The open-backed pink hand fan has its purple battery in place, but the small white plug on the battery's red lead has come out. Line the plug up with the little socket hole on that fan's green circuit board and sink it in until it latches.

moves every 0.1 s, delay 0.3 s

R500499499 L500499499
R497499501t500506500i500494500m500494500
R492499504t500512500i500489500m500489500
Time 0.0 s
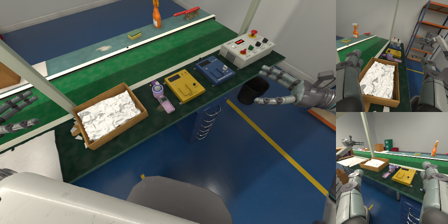C559 R573586325410507544544502590126t500425646i512574647m488574647e603623215 L389582303577507564564483425126t500575645i512426647m488426647e402621208

R482499509498502498500i500489500m500489500
R471499515496504495500t500510499i500490499m500490499
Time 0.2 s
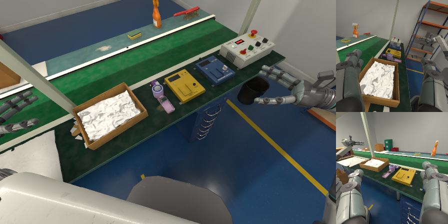C559 R573586325410507544544502590126t500425646i512574647m488574647e603623215 L389582303577507563564483425126t500575645i512426647m488426647e402621208

R461500521494505492500t500507500i500489500m500489500
R454501525493506491500t500506500i500489500m500489500
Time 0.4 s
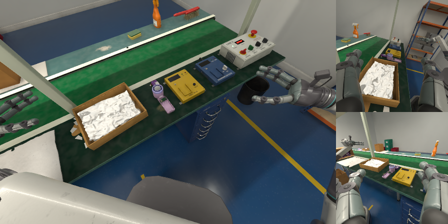C559 R571586326410507543544502590120t500431646i512568647m488568647e602623216 L389582303577507563564483425126t500575645i512426647m488426647e402621208

R450503527492507491500t500505500i500488500m500488500e496498526
R449505527493508491500t500506500i500489500m500489500e490499531
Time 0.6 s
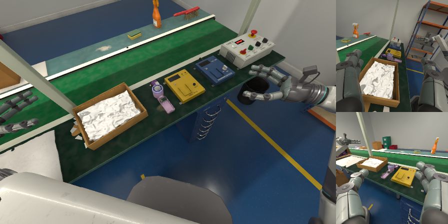C559 R564587331412513546547503588104t500439646i512560647m488560647e602623218 L389582303577507564564483425126t500575645i512426647m488426647e402621208

R450507528493507491500t500507500i500489500m500489500e486499534
R451508527493507491500t500508500i500488500m500488500
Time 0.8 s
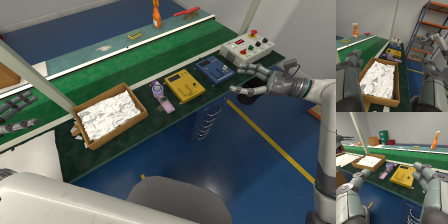C559 R556588335414519548549504587096t500442646i512554647m488554647e603622222 L389582303577507564564483425126t500575645i512426647m488426647e402621208

R450510527493507491500t500509500i500488500m500488500
R450512527492507491500t500509500i500489500m500489500
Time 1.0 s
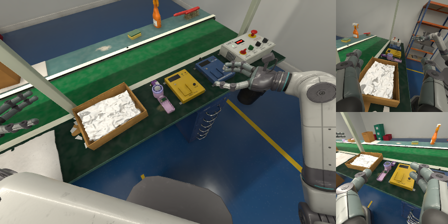C559 R546589341418528551554506584086t500445646i512548647m488548647e601622228 L389582303577507564564483425126t500575645i512426647m488426647e402621207

R452513527492507492500t500509500i500495500m500495500
R451515527493507491500t500509500i500495500m500495500
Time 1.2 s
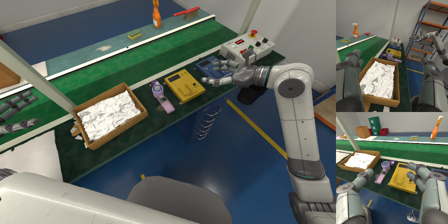C559 R533592348424537553559506580072t500450646i512539647m488539647e598621236 L389582303577507564564483425126t500575645i512426647m488426647e403621207

R452517527493507491500t500511500
R453518526493507491500t500503499i500496499m500496499
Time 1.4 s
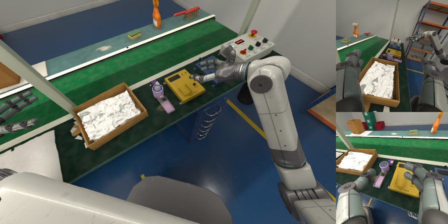C559 R523595354429545554563507577061t500456646i512533647m488533647e593620244 L389582303577507564564483425126t500575645i512426647m488426647e403621207

R454521525492508491500t500512498i500489498m500489498
R454524525492508490500t500504500i500500499m500500499
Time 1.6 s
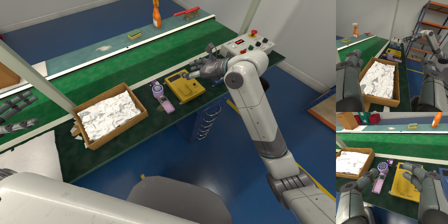C559 R512599360435552555567507574054t500461646i512532647m488532647e586619251 L389582303577507564564483425126t500575645i512426647m488426647e403621207

R455526525492508490500t500508499i500496499m500496499
R459528523492507490500t500499501i500505501m500505501
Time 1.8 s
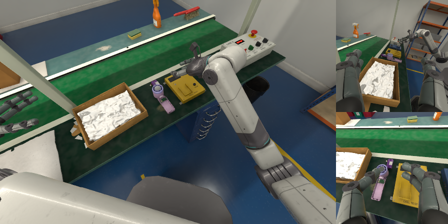C559 R503603366441559555571506570047t500465645i512529646m488529646e579616258 L389582303577507564564483425126t500575645i512426647m488426647e403621207

R464529520492507490500
R468529517492507491500
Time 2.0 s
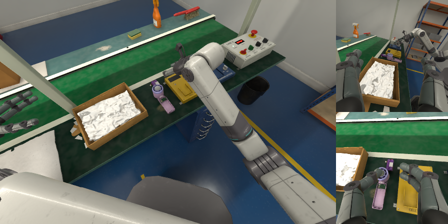C559 R493609371449567554575505566039t500470645i512526646m488526646e570613265 L389582303577507564564483425126t500575645i512426647m488426647e403621207

R475526513494506493500
R481522509496504495500e479481512
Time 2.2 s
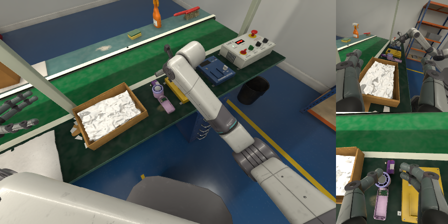C559 R487614375454572553578504562038t500472645i512526646m488526646e561609270 L389582303577507564564483425126t500575645i512426647m488426647e403621207

R489516505497503497500e492485510
R494510503e497489508
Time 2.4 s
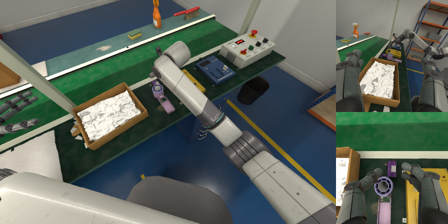C559 R480620379462578550581502558042t500470646i512529646m488529646e553604274 L389582303577507564564483425126t500575645i512426647m488426647e403621207

R498505501e499494504
hold
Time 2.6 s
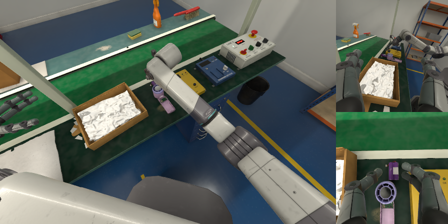C559 R475626382468581548583500555043t500469646i512529647m488529647e549601276 L389582303577507564564483425126t500575645i512426647m488426647e403621207

R501499499
hold
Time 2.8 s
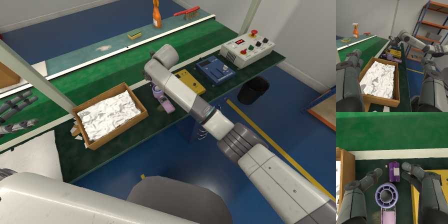C559 R474628382469582548584500555043t500469646i512529647m488529647e548598278 L389582303577507564564483425126t500575645i512426647m488426647e403621207

L501498499
hold
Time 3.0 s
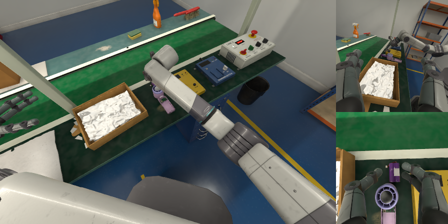C559 R474629382468582548584500555043t500469646i512529647m488529647e548598278 L389582303577507564564483425126t500575645i512426647m488426647e403621207

hold
hold
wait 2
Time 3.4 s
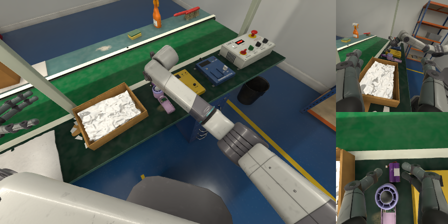C559 R474629382468582548584500555043t500469646i512529647m488529647e548598278 L389582303577507564564483425126t500575645i512426647m488426647e403621207

R501497498
hold
R501497498
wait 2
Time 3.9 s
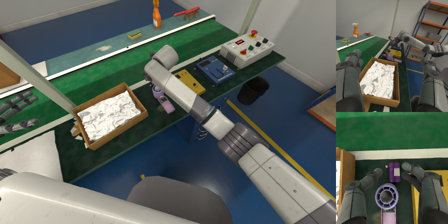C559 R474629382468582548584500555043t500469646i512529647m488529647e548598278 L389582303577507564564483425126t500575645i512426647m488426647e403621207

R501502501500499499500
R500506503500498498500
R499510505499496496500
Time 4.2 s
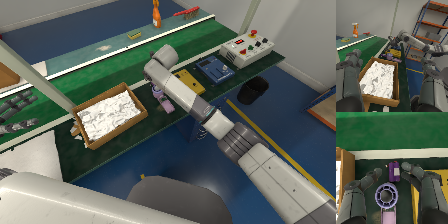C559 R474628382468582548584500555043t500469646i512529647m488529647e548598278 L389582303577507564564483425126t500575645i512426647m488426647e403621207

R498512505498494493500e492482510
R499514504498492492500e493478513
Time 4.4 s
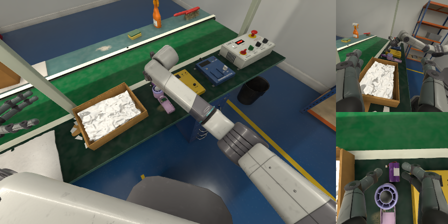C559 R474629383469582548583499555043t500469646i512529647m488529647e548598278 L389582303577507564564483425126t500575645i512426647m488426647e403621207

R500515503498491492500e490480510
R501517501498493493500e487488504
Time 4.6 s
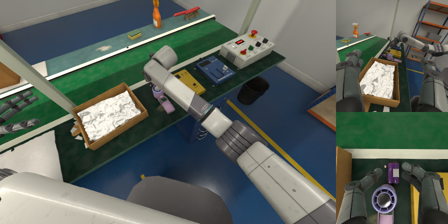C559 R473632384470584546581497558043t500469646i512529647m488529647e547596279 L389582303577507564564483425126t500575645i512426647m488426647e403621207

R501518499499496496500e487494501
R501516499e491498499
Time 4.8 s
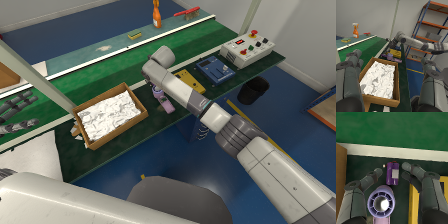C559 R473636385473586543577493563043t500469646i512529647m488529647e546592281 L389582303577507564564483425126t500575645i512426647m488426647e403621207

R501511499e493499499
R500509498500500500500e494500499
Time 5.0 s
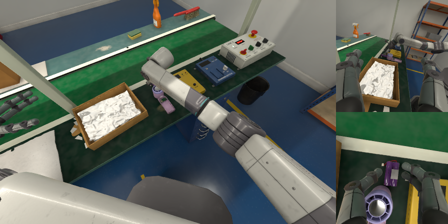C559 R473640385475588540574491567043t500469646i512529647m488529647e543589282 L389582303577507564564483425126t500575645i512426647m488426647e403621207

R500505498
R501501498
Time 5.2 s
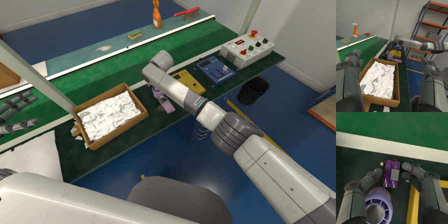C559 R473643386475588540573490567043t500469646i512529647m488529647e542589282 L389582303577507564564483425126t500575645i512426647m488426647e403621207

hold
hold
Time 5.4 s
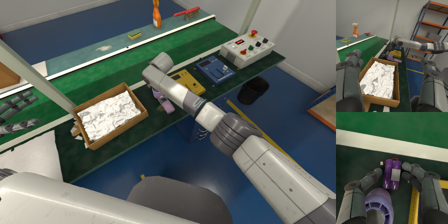C559 R473645385475588540573490567043t500469646i512529647m488529647e541589282 L389582303577507564564483425126t500575645i512426647m488426647e403621207

R500498499t500503500i500497500m500497500
Rt500505500i500495500m500495500
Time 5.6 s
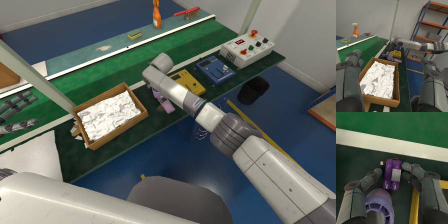C559 R473646385475588540573490567043t500469646i512529647m488529647e541590282 L389582303577507564564483425126t500575645i512426647m488426647e403621207

Rt500505500
Rt500505500i500495500m500495500
Rt500502500i500499500m500499500
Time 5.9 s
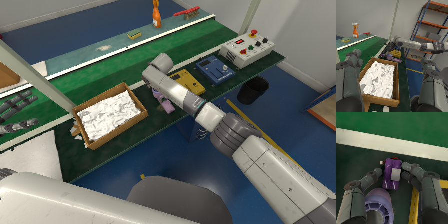C559 R473646385475588540573490567043t500470646i512529647m488529647e541590282 L389582303577507564564483425126t500575645i512426647m488426647e403621207

Rt500505498i500497499m500496499
Rt500511496i500493498m500492498
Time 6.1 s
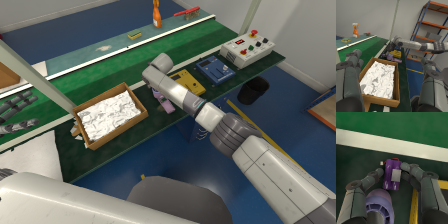C559 R473646385475588540573490567036t500473646i512526647m488526647e541590282 L389582303577507564564483425126t500575645i512426647m488426647e403621207

Rt500514495i500490497m500489497
Rt500512496m500488497
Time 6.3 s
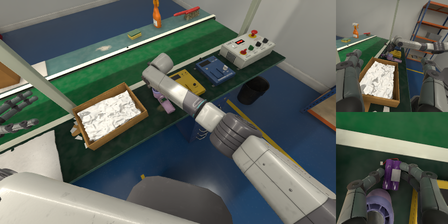C559 R473646385475588540573490567033t500475646i512524647m488525647e541590282 L389582303577507564564483425126t500575645i512426647m488426647e403621207

Rt500513496i500490497m500486496
hold
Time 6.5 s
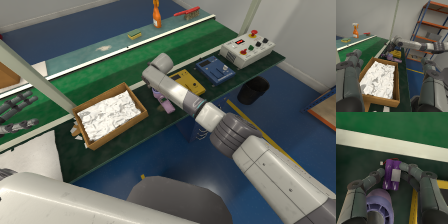C559 R473646385475588540573490567030t500477645i512523646m488525647e541590282 L389582303577507564564483425126t500575645i512426647m488426647e403621207

hold
hold
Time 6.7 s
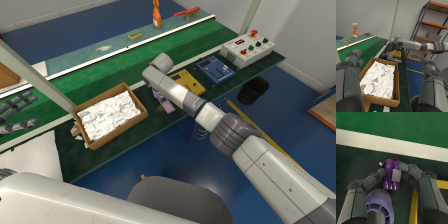C559 R473646385475588540573490567029t500478644i512523646m488525647e541590282 L389582303577507564564483425126t500575645i512426647m488426647e403621207

hold
R501496499
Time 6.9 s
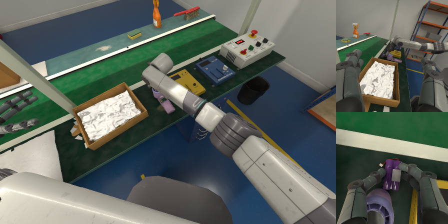C559 R473646385475588540573490567029t500478645i512522646m488525647e541590282 L389582303577507564564483425126t500575645i512426647m488426647e403621207

R501493499t500511496i500491498m500487496
R500488500
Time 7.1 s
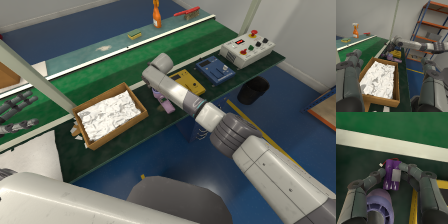C559 R473646385475588540573490567029t500478645i512522646m488525647e541590282 L389582303577507564564483425126t500575645i512426647m488426647e403621207

R499483500i500493498e501491505
R499479499t500505499i500497500m500491498e505488508
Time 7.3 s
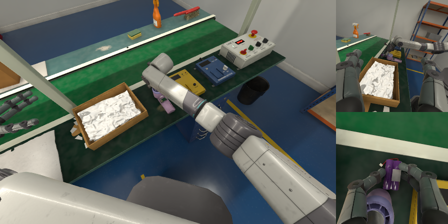C559 R473645385475588540573490567028t500478645i512522646m488525647e541590282 L389582303577507564564483425126t500575645i512426647m488426647e403621207

R500475499501499499500t500491504i500507503m500506503e507489507
R501472497505492497500
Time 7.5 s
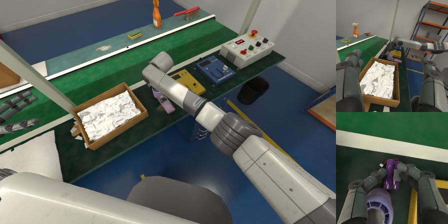C559 R473643386475588540573490567020t500482643i512516644m488521646e541589282 L389582303577507564564483425126t500575645i512426647m488426647e403621207

R501477496508488496500
R502487496505491497500
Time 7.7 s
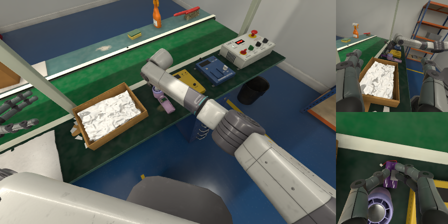C559 R473640386475588540573490567009t500488641i512514644m488513643e543587283 L389582303577507564564483425126t500575645i512426647m488426647e403621207

R501496498m500501500
R500499499500500500500
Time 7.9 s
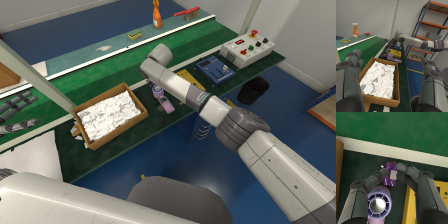C559 R473634386475588542570487570021t500481645i512519646m488519646e546586284 L389582303577507564564483425126t500575645i512426647m488426647e403621207

R500499499
hold
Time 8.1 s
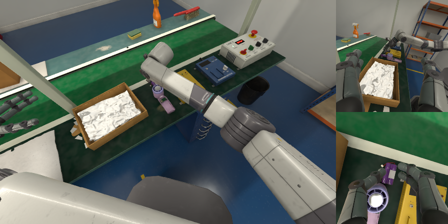C559 R473631385474586544564482574026t500478645i512521647m488521647e548587285 L389582303577507564564483425126t500575645i512426647m488426647e403621207

Rt500499500i500501500
R501499498t500493500i500507500m500506500
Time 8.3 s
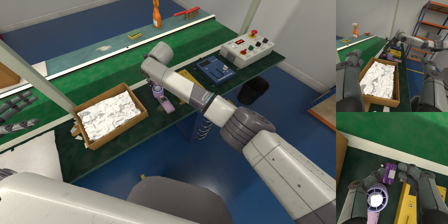C559 R473631385474586543564482574027t500478646i512521647m488522647e548587285 L389582303577507564564483425126t500575645i512426647m488426647e403621207

R501501498500501500500t500491500i500509500m500508500
R501504499500502501500t500493500
R501506499499503501500
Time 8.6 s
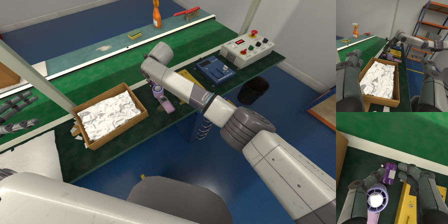C559 R473631385474586543564482574027t500478646i512521647m488522647e548587285 L389582303577507564564483425126t500575645i512426647m488426647e403621207

R501506498498505501500
R501507498498507502500
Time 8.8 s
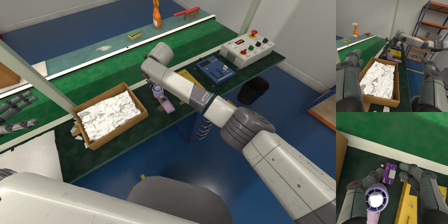C559 R473632385475586544565482574036t500473646i512526647m488526647e548587285 L389582303577507564564483425126t500575645i512426647m488426647e403621207

R501508498498508502500
R501510499498509502500
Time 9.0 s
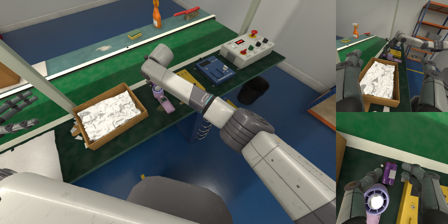C559 R473634385475586544566483573043t500469646i512530647m488529647e548588284 L389582303577507564564483425126t500575645i512426647m488426647e403621207

R500512499499508502500
R501514499499505501500
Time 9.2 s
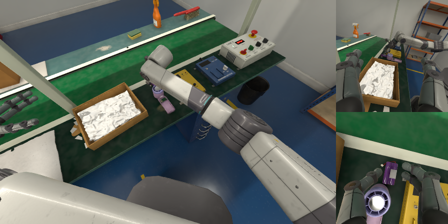C559 R473635385476587543570485570044t500469646i512530647m488530647e547588284 L389582303577507564564483425126t500575645i512426647m488426647e403621207

R501513498
R501511498
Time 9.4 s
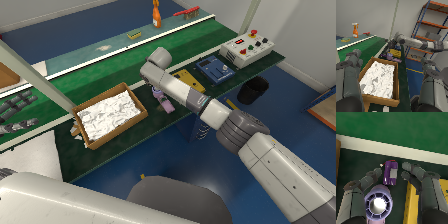C559 R473638385477587543575487565044t500469646i512530647m488530647e545589283 L389582303577507564564483425126t500575645i512426647m488426647e403621207

R501508498
R500505499
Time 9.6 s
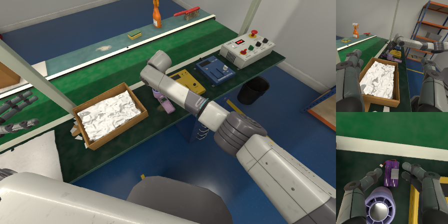C559 R473641385479587543577488562044t500469646i512530647m488530647e544589282 L389582303577507564564483425126t500575645i512426647m488426647e403621207

R500502499
hold
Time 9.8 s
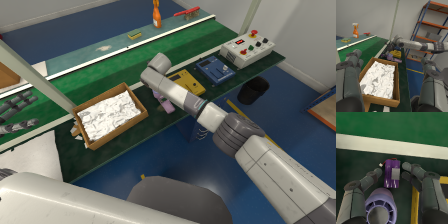C559 R473643385479588543578488562044t500469646i512530647m488530647e543590282 L389582303577507564564483425126t500575645i512426647m488426647e403621207

Rt500501500i500498500m500498500
Rt500505500i500494500m500495500
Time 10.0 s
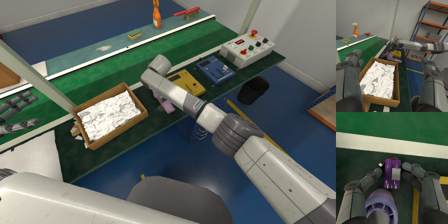C559 R473645385479587543578488562044t500469646i512530647m488530647e542590282 L389582303577507564564483425126t500575645i512426647m488426647e403621207

hold
Rt500505500i500494500m500495500
Rt500501500i500499500m500499500
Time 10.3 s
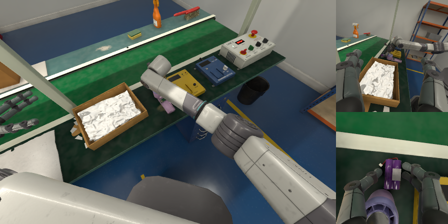C559 R473646385479587543577488562043t500469646i512530647m488529647e542590282 L389582303577507564564483425126t500575645i512426647m488426647e403621207

Rt500504499i500497499m500496499
Rt500509497i500494498m500492498
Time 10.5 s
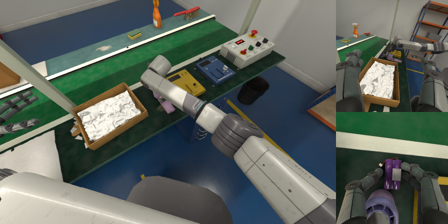C559 R473646385479588543578488562037t500473646i512526647m488527647e542590282 L389582303577507564564483425126t500575645i512426647m488426647e403621207

Rt500514495i500490496m500488496
Ri500491497
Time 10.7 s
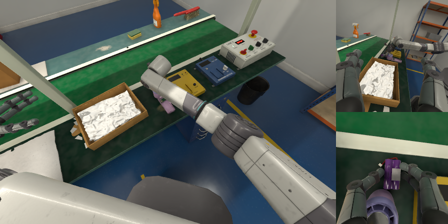C559 R473646385479588543578488562034t500474646i512524647m488525647e542590282 L389582303577507564564483425126t500575645i512426647m488426647e403621207

Rt500513496i500490498m500486496
hold
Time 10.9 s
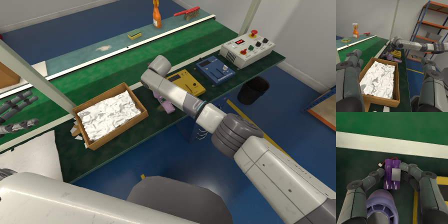C559 R473646385479588543578488562031t500476645i512523646m488525647e542590282 L389582303577507564564483425126t500575645i512426647m488426647e403621207

Ri500491498
Rm500487496
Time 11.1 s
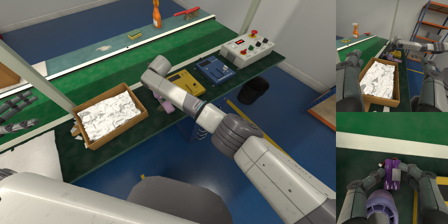C559 R473646385479587544578488562029t500477644i512521645m488524646e542590282 L389582303577507564564483425126t500575645i512426647m488426647e403621207

hold
R501497499
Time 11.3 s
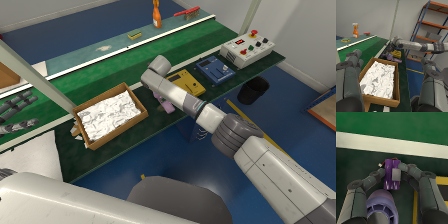C559 R473646385479587544578488562029t500477644i512521646m488524646e542590282 L389582303577507564564483425126t500575645i512426647m488426647e403621207

R501495499t500511497i500492498m500488497
R501494499i500493498
R500492499
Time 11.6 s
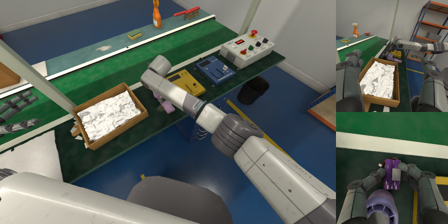C559 R473646385479587544578488562029t500477645i512521646m488524647e542590282 L389582303577507564564483425126t500575645i512426647m488426647e403621207

R500491499t500510497i500495499m500489497
R500490499t500509497
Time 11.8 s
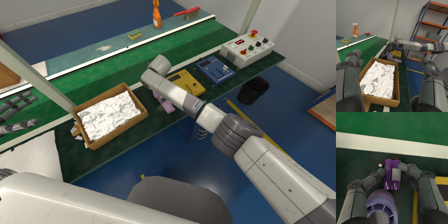C559 R473645385479587544578488562028t500477645i512521646m488524647e542590282 L389582303577507564564483425126t500575645i512426647m488426647e403621207

R501491499t500508498i500496499m500490497
R501491499
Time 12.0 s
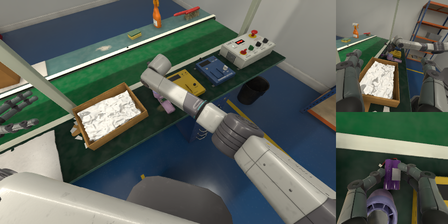C559 R473645385479588543578488562028t500477645i512520646m488524647e542590282 L389582303577507564564483425126t500575645i512426647m488426647e403621207

R501493499t500507498i500497499m500491497
hold
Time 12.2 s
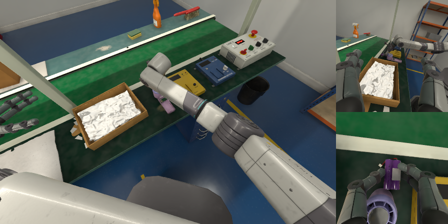C559 R473643385479588543577488562028t500477645i512520646m488524647e542590282 L389582303577507564564483425126t500575645i512426647m488426647e403621207

R500497499
Rt500507498i500498500m500492498
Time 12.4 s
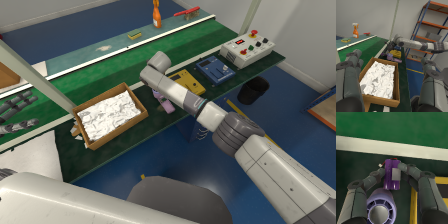C559 R473641385479587543577488562029t500477645i512520646m488524647e543589282 L389582303577507564564483425126t500575645i512426647m488426647e403621207

hold
hold
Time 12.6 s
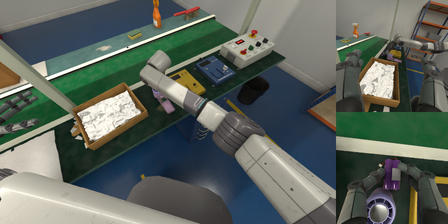C559 R473641385479588543578488562029t500477645i512520646m488524647e543589282 L389582303577507564564483425126t500575645i512426647m488426647e403621207

Ri500498499
hold
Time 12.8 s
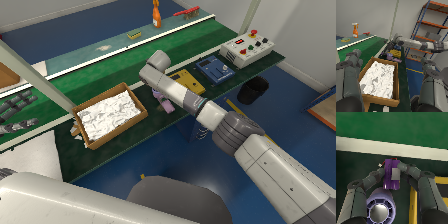C559 R473641385479588543577488562029t500477645i512520646m488524647e542589282 L389582303577507564564483425126t500575645i512426647m488426647e403621207

Rt500506498i500499499
R501496499
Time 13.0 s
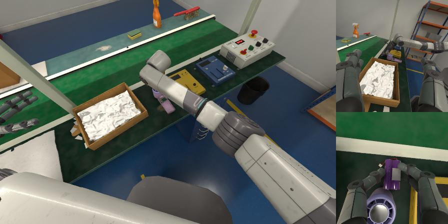C559 R473641385479588543577488562029t500477645i512520646m488525647e542589282 L389582303577507564564483425126t500575645i512426647m488426647e403621207

R501493499i500498500
R500489499t500507498
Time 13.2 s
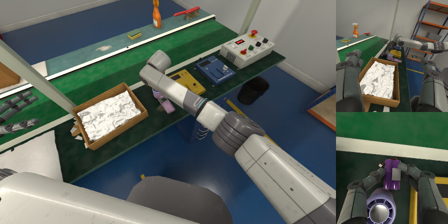C559 R473641385479587543577488562029t500477645i512520646m488524647e542589282 L389582303577507564564483425126t500575645i512426647m488426647e403621207

R500485500t500508497i500497499m500490497
R500481499502498499500t500509497i500496499e504493505
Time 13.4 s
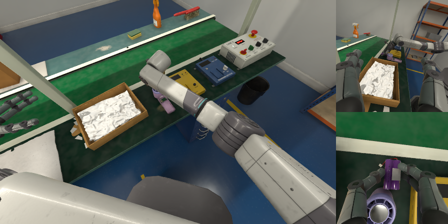C559 R473641385479588543578488562029t500477645i512521646m488524647e543589282 L389582303577507564564483425126t500575645i512426647m488426647e403621207

R500479498504495498500t500508498
R502482497506490497500t500508498m500489497
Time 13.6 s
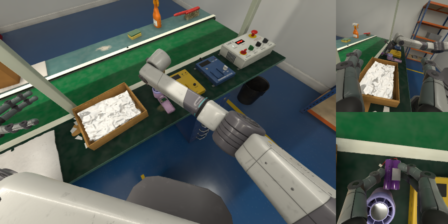C559 R473639386479588543578488562029t500477645i512521646m488524647e543588283 L389582303577507564564483425126t500575645i512426647m488426647e403621207

R501483496508486495500
R502486495510485494500
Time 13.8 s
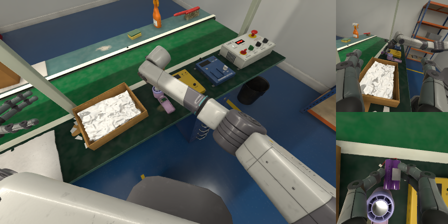C559 R472636386479587544577488562029t500477645i512520646m488524647e544587283 L389582303577507564564483425126t500575645i512426647m488426647e403621207

R502487494511485494500
R503488492510485495500i500497500m500491498
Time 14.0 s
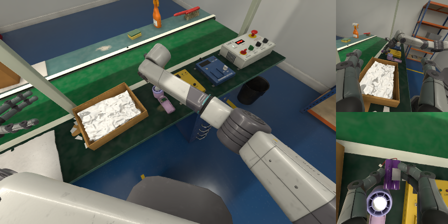C559 R472632386478586546574484565029t500477645i512520646m488524647e547587284 L389582303577507564564483425126t500575645i512426647m488426647e403621207

R503488491510484494500t500508498
R503489490510484494500i500498500
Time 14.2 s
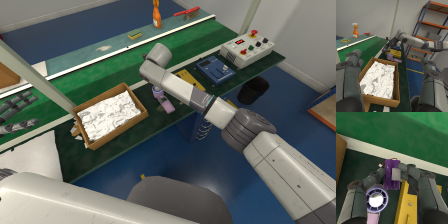C559 R473629385476583550564475573029t500477645i512520646m488524647e550588284 L389582303577507564564483425126t500575645i512426647m488426647e403621207

R503491490510484494500t500507498m500492497e523501499
R504493489510485495500t500506499i500499500m500492498e523500499
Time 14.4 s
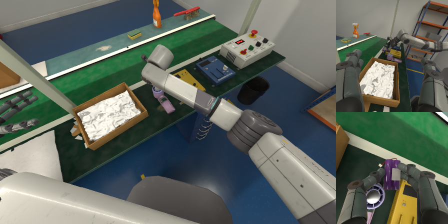C559 R473627384475581553557469576029t500477645i512520646m488524647e555590284 L389582303577507564564483425126t500575645i512426647m488426647e403621207

R505492489510484495500t500505499m500493498
R505493487510484494500t500504499i500500499
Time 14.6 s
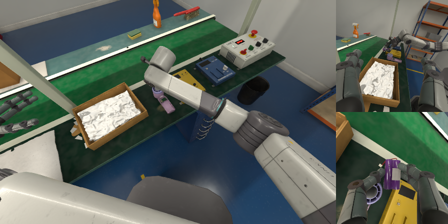C559 R473624382471578556543458580029t500477645i512520647m488524647e560591283 L389582303577507564564483425126t500575645i512426647m488426647e403621207

R505495487510485494500m500494499
R505496487510485494500t500503499i500501500
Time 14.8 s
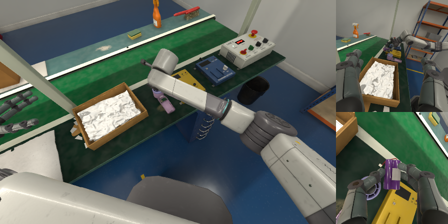C559 R474623380468575558533451581029t500477645i512520647m488524647e565591283 L389582303577507564564483425126t500575645i512426647m488426647e403621207

R505496488510484494500m500494498
R505496487510484494500t500505499i500498500m500493498
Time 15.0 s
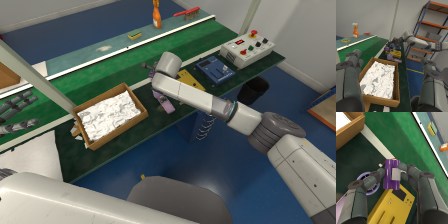C559 R475622378464572559521444580029t500476646i512520647m488524647e570592283 L389582303577507564564483425126t500575645i512426647m488426647e403621207

R505497487510484495500t500506498
R505498487510484495500t500507498i500497499e521495497
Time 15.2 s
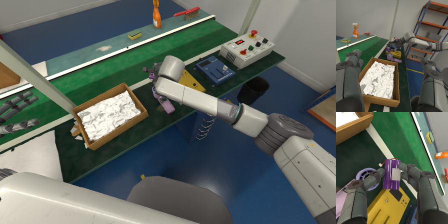C559 R476622375461569561510438578030t500476646i512521646m488524647e574592282 L389582303577507564564483425126t500575645i512426647m488426647e403621207

R505498488510485494500t500506498e520493498
R505499487510485494500e519493498
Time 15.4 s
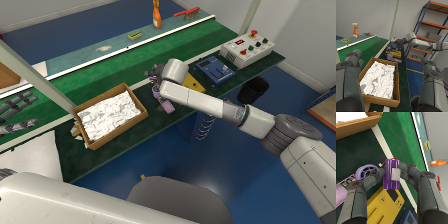C559 R476621373457566561498432573030t500476646i512521646m488524647e579592281 L389582303577507564564483425126t500575645i512426647m488426647e403621207

R505500487510484494500e518493497
R505500487510484495500e518491497
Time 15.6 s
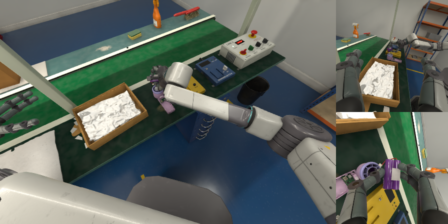C559 R477621370452564560487427567029t500476646i512520646m488524647e584591280 L389582303577507564564483425126t500575645i512426647m488426647e403621207

R505501487510484495500t500507498m500493498
R505502488510484494500
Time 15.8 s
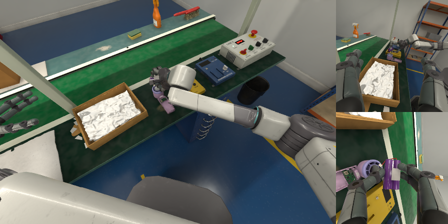C559 R478621368448562560477423559029t500476646i512520646m488524647e588589279 L389582303577507564564483425126t500575645i512426647m488426647e403621207

R505502489510485494500
R505503488510484494500
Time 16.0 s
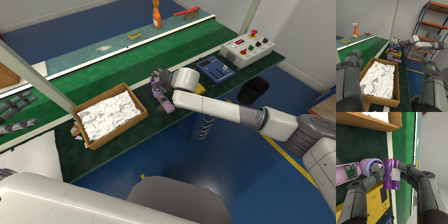C559 R479621365444559558467420550029t500476645i512520646m488524647e592588279 L389582303577507564564483425126t500575645i512426647m488426647e403621207

R505503488510484494500
R505504489510485495500
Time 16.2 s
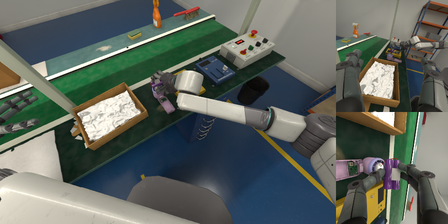C559 R479622363440558555458418540029t500476645i512520646m488524647e595586278 L389582303577507564564483425126t500575645i512426647m488426647e403621207

R504504489510485495500
R504506490510484494500
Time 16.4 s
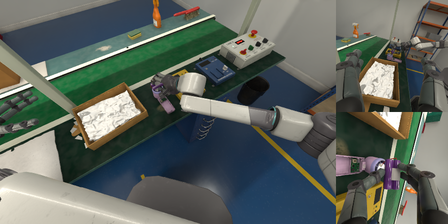C559 R480623361436556553451418528029t500476645i512520646m488524647e598583278 L389582303577507564564483425126t500575645i512426647m488426647e403621207

R503506490510484494500e505474507
R504507492510485494500e502474508
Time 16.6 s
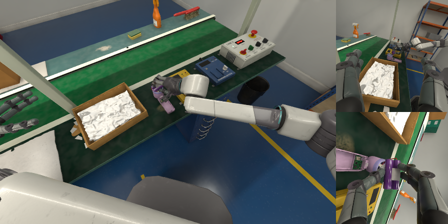C559 R481623359434556550446418519029t500476645i512520646m488524647e601581278 L389582303577507564564483425126t500575645i512426647m488426647e403621207

R504508493510485494500e499475508
R503509494509486495500e497477509
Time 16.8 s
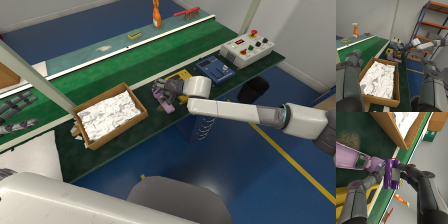C559 R481625357430555547442419507029t500476645i512520646m488524647e602577278 L389582303577507564564483425126t500575645i512426647m488426647e403621207

R502510494507489496500e495481508
R501512495504493497500
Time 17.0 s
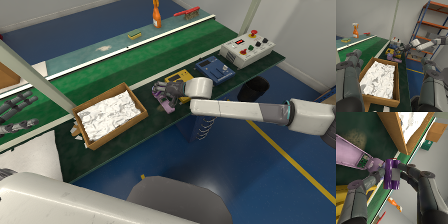C559 R482627355428554543438422494029t500476645i512520646m488524647e603572280 L389582303577507564564483425126t500575645i512426647m488426647e403621207

R501510497
R501508498
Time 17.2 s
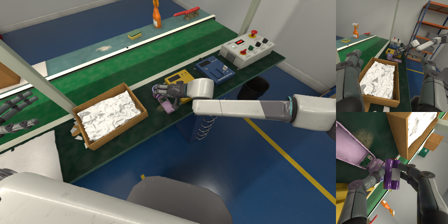C559 R483629354425554538436426479029t500476645i512520646m488524647e603567281 L389582303577507564564483425126t500575645i512426647m488426647e403621207

R501505498
R500501499
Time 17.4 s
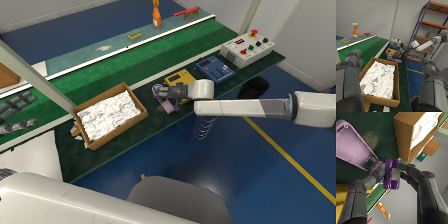C559 R483632353424555536435429473029t500476645i512520646m488524647e602565282 L389581303577507564564483425126t500575645i512426647m488426647e403621207

hold
R501498499501500500500
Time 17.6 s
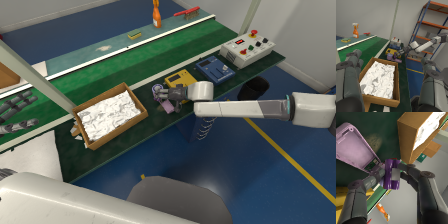C559 R483634352424555535435429473029t500476645i512520646m488524647e602566282 L389582303577507564564483425126t500575645i512426647m488426647e403621207

hold
R501499499
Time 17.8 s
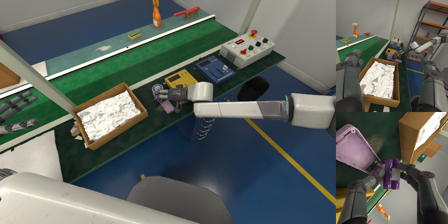C559 R483635352424555535435429473029t500476645i512520646m488524647e601567282 L389582303577507564564483425126t500575645i512426647m488426647e403621207

hold
hold
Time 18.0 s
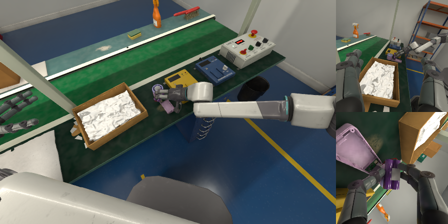C559 R483635352424555535435429472029t500476645i512520646m488524647e601567282 L389582303577507564564483425126t500575645i512426647m488426647e403621207

hold
hold
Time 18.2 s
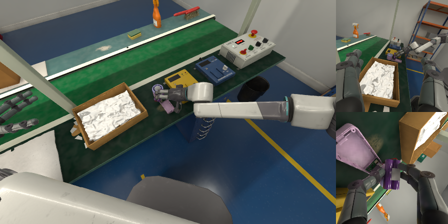C559 R483635352424555535435429472029t500476645i512520646m488524647e602567282 L389582303577507564564483425126t500575645i512426647m488426647e403621207

R501499498
R502500498
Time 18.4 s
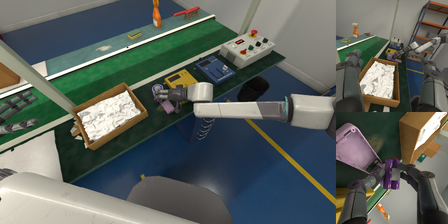C559 R483635353424555535435429472029t500476645i512520646m488524647e601567282 L389582303577507564564483425126t500575645i512426647m488426647e403621207

R502501499
R501501499
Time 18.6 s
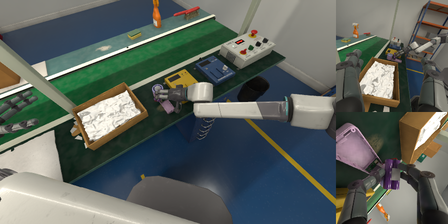C559 R483635352424555535435429472029t500476645i512520646m488524647e601567282 L389582303577507564564483425126t500575645i512426647m488426647e403621207

R501501499
R501500499
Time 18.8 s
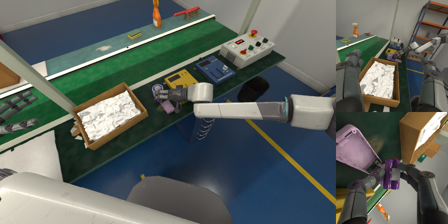C559 R483636352424555535435429472029t500476645i512520646m488524647e602568282 L389582303577507564564483425126t500575645i512426647m488426647e403621207

R501500499
R500500498
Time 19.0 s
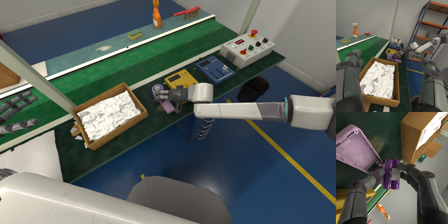C559 R483636352424555535435429472029t500476645i512520646m488524647e602568282 L389582303577507564564483425126t500575645i512426647m488426647e403621207

R499500499
R498499499
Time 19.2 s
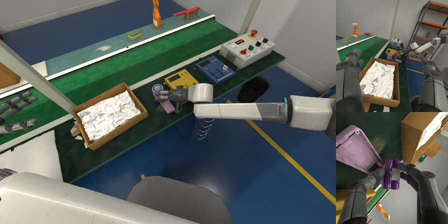C559 R483637352424555535435429472029t500476645i512520646m488524647e602568282 L389582303577507564564483425126t500575645i512426647m488426647e403621207

hold
R499498499
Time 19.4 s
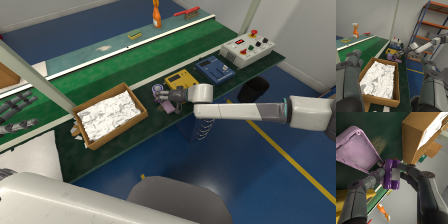C559 R483637352424555535435429472029t500476645i512520646m488524647e601569282 L389582303577507564564483425126t500575645i512426647m488426647e403621207

hold
R500499499
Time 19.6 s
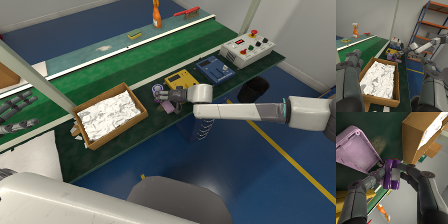C559 R483637352424555535435429472029t500476645i512520646m488524647e601569282 L389582303577507564564483425126t500575645i512426647m488426647e403621207

R501499498
R502499498
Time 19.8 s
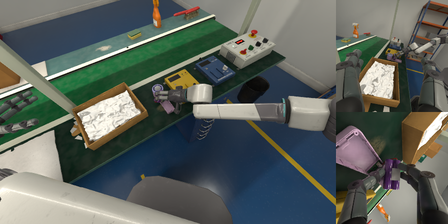C559 R483637352424555535435429472029t500476645i512520646m488524647e601569282 L389582303577507564564483425126t500575645i512426647m488426647e403621207

R502499499
hold
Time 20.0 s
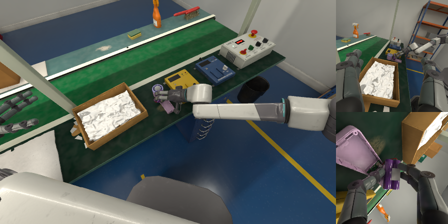C559 R482637353424555535435429472029t500476645i512520646m488524647e601569282 L389582303577507564564483425126t500575645i512426647m488426647e403621207

hold
hold
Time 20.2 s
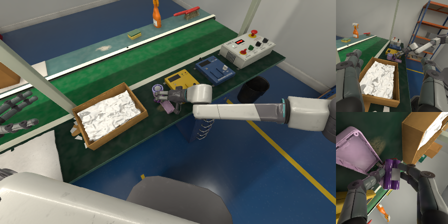C559 R482637352424555535435429472029t500476645i512520646m488524647e601569282 L389582303577507564564483425126t500575645i512426647m488426647e403621207

hold
hold
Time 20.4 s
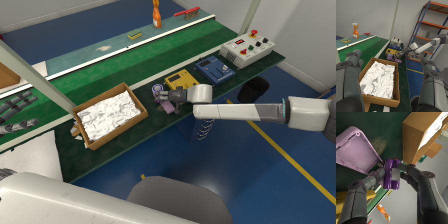C559 R483638352424555535435429472029t500476645i512520646m488524647e601569282 L389582303577507564564483425126t500575645i512426647m488426647e403621207

hold
R500498499
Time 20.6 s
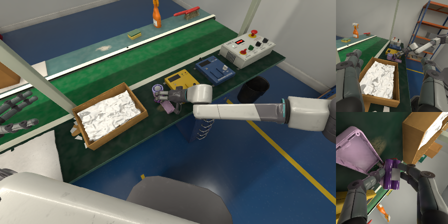C559 R483638352424555535435429472029t500476645i512520646m488524647e601569282 L389582303577507564564483425126t500575645i512426647m488426647e403621207

hold
hold
hold
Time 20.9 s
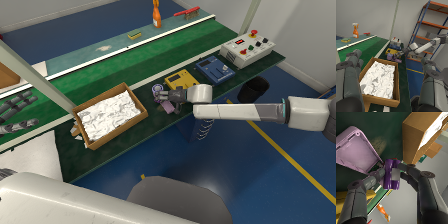C559 R483638352424555535435429472029t500476645i512520646m488524647e601569282 L389582303577507564564483425126t500575645i512426647m488426647e403621207

hold
hold
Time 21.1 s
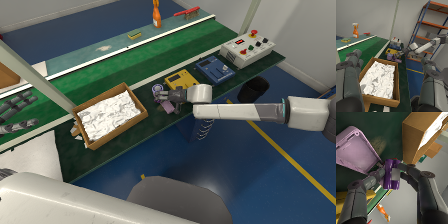C559 R482638353424555535435429472029t500476645i512520646m488524647e601569282 L389582303577507564564483425126t500575645i512426647m488426647e403621207

hold
R501499498
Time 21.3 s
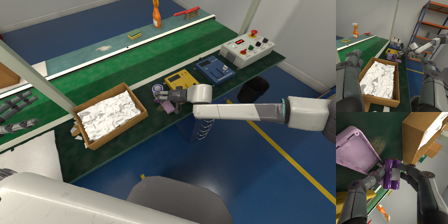C559 R482638353424555535435429472029t500476645i512520646m488524647e601569282 L389582303577507564564483425126t500575645i512426647m488426647e403621207

hold
R501499499
hold
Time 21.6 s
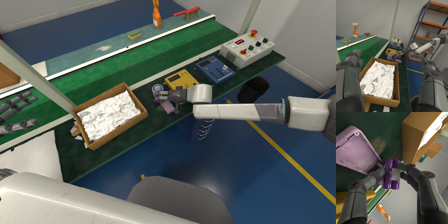C559 R482638353424555535435429472029t500476645i512520646m488524647e601569282 L389582303577507564564483425126t500575645i512426647m488426647e403621207

hold
hold
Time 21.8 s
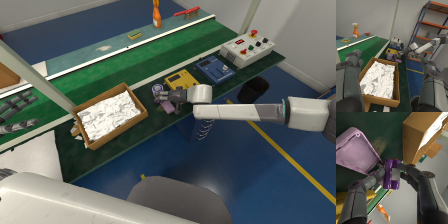C559 R483638352424555535435429472029t500476645i512520646m488524647e601570282 L389582303577507564564483425126t500575645i512426647m488426647e403621207

hold
hold
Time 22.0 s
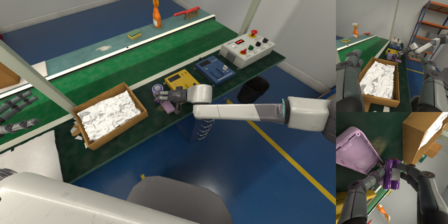C559 R483638352424555535435429472029t500476645i512520646m488524647e601570282 L389582303577507564564483425126t500575645i512426647m488426647e403621207

hold
hold
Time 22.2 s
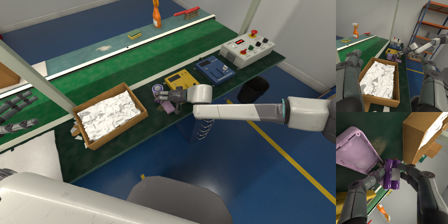C559 R483638352424555535435429472029t500476645i512520646m488524647e601569282 L389582303577507564564483425126t500575645i512426647m488426647e403621207

hold
R501497499
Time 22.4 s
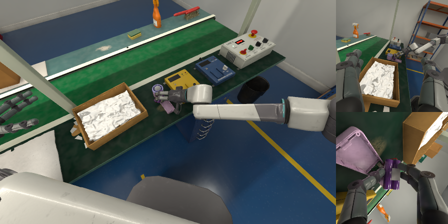C559 R483638352424555535435429472029t500476645i512520646m488524647e601569282 L389582303577507564564483425126t500575645i512426647m488426647e403621207

hold
R500497499
R500497499
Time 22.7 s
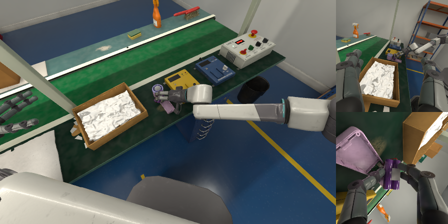C559 R483638352424555535435429472029t500476645i512520646m488524647e601569282 L389582303577507564564483425126t500575645i512426647m488426647e403621207

hold
Rt500508498i500499500m500492498
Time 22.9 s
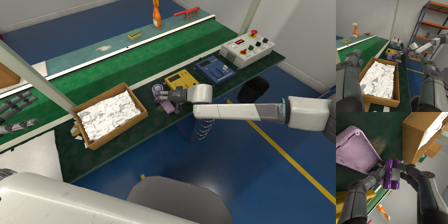C559 R483638353424555535435429472029t500476645i512520646m488524647e601569282 L389582303577507564564483425126t500575645i512426647m488426647e403621207

hold
hold
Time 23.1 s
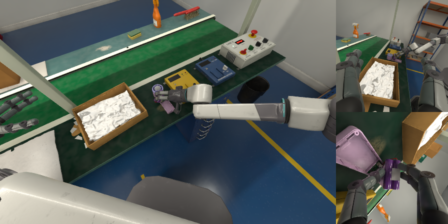C559 R482637353424555535435429472029t500476645i512520646m488524647e601569282 L389582303577507564564483425126t500575645i512426647m488426647e403621207

R501498498
hold
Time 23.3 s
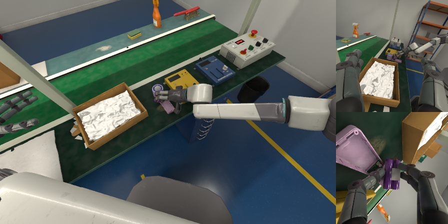C559 R483637353424555535435429472029t500476645i512520646m488524647e601569282 L389582303577507564564483425126t500575645i512426647m488426647e403621207

Rt500506498i500499500m500493498
R501498499
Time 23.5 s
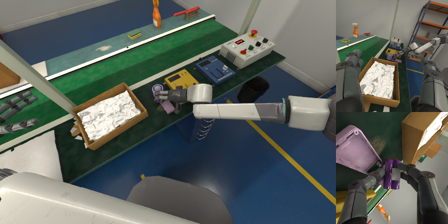C559 R483637353424555535435429472029t500476645i512520646m488524647e601569282 L389582303577507564564483425126t500575645i512426647m488426647e403621207

hold
hold
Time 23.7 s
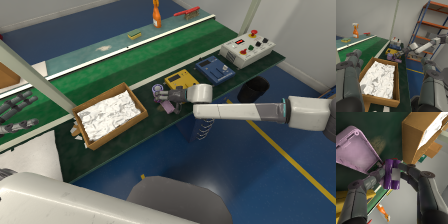C559 R483637352424555535435429472029t500476645i512520646m488524647e601569282 L389582303577507564564483425126t500575645i512426647m488426647e403621207

hold
R501499499
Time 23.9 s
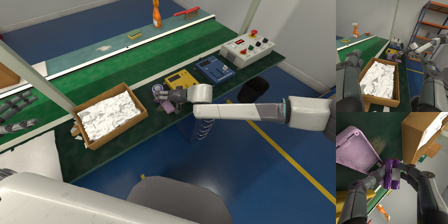C559 R483637352424555535435429472029t500476645i512520646m488524647e601569282 L389582303577507564564483425126t500575645i512426647m488426647e403621207

hold
R501500499
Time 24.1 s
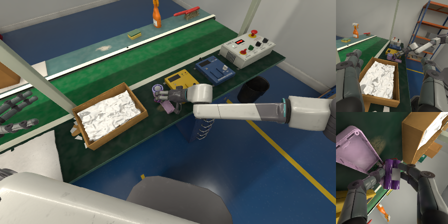C559 R483637352424555535435429472029t500476645i512520646m488524647e601569282 L389582303577507564564483425126t500575645i512426647m488426647e403621207

hold
hold
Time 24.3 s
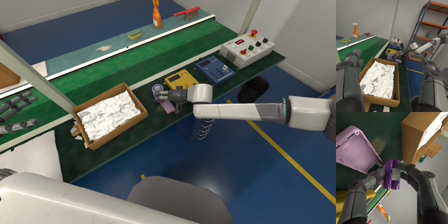C559 R483637353424555535435429472029t500476645i512520646m488524647e601569282 L389582303577507564564483425126t500575645i512426647m488426647e403621207

hold
hold
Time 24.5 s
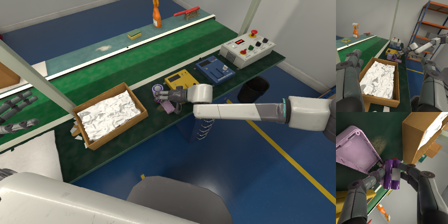C559 R483638353424555535435429472029t500476645i512520646m488524647e601569282 L389582303577507564564483425126t500575645i512426647m488426647e403621207

R500499499
hold
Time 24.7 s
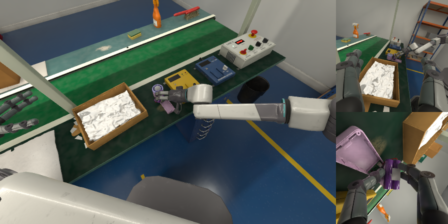C559 R483638353424555535435429472029t500476645i512520646m488524647e601569282 L389582303577507564564483425126t500575645i512426647m488426647e403621207

hold
hold
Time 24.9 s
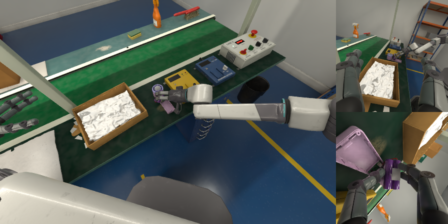C559 R483638353424555535435429472029t500476645i512520646m488524647e601569282 L389582303577507564564483425126t500575645i512426647m488426647e403621207

R501498498499501500500
R502497498498503501500
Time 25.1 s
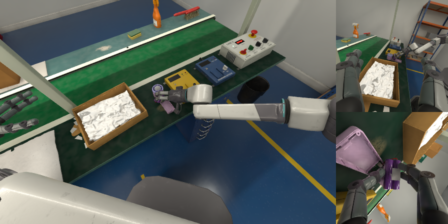C559 R483638353424555535435429472029t500476645i512520646m488524647e601569282 L389582303577507564564483425126t500575645i512426647m488426647e403621207

R502497498496506501500
R503498497494508501500
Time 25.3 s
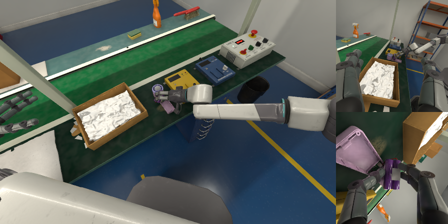C559 R483638353424555535435429472029t500476645i512520646m488524647e601569282 L389582303577507564564483425126t500575645i512426647m488426647e403621207

R503497496492511501500
R504497496490514502500
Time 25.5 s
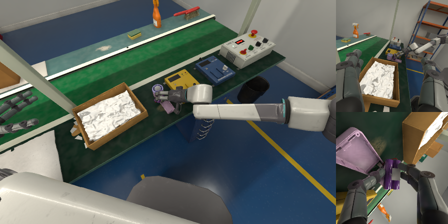C559 R483638352425555536435429473029t500476645i512520646m488524647e601570281 L389582303577507564564483425126t500575645i512426647m488426647e403621207

R504496495489517502500
R505496496489517502500
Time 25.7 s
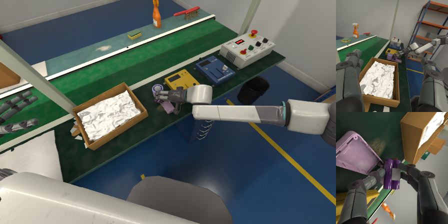C559 R483637352426556538434427481029t500476645i512520646m488524647e602572280 L389582303577507564564483425126t500575645i512426647m488426647e403621207

R503496495490517503500
R503496496490517503500
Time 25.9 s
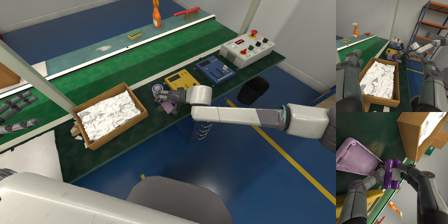C559 R484637351430558541434425493029t500476645i512520646m488524647e603576278 L389582303577507564564483425126t500575645i512426647m488426647e403621207

R504497495490517503500
R504496496491517503500
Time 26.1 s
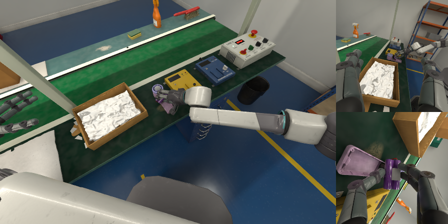C559 R485637351434561544435424508029t500476645i512520646m488524647e604581276 L389582303577507564564483425126t500575645i512426647m488426647e403621207

R503498495491518503500
R503497496491518503500
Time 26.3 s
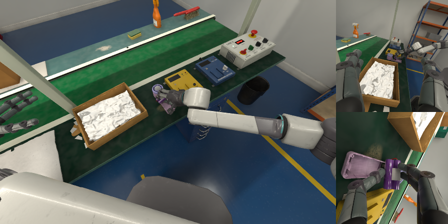C559 R486637350439563547438424521029t500476645i512520646m488524647e603585274 L389582303577507564564483425126t500575645i512426647m488426647e403621207

R503497496491518503500
R503497496492518504500e492510498
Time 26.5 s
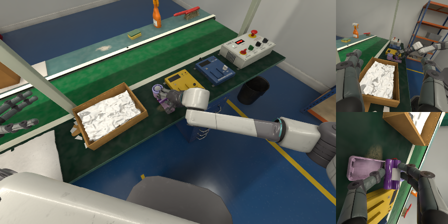C559 R487636350443565550443425534029t500476645i512520646m488524647e603588272 L389582303577507564564483425126t500575645i512426647m488426647e403621207

R503498496492517504500
R503497496493518504500
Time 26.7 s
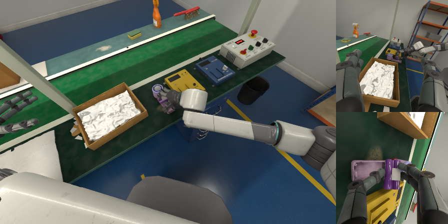C559 R487636349447567552448426543029t500476645i512520646m488524647e601592271 L389582303577507564564483425126t500575645i512426647m488426647e403621207

R502498496493518505500
R502499496493518505500
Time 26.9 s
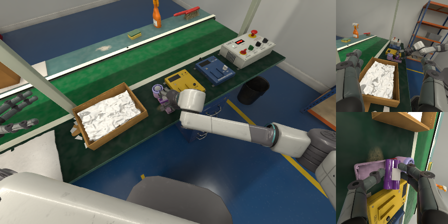C559 R488636349453570554456428554029t500476645i512520646m488524647e599594271 L389582303577507564564483425126t500575645i512426647m488426647e403621207

R502499497493517505500
R502499497493518505500
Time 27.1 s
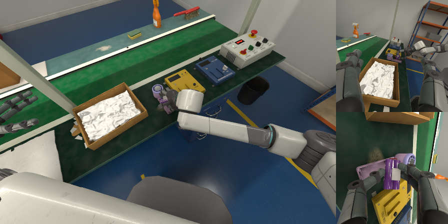C559 R489636348458571556466430563029t500476645i512520646m488524647e597596270 L389582303577507564564483425126t500575645i512426647m488426647e403621207

R501499497493518506500e487509499
R501499497493518507500
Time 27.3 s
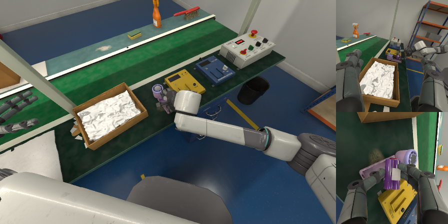C559 R489636348464573557481434572029t500476645i512520646m488524647e595599269 L389582303577507564564483425126t500575645i512426647m488426647e403621207

R502499498494518507500
R501500498494518507500
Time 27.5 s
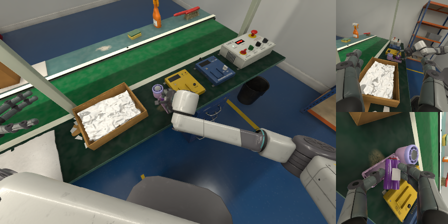C559 R490636347468575558493437578029t500476645i512520646m488524647e592602269 L389582303577507564564483425126t500575645i512426647m488426647e403621207

R501500498494517507500
R501500498494517508500
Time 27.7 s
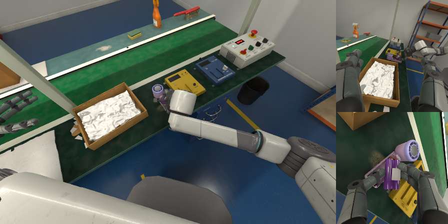C559 R490636347471576558503440580029t500476645i512520646m488524647e590603268 L389582303577507564564483425126t500575645i512426647m488426647e403621207

R501501499494517509500e489508496
R500501499494517509500
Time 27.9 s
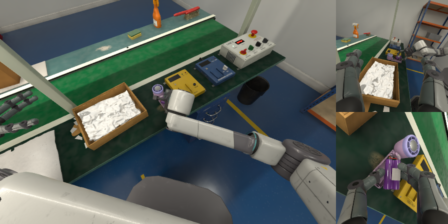C559 R490637347475578558516445582029t500476645i512520646m488524647e587606267 L389582303577507564564483425126t500575645i512426647m488426647e403621207

R501501499494516509500
R500501499495516511500
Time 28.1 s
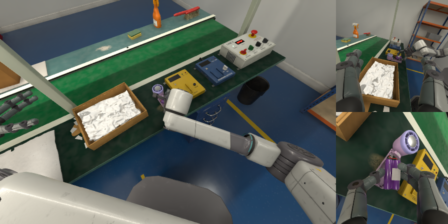C559 R490637346478579557533451581029t500476645i512520646m488524647e585608266 L389582303577507564564483425126t500575645i512426647m488426647e403621207

R500502499495515511500
R500502499494514511500
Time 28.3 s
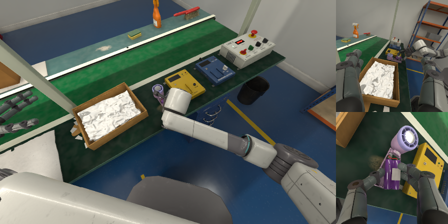C559 R491638347480581556546457578029t500476645i512520646m488524647e582610265 L389582303577507564564483425126t500575645i512426647m488426647e403621207

R500501500495512510500
R500501500496510508500e496504496
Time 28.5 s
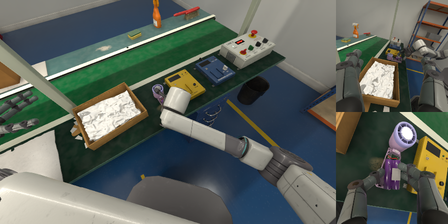C559 R490638347480581555557465574029t500476645i512520646m488524647e580612263 L389582303577507564564483425126t500575645i512426647m488426647e403621207

R501500499497507506500
R501500499498505505500m500492498
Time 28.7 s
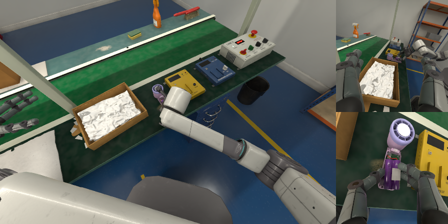C559 R490639346479582553567473569029t500476645i512520646m488524647e578614261 L389582303577507564564483425126t500575645i512426647m488426647e403621207

R500502499
R500504499500501501500
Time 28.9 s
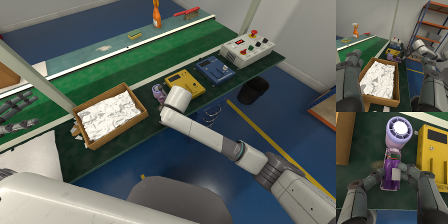C559 R490640347478583552574479564029t500476645i512520646m488524647e577616260 L389582303577507564564483425126t500575645i512426647m488426647e403621207

R500504499
R501504498t500505499m500494499
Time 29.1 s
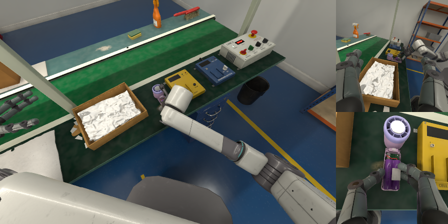C559 R490640347477583551577483561029t500476645i512520646m488524647e577616260 L389582303577507564564483425126t500575645i512426647m488426647e403621207

R501501499t500502500i500499500m500498500
Rt500499500i500501500m500501500
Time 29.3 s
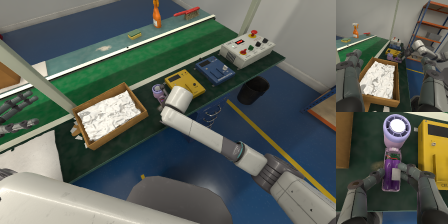C559 R490641347477583551578484561029t500476645i512520646m488524647e576617259 L389582303577507564564483425126t500575645i512426647m488426647e403621207

Rt500499500i500502500
Rt500497500i500504500m500503500
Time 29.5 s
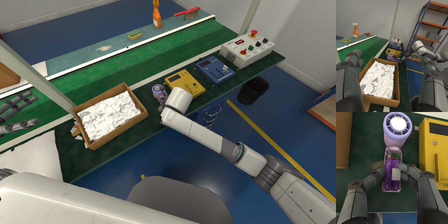C559 R490642347477583551578484561029t500476645i512520646m488524647e576617259 L389582303577507564564483425126t500575645i512426647m488426647e403621207

Rt500495500i500507500m500504500
R501499499
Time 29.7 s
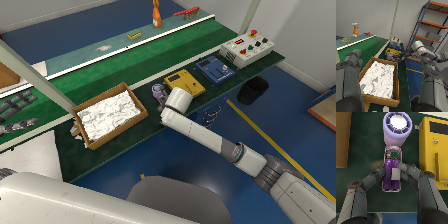C559 R490643347477582551578484561030t500476646i512520646m488525647e576617259 L389582303577507564564483425126t500575645i512426647m488426647e403621207

Rm500501499
hold
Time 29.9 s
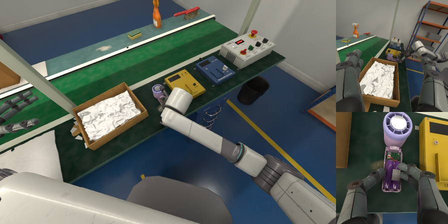C559 R490643347477582552578484561032t500475645i512522646m488525647e576617259 L389582303577507564564483425126t500575645i512426647m488426647e403621207

hold
hold
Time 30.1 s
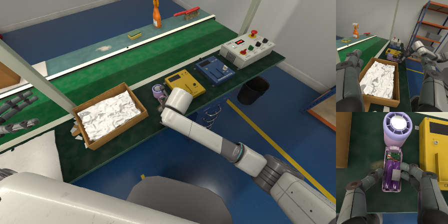C559 R490643347477582552578484561037t500473646i512525646m488527647e576617259 L389582303577507564564483425126t500575645i512426647m488426647e403621207

R501494500500500501500
R501490502501500502500
R501489506504501506500
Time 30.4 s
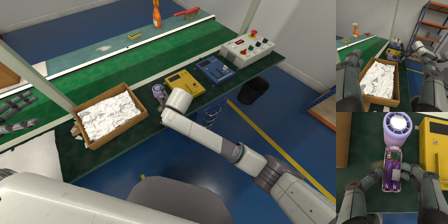C559 R490643347477582552578484561040t500471646i512528646m488528646e577617259 L389582303577507564564483425126t500575645i512426647m488426647e403621207

R501491509507502510500
R501495513508503513500
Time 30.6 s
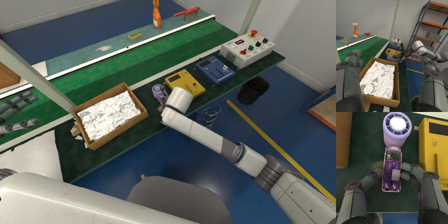C559 R490641347476582552578485561040t500471646i512528646m488528646e577617259 L389582303577507564564483425126t500575645i512426647m488426647e403621207

R499497515509503514500
R498500515509503513500e503507488
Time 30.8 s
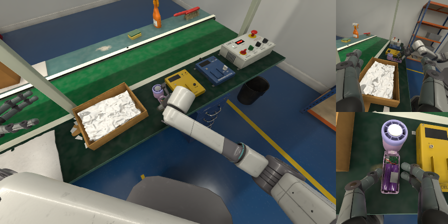C559 R490640349472579555579487559040t500471646i512528646m488528646e577617258 L389582303577507564564483425126t500575645i512426647m488426647e403621207

R499502513508503512500
R499504510507502510500
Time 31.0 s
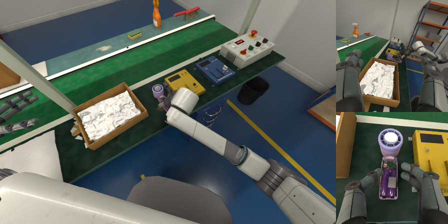C559 R490639352466573560582491557040t500471645i512528646m488528646e578619256 L389582303577507564564483425126t500575645i512426647m488426647e403621207

R499504507505501507500
R500505504503501505500
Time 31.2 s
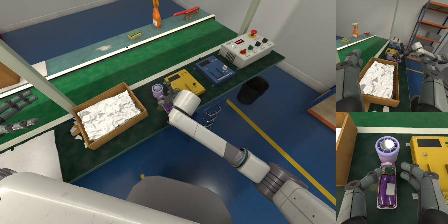C559 R489639356461566565584495555040t500471645i512528646m488528646e579620253 L389582303577507564564483425126t500575645i512426647m488426647e403621207

R501505501502501503500
R502505498
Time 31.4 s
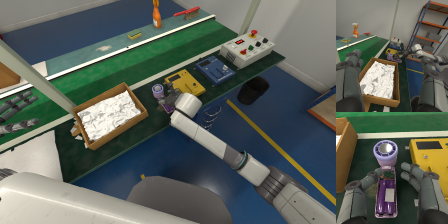C559 R489640357459561567584498554040t500471645i512528646m488528646e579622251 L389582303577507564564483425126t500575645i512426647m488426647e403621207

R502503496
R502500496
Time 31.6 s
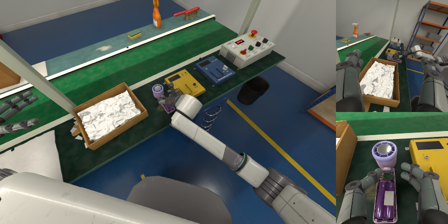C559 R489641359457558569585500553040t500471645i512528646m488528646e578622249 L389582303577507564564483425126t500575645i512426647m488426647e403621207

R503499496
R502499497
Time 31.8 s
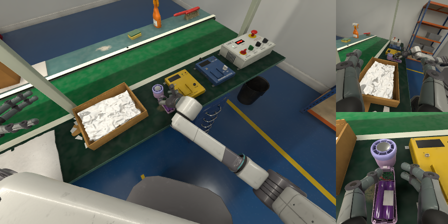C559 R489642358457558569585500553040t500471645i512528646m488528646e578623248 L389582303577507564564483425126t500575645i512426647m488426647e403621207

hold
hold
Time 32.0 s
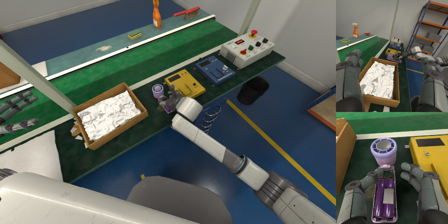C559 R489643358457557569585500553040t500471646i512528646m488528646e578623247 L389582303577507564564483425126t500575645i512426647m488426647e403621207

hold
hold
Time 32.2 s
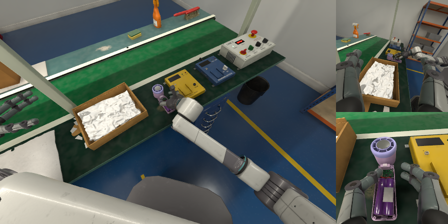C559 R490643357457557569585500553040t500471646i512528646m488528646e579624247 L389582303577507564564483425126t500575645i512426647m488426647e403621207

hold
R500499500
R500500500501500500500
R500501499
R501502499
R501502499
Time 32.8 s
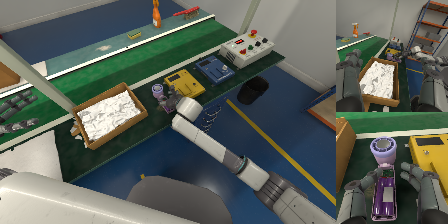C559 R489643357457557569585500553040t500471646i512528646m488528646e578624247 L389582303577507564564483425126t500575645i512426647m488426647e403621207

R501503499
R501504499
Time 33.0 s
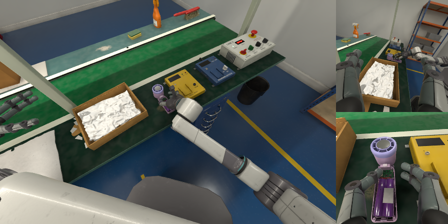C559 R489643358457557570585500553040t500471645i512528646m488528646e578624247 L389582303577507564564483425126t500575645i512426647m488426647e403621207

R501505499
R501506499
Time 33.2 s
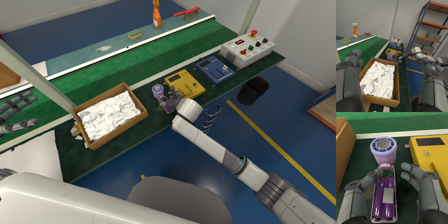C559 R489644358456557570585500553040t500471645i512528646m488528646e578624247 L389582303577507564564483425126t500575645i512426647m488426647e403621207

R501507499
R502509499
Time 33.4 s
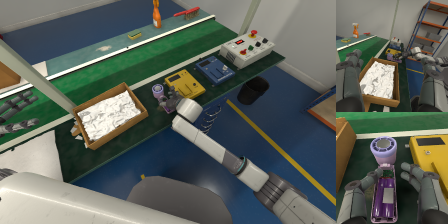C559 R489644358456556570585500553040t500471645i512528646m488528646e578624247 L389582303577507564564483425126t500575645i512426647m488426647e403621208

R502510499
R502511499499500498500t500498501
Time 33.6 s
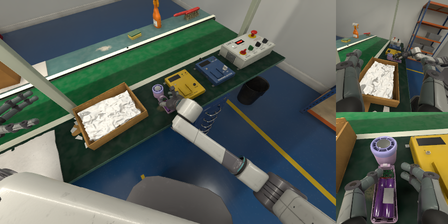C559 R489644358456556570585500553039t500472645i512528646m488528646e578624247 L389582303577507564564483425126t500575645i512426647m488426647e403621208

R502512498
R502513498
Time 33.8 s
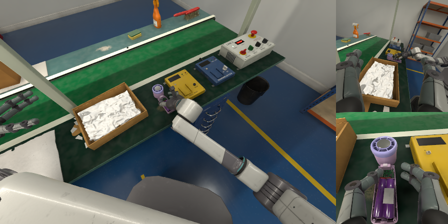C559 R489644358456556570585501553039t500472645i512528646m488528646e578624247 L389582303577507564564483425126t500575645i512426647m488426647e403621208

R502513499t500497502e501500500
R500499500500500500500t500496502
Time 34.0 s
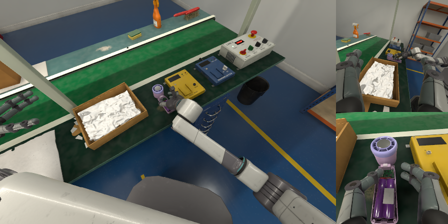C559 R489644358455556570585501553038t500472645i512528646m488528646e578624247 L389582303577507564564483425126t500575645i512426647m488426647e403622208

R502499499500500498500
R501500499500500498500t500496501
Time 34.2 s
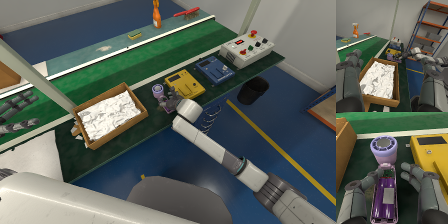C559 R489645358455556570585501553038t500473645i512528646m488528646e578624247 L389582303577507564564483425126t500575645i512426647m488426647e403622208

Rt500496501
hold
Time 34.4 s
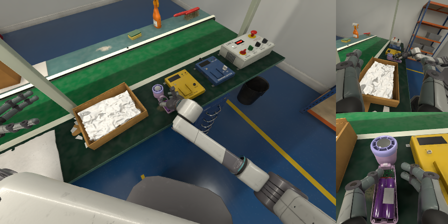C559 R489644358455556570585502553038t500473645i512528646m488528646e578624247 L389582304577507564564483425126t500575645i512426647m488426647e403622208

hold
R500500498500500498500 L501499499
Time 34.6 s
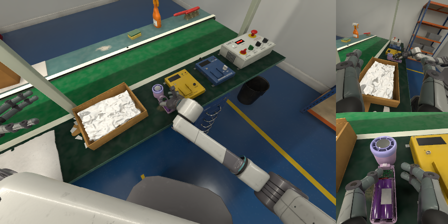C559 R489644358455556570585501553039t500471646i512528646m488528646e579624247 L389582303577507564564483425126t500575645i512426647m488426647e403621207

R501495498
R501488497499500498500
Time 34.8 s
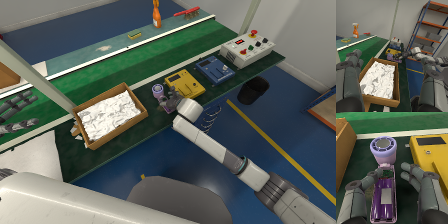C559 R489644358455556570585501553040t500471646i512528646m488528646e579624247 L389582303577507564564483425126t500575645i512426647m488426647e403621207

R503474494497500497500
R506462490495500496500t500498499i500503500m500503500
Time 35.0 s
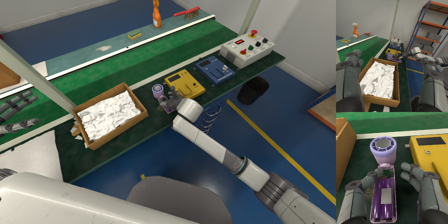C559 R489644358456556570585501553040t500471646i512528646m488528646e579624247 L389582303577507564564483425126t500575645i512426647m488426647e403621207

R510461483493501495500t500494499i500508500m500509500
R512465479492501494500t500489499i500514500m500514500
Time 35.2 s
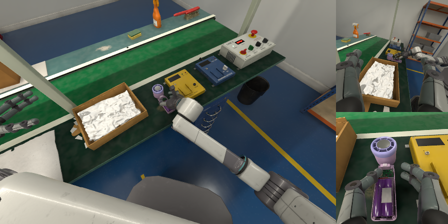C559 R490643357456557569585500553041t500469646i512528646m488528646e579623247 L389582303577507564564483425126t500575645i512426647m488426647e403621207

R513472479492500495500t500485499i500517500m500517500e508491510
R512479481494500496500t500488500i500514500m500513500e508493508
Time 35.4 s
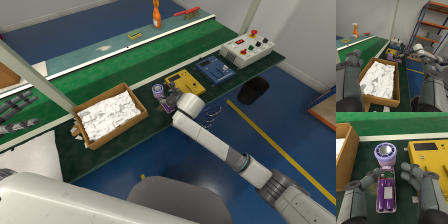C559 R491635355458561567585499553043t500468646i512528646m488528646e580622249 L389582303577507564564483425126t500575645i512426647m488426647e403621207

R509487486496500497500m500508500e506496503
R505493491e502499501
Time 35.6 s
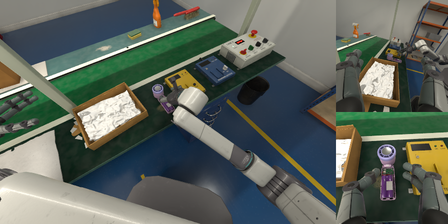C559 R492629352460565565585499553050t500465646i512532647m488532646e581621251 L389582303577507564564483425126t500575645i512426647m488426647e403621207

R503495496e501499500
R501498497
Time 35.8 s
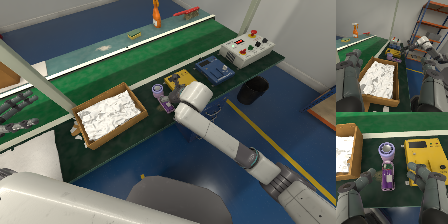C559 R496623347463570561585499553073t500454645i512544647m488544647e583619253 L389582303577507564564483425126t500575645i512426647m488426647e403621207

hold
hold
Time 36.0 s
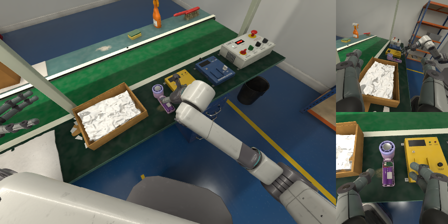C559 R497622345464572560585498553079t500452646i512548647m488547646e584619253 L389582303577507564564483425126t500575645i512426647m488426647e403621207

hold
hold
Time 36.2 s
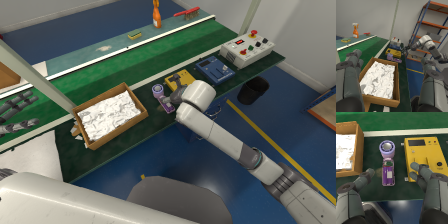C559 R497622345464572560585498553079t500452646i512548647m488547646e584619253 L389582303577507564564483425126t500575645i512426647m488426647e403621207

hold
hold
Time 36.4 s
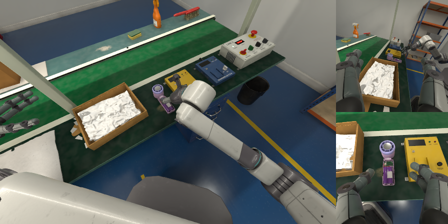C559 R497622345464572560585498553079t500452646i512548647m488547646e584619253 L389582303577507564564483425126t500575645i512426647m488426647e403621207

hold
hold
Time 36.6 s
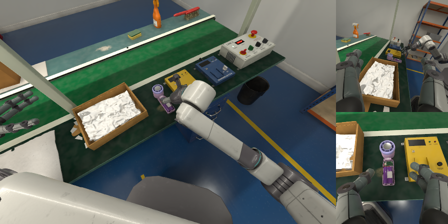C559 R497622345464572560585498553079t500452646i512548647m488547646e584619253 L389582303577507564564483425126t500575645i512426647m488426647e403621207

hold
hold
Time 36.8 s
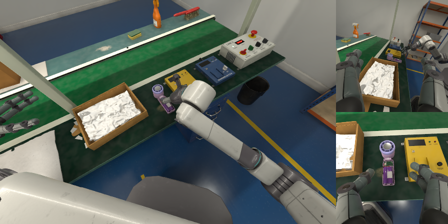C559 R497622345464572560585498553079t500452646i512548647m488547646e584619253 L389582303577507564564483425126t500575645i512426647m488426647e403621207

hold
hold
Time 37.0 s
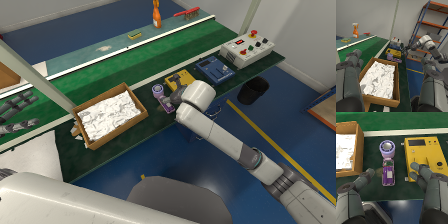C559 R497622345464572560585498553079t500452646i512548647m488547646e584619253 L389582303577507564564483425126t500575645i512426647m488426647e403621207

done
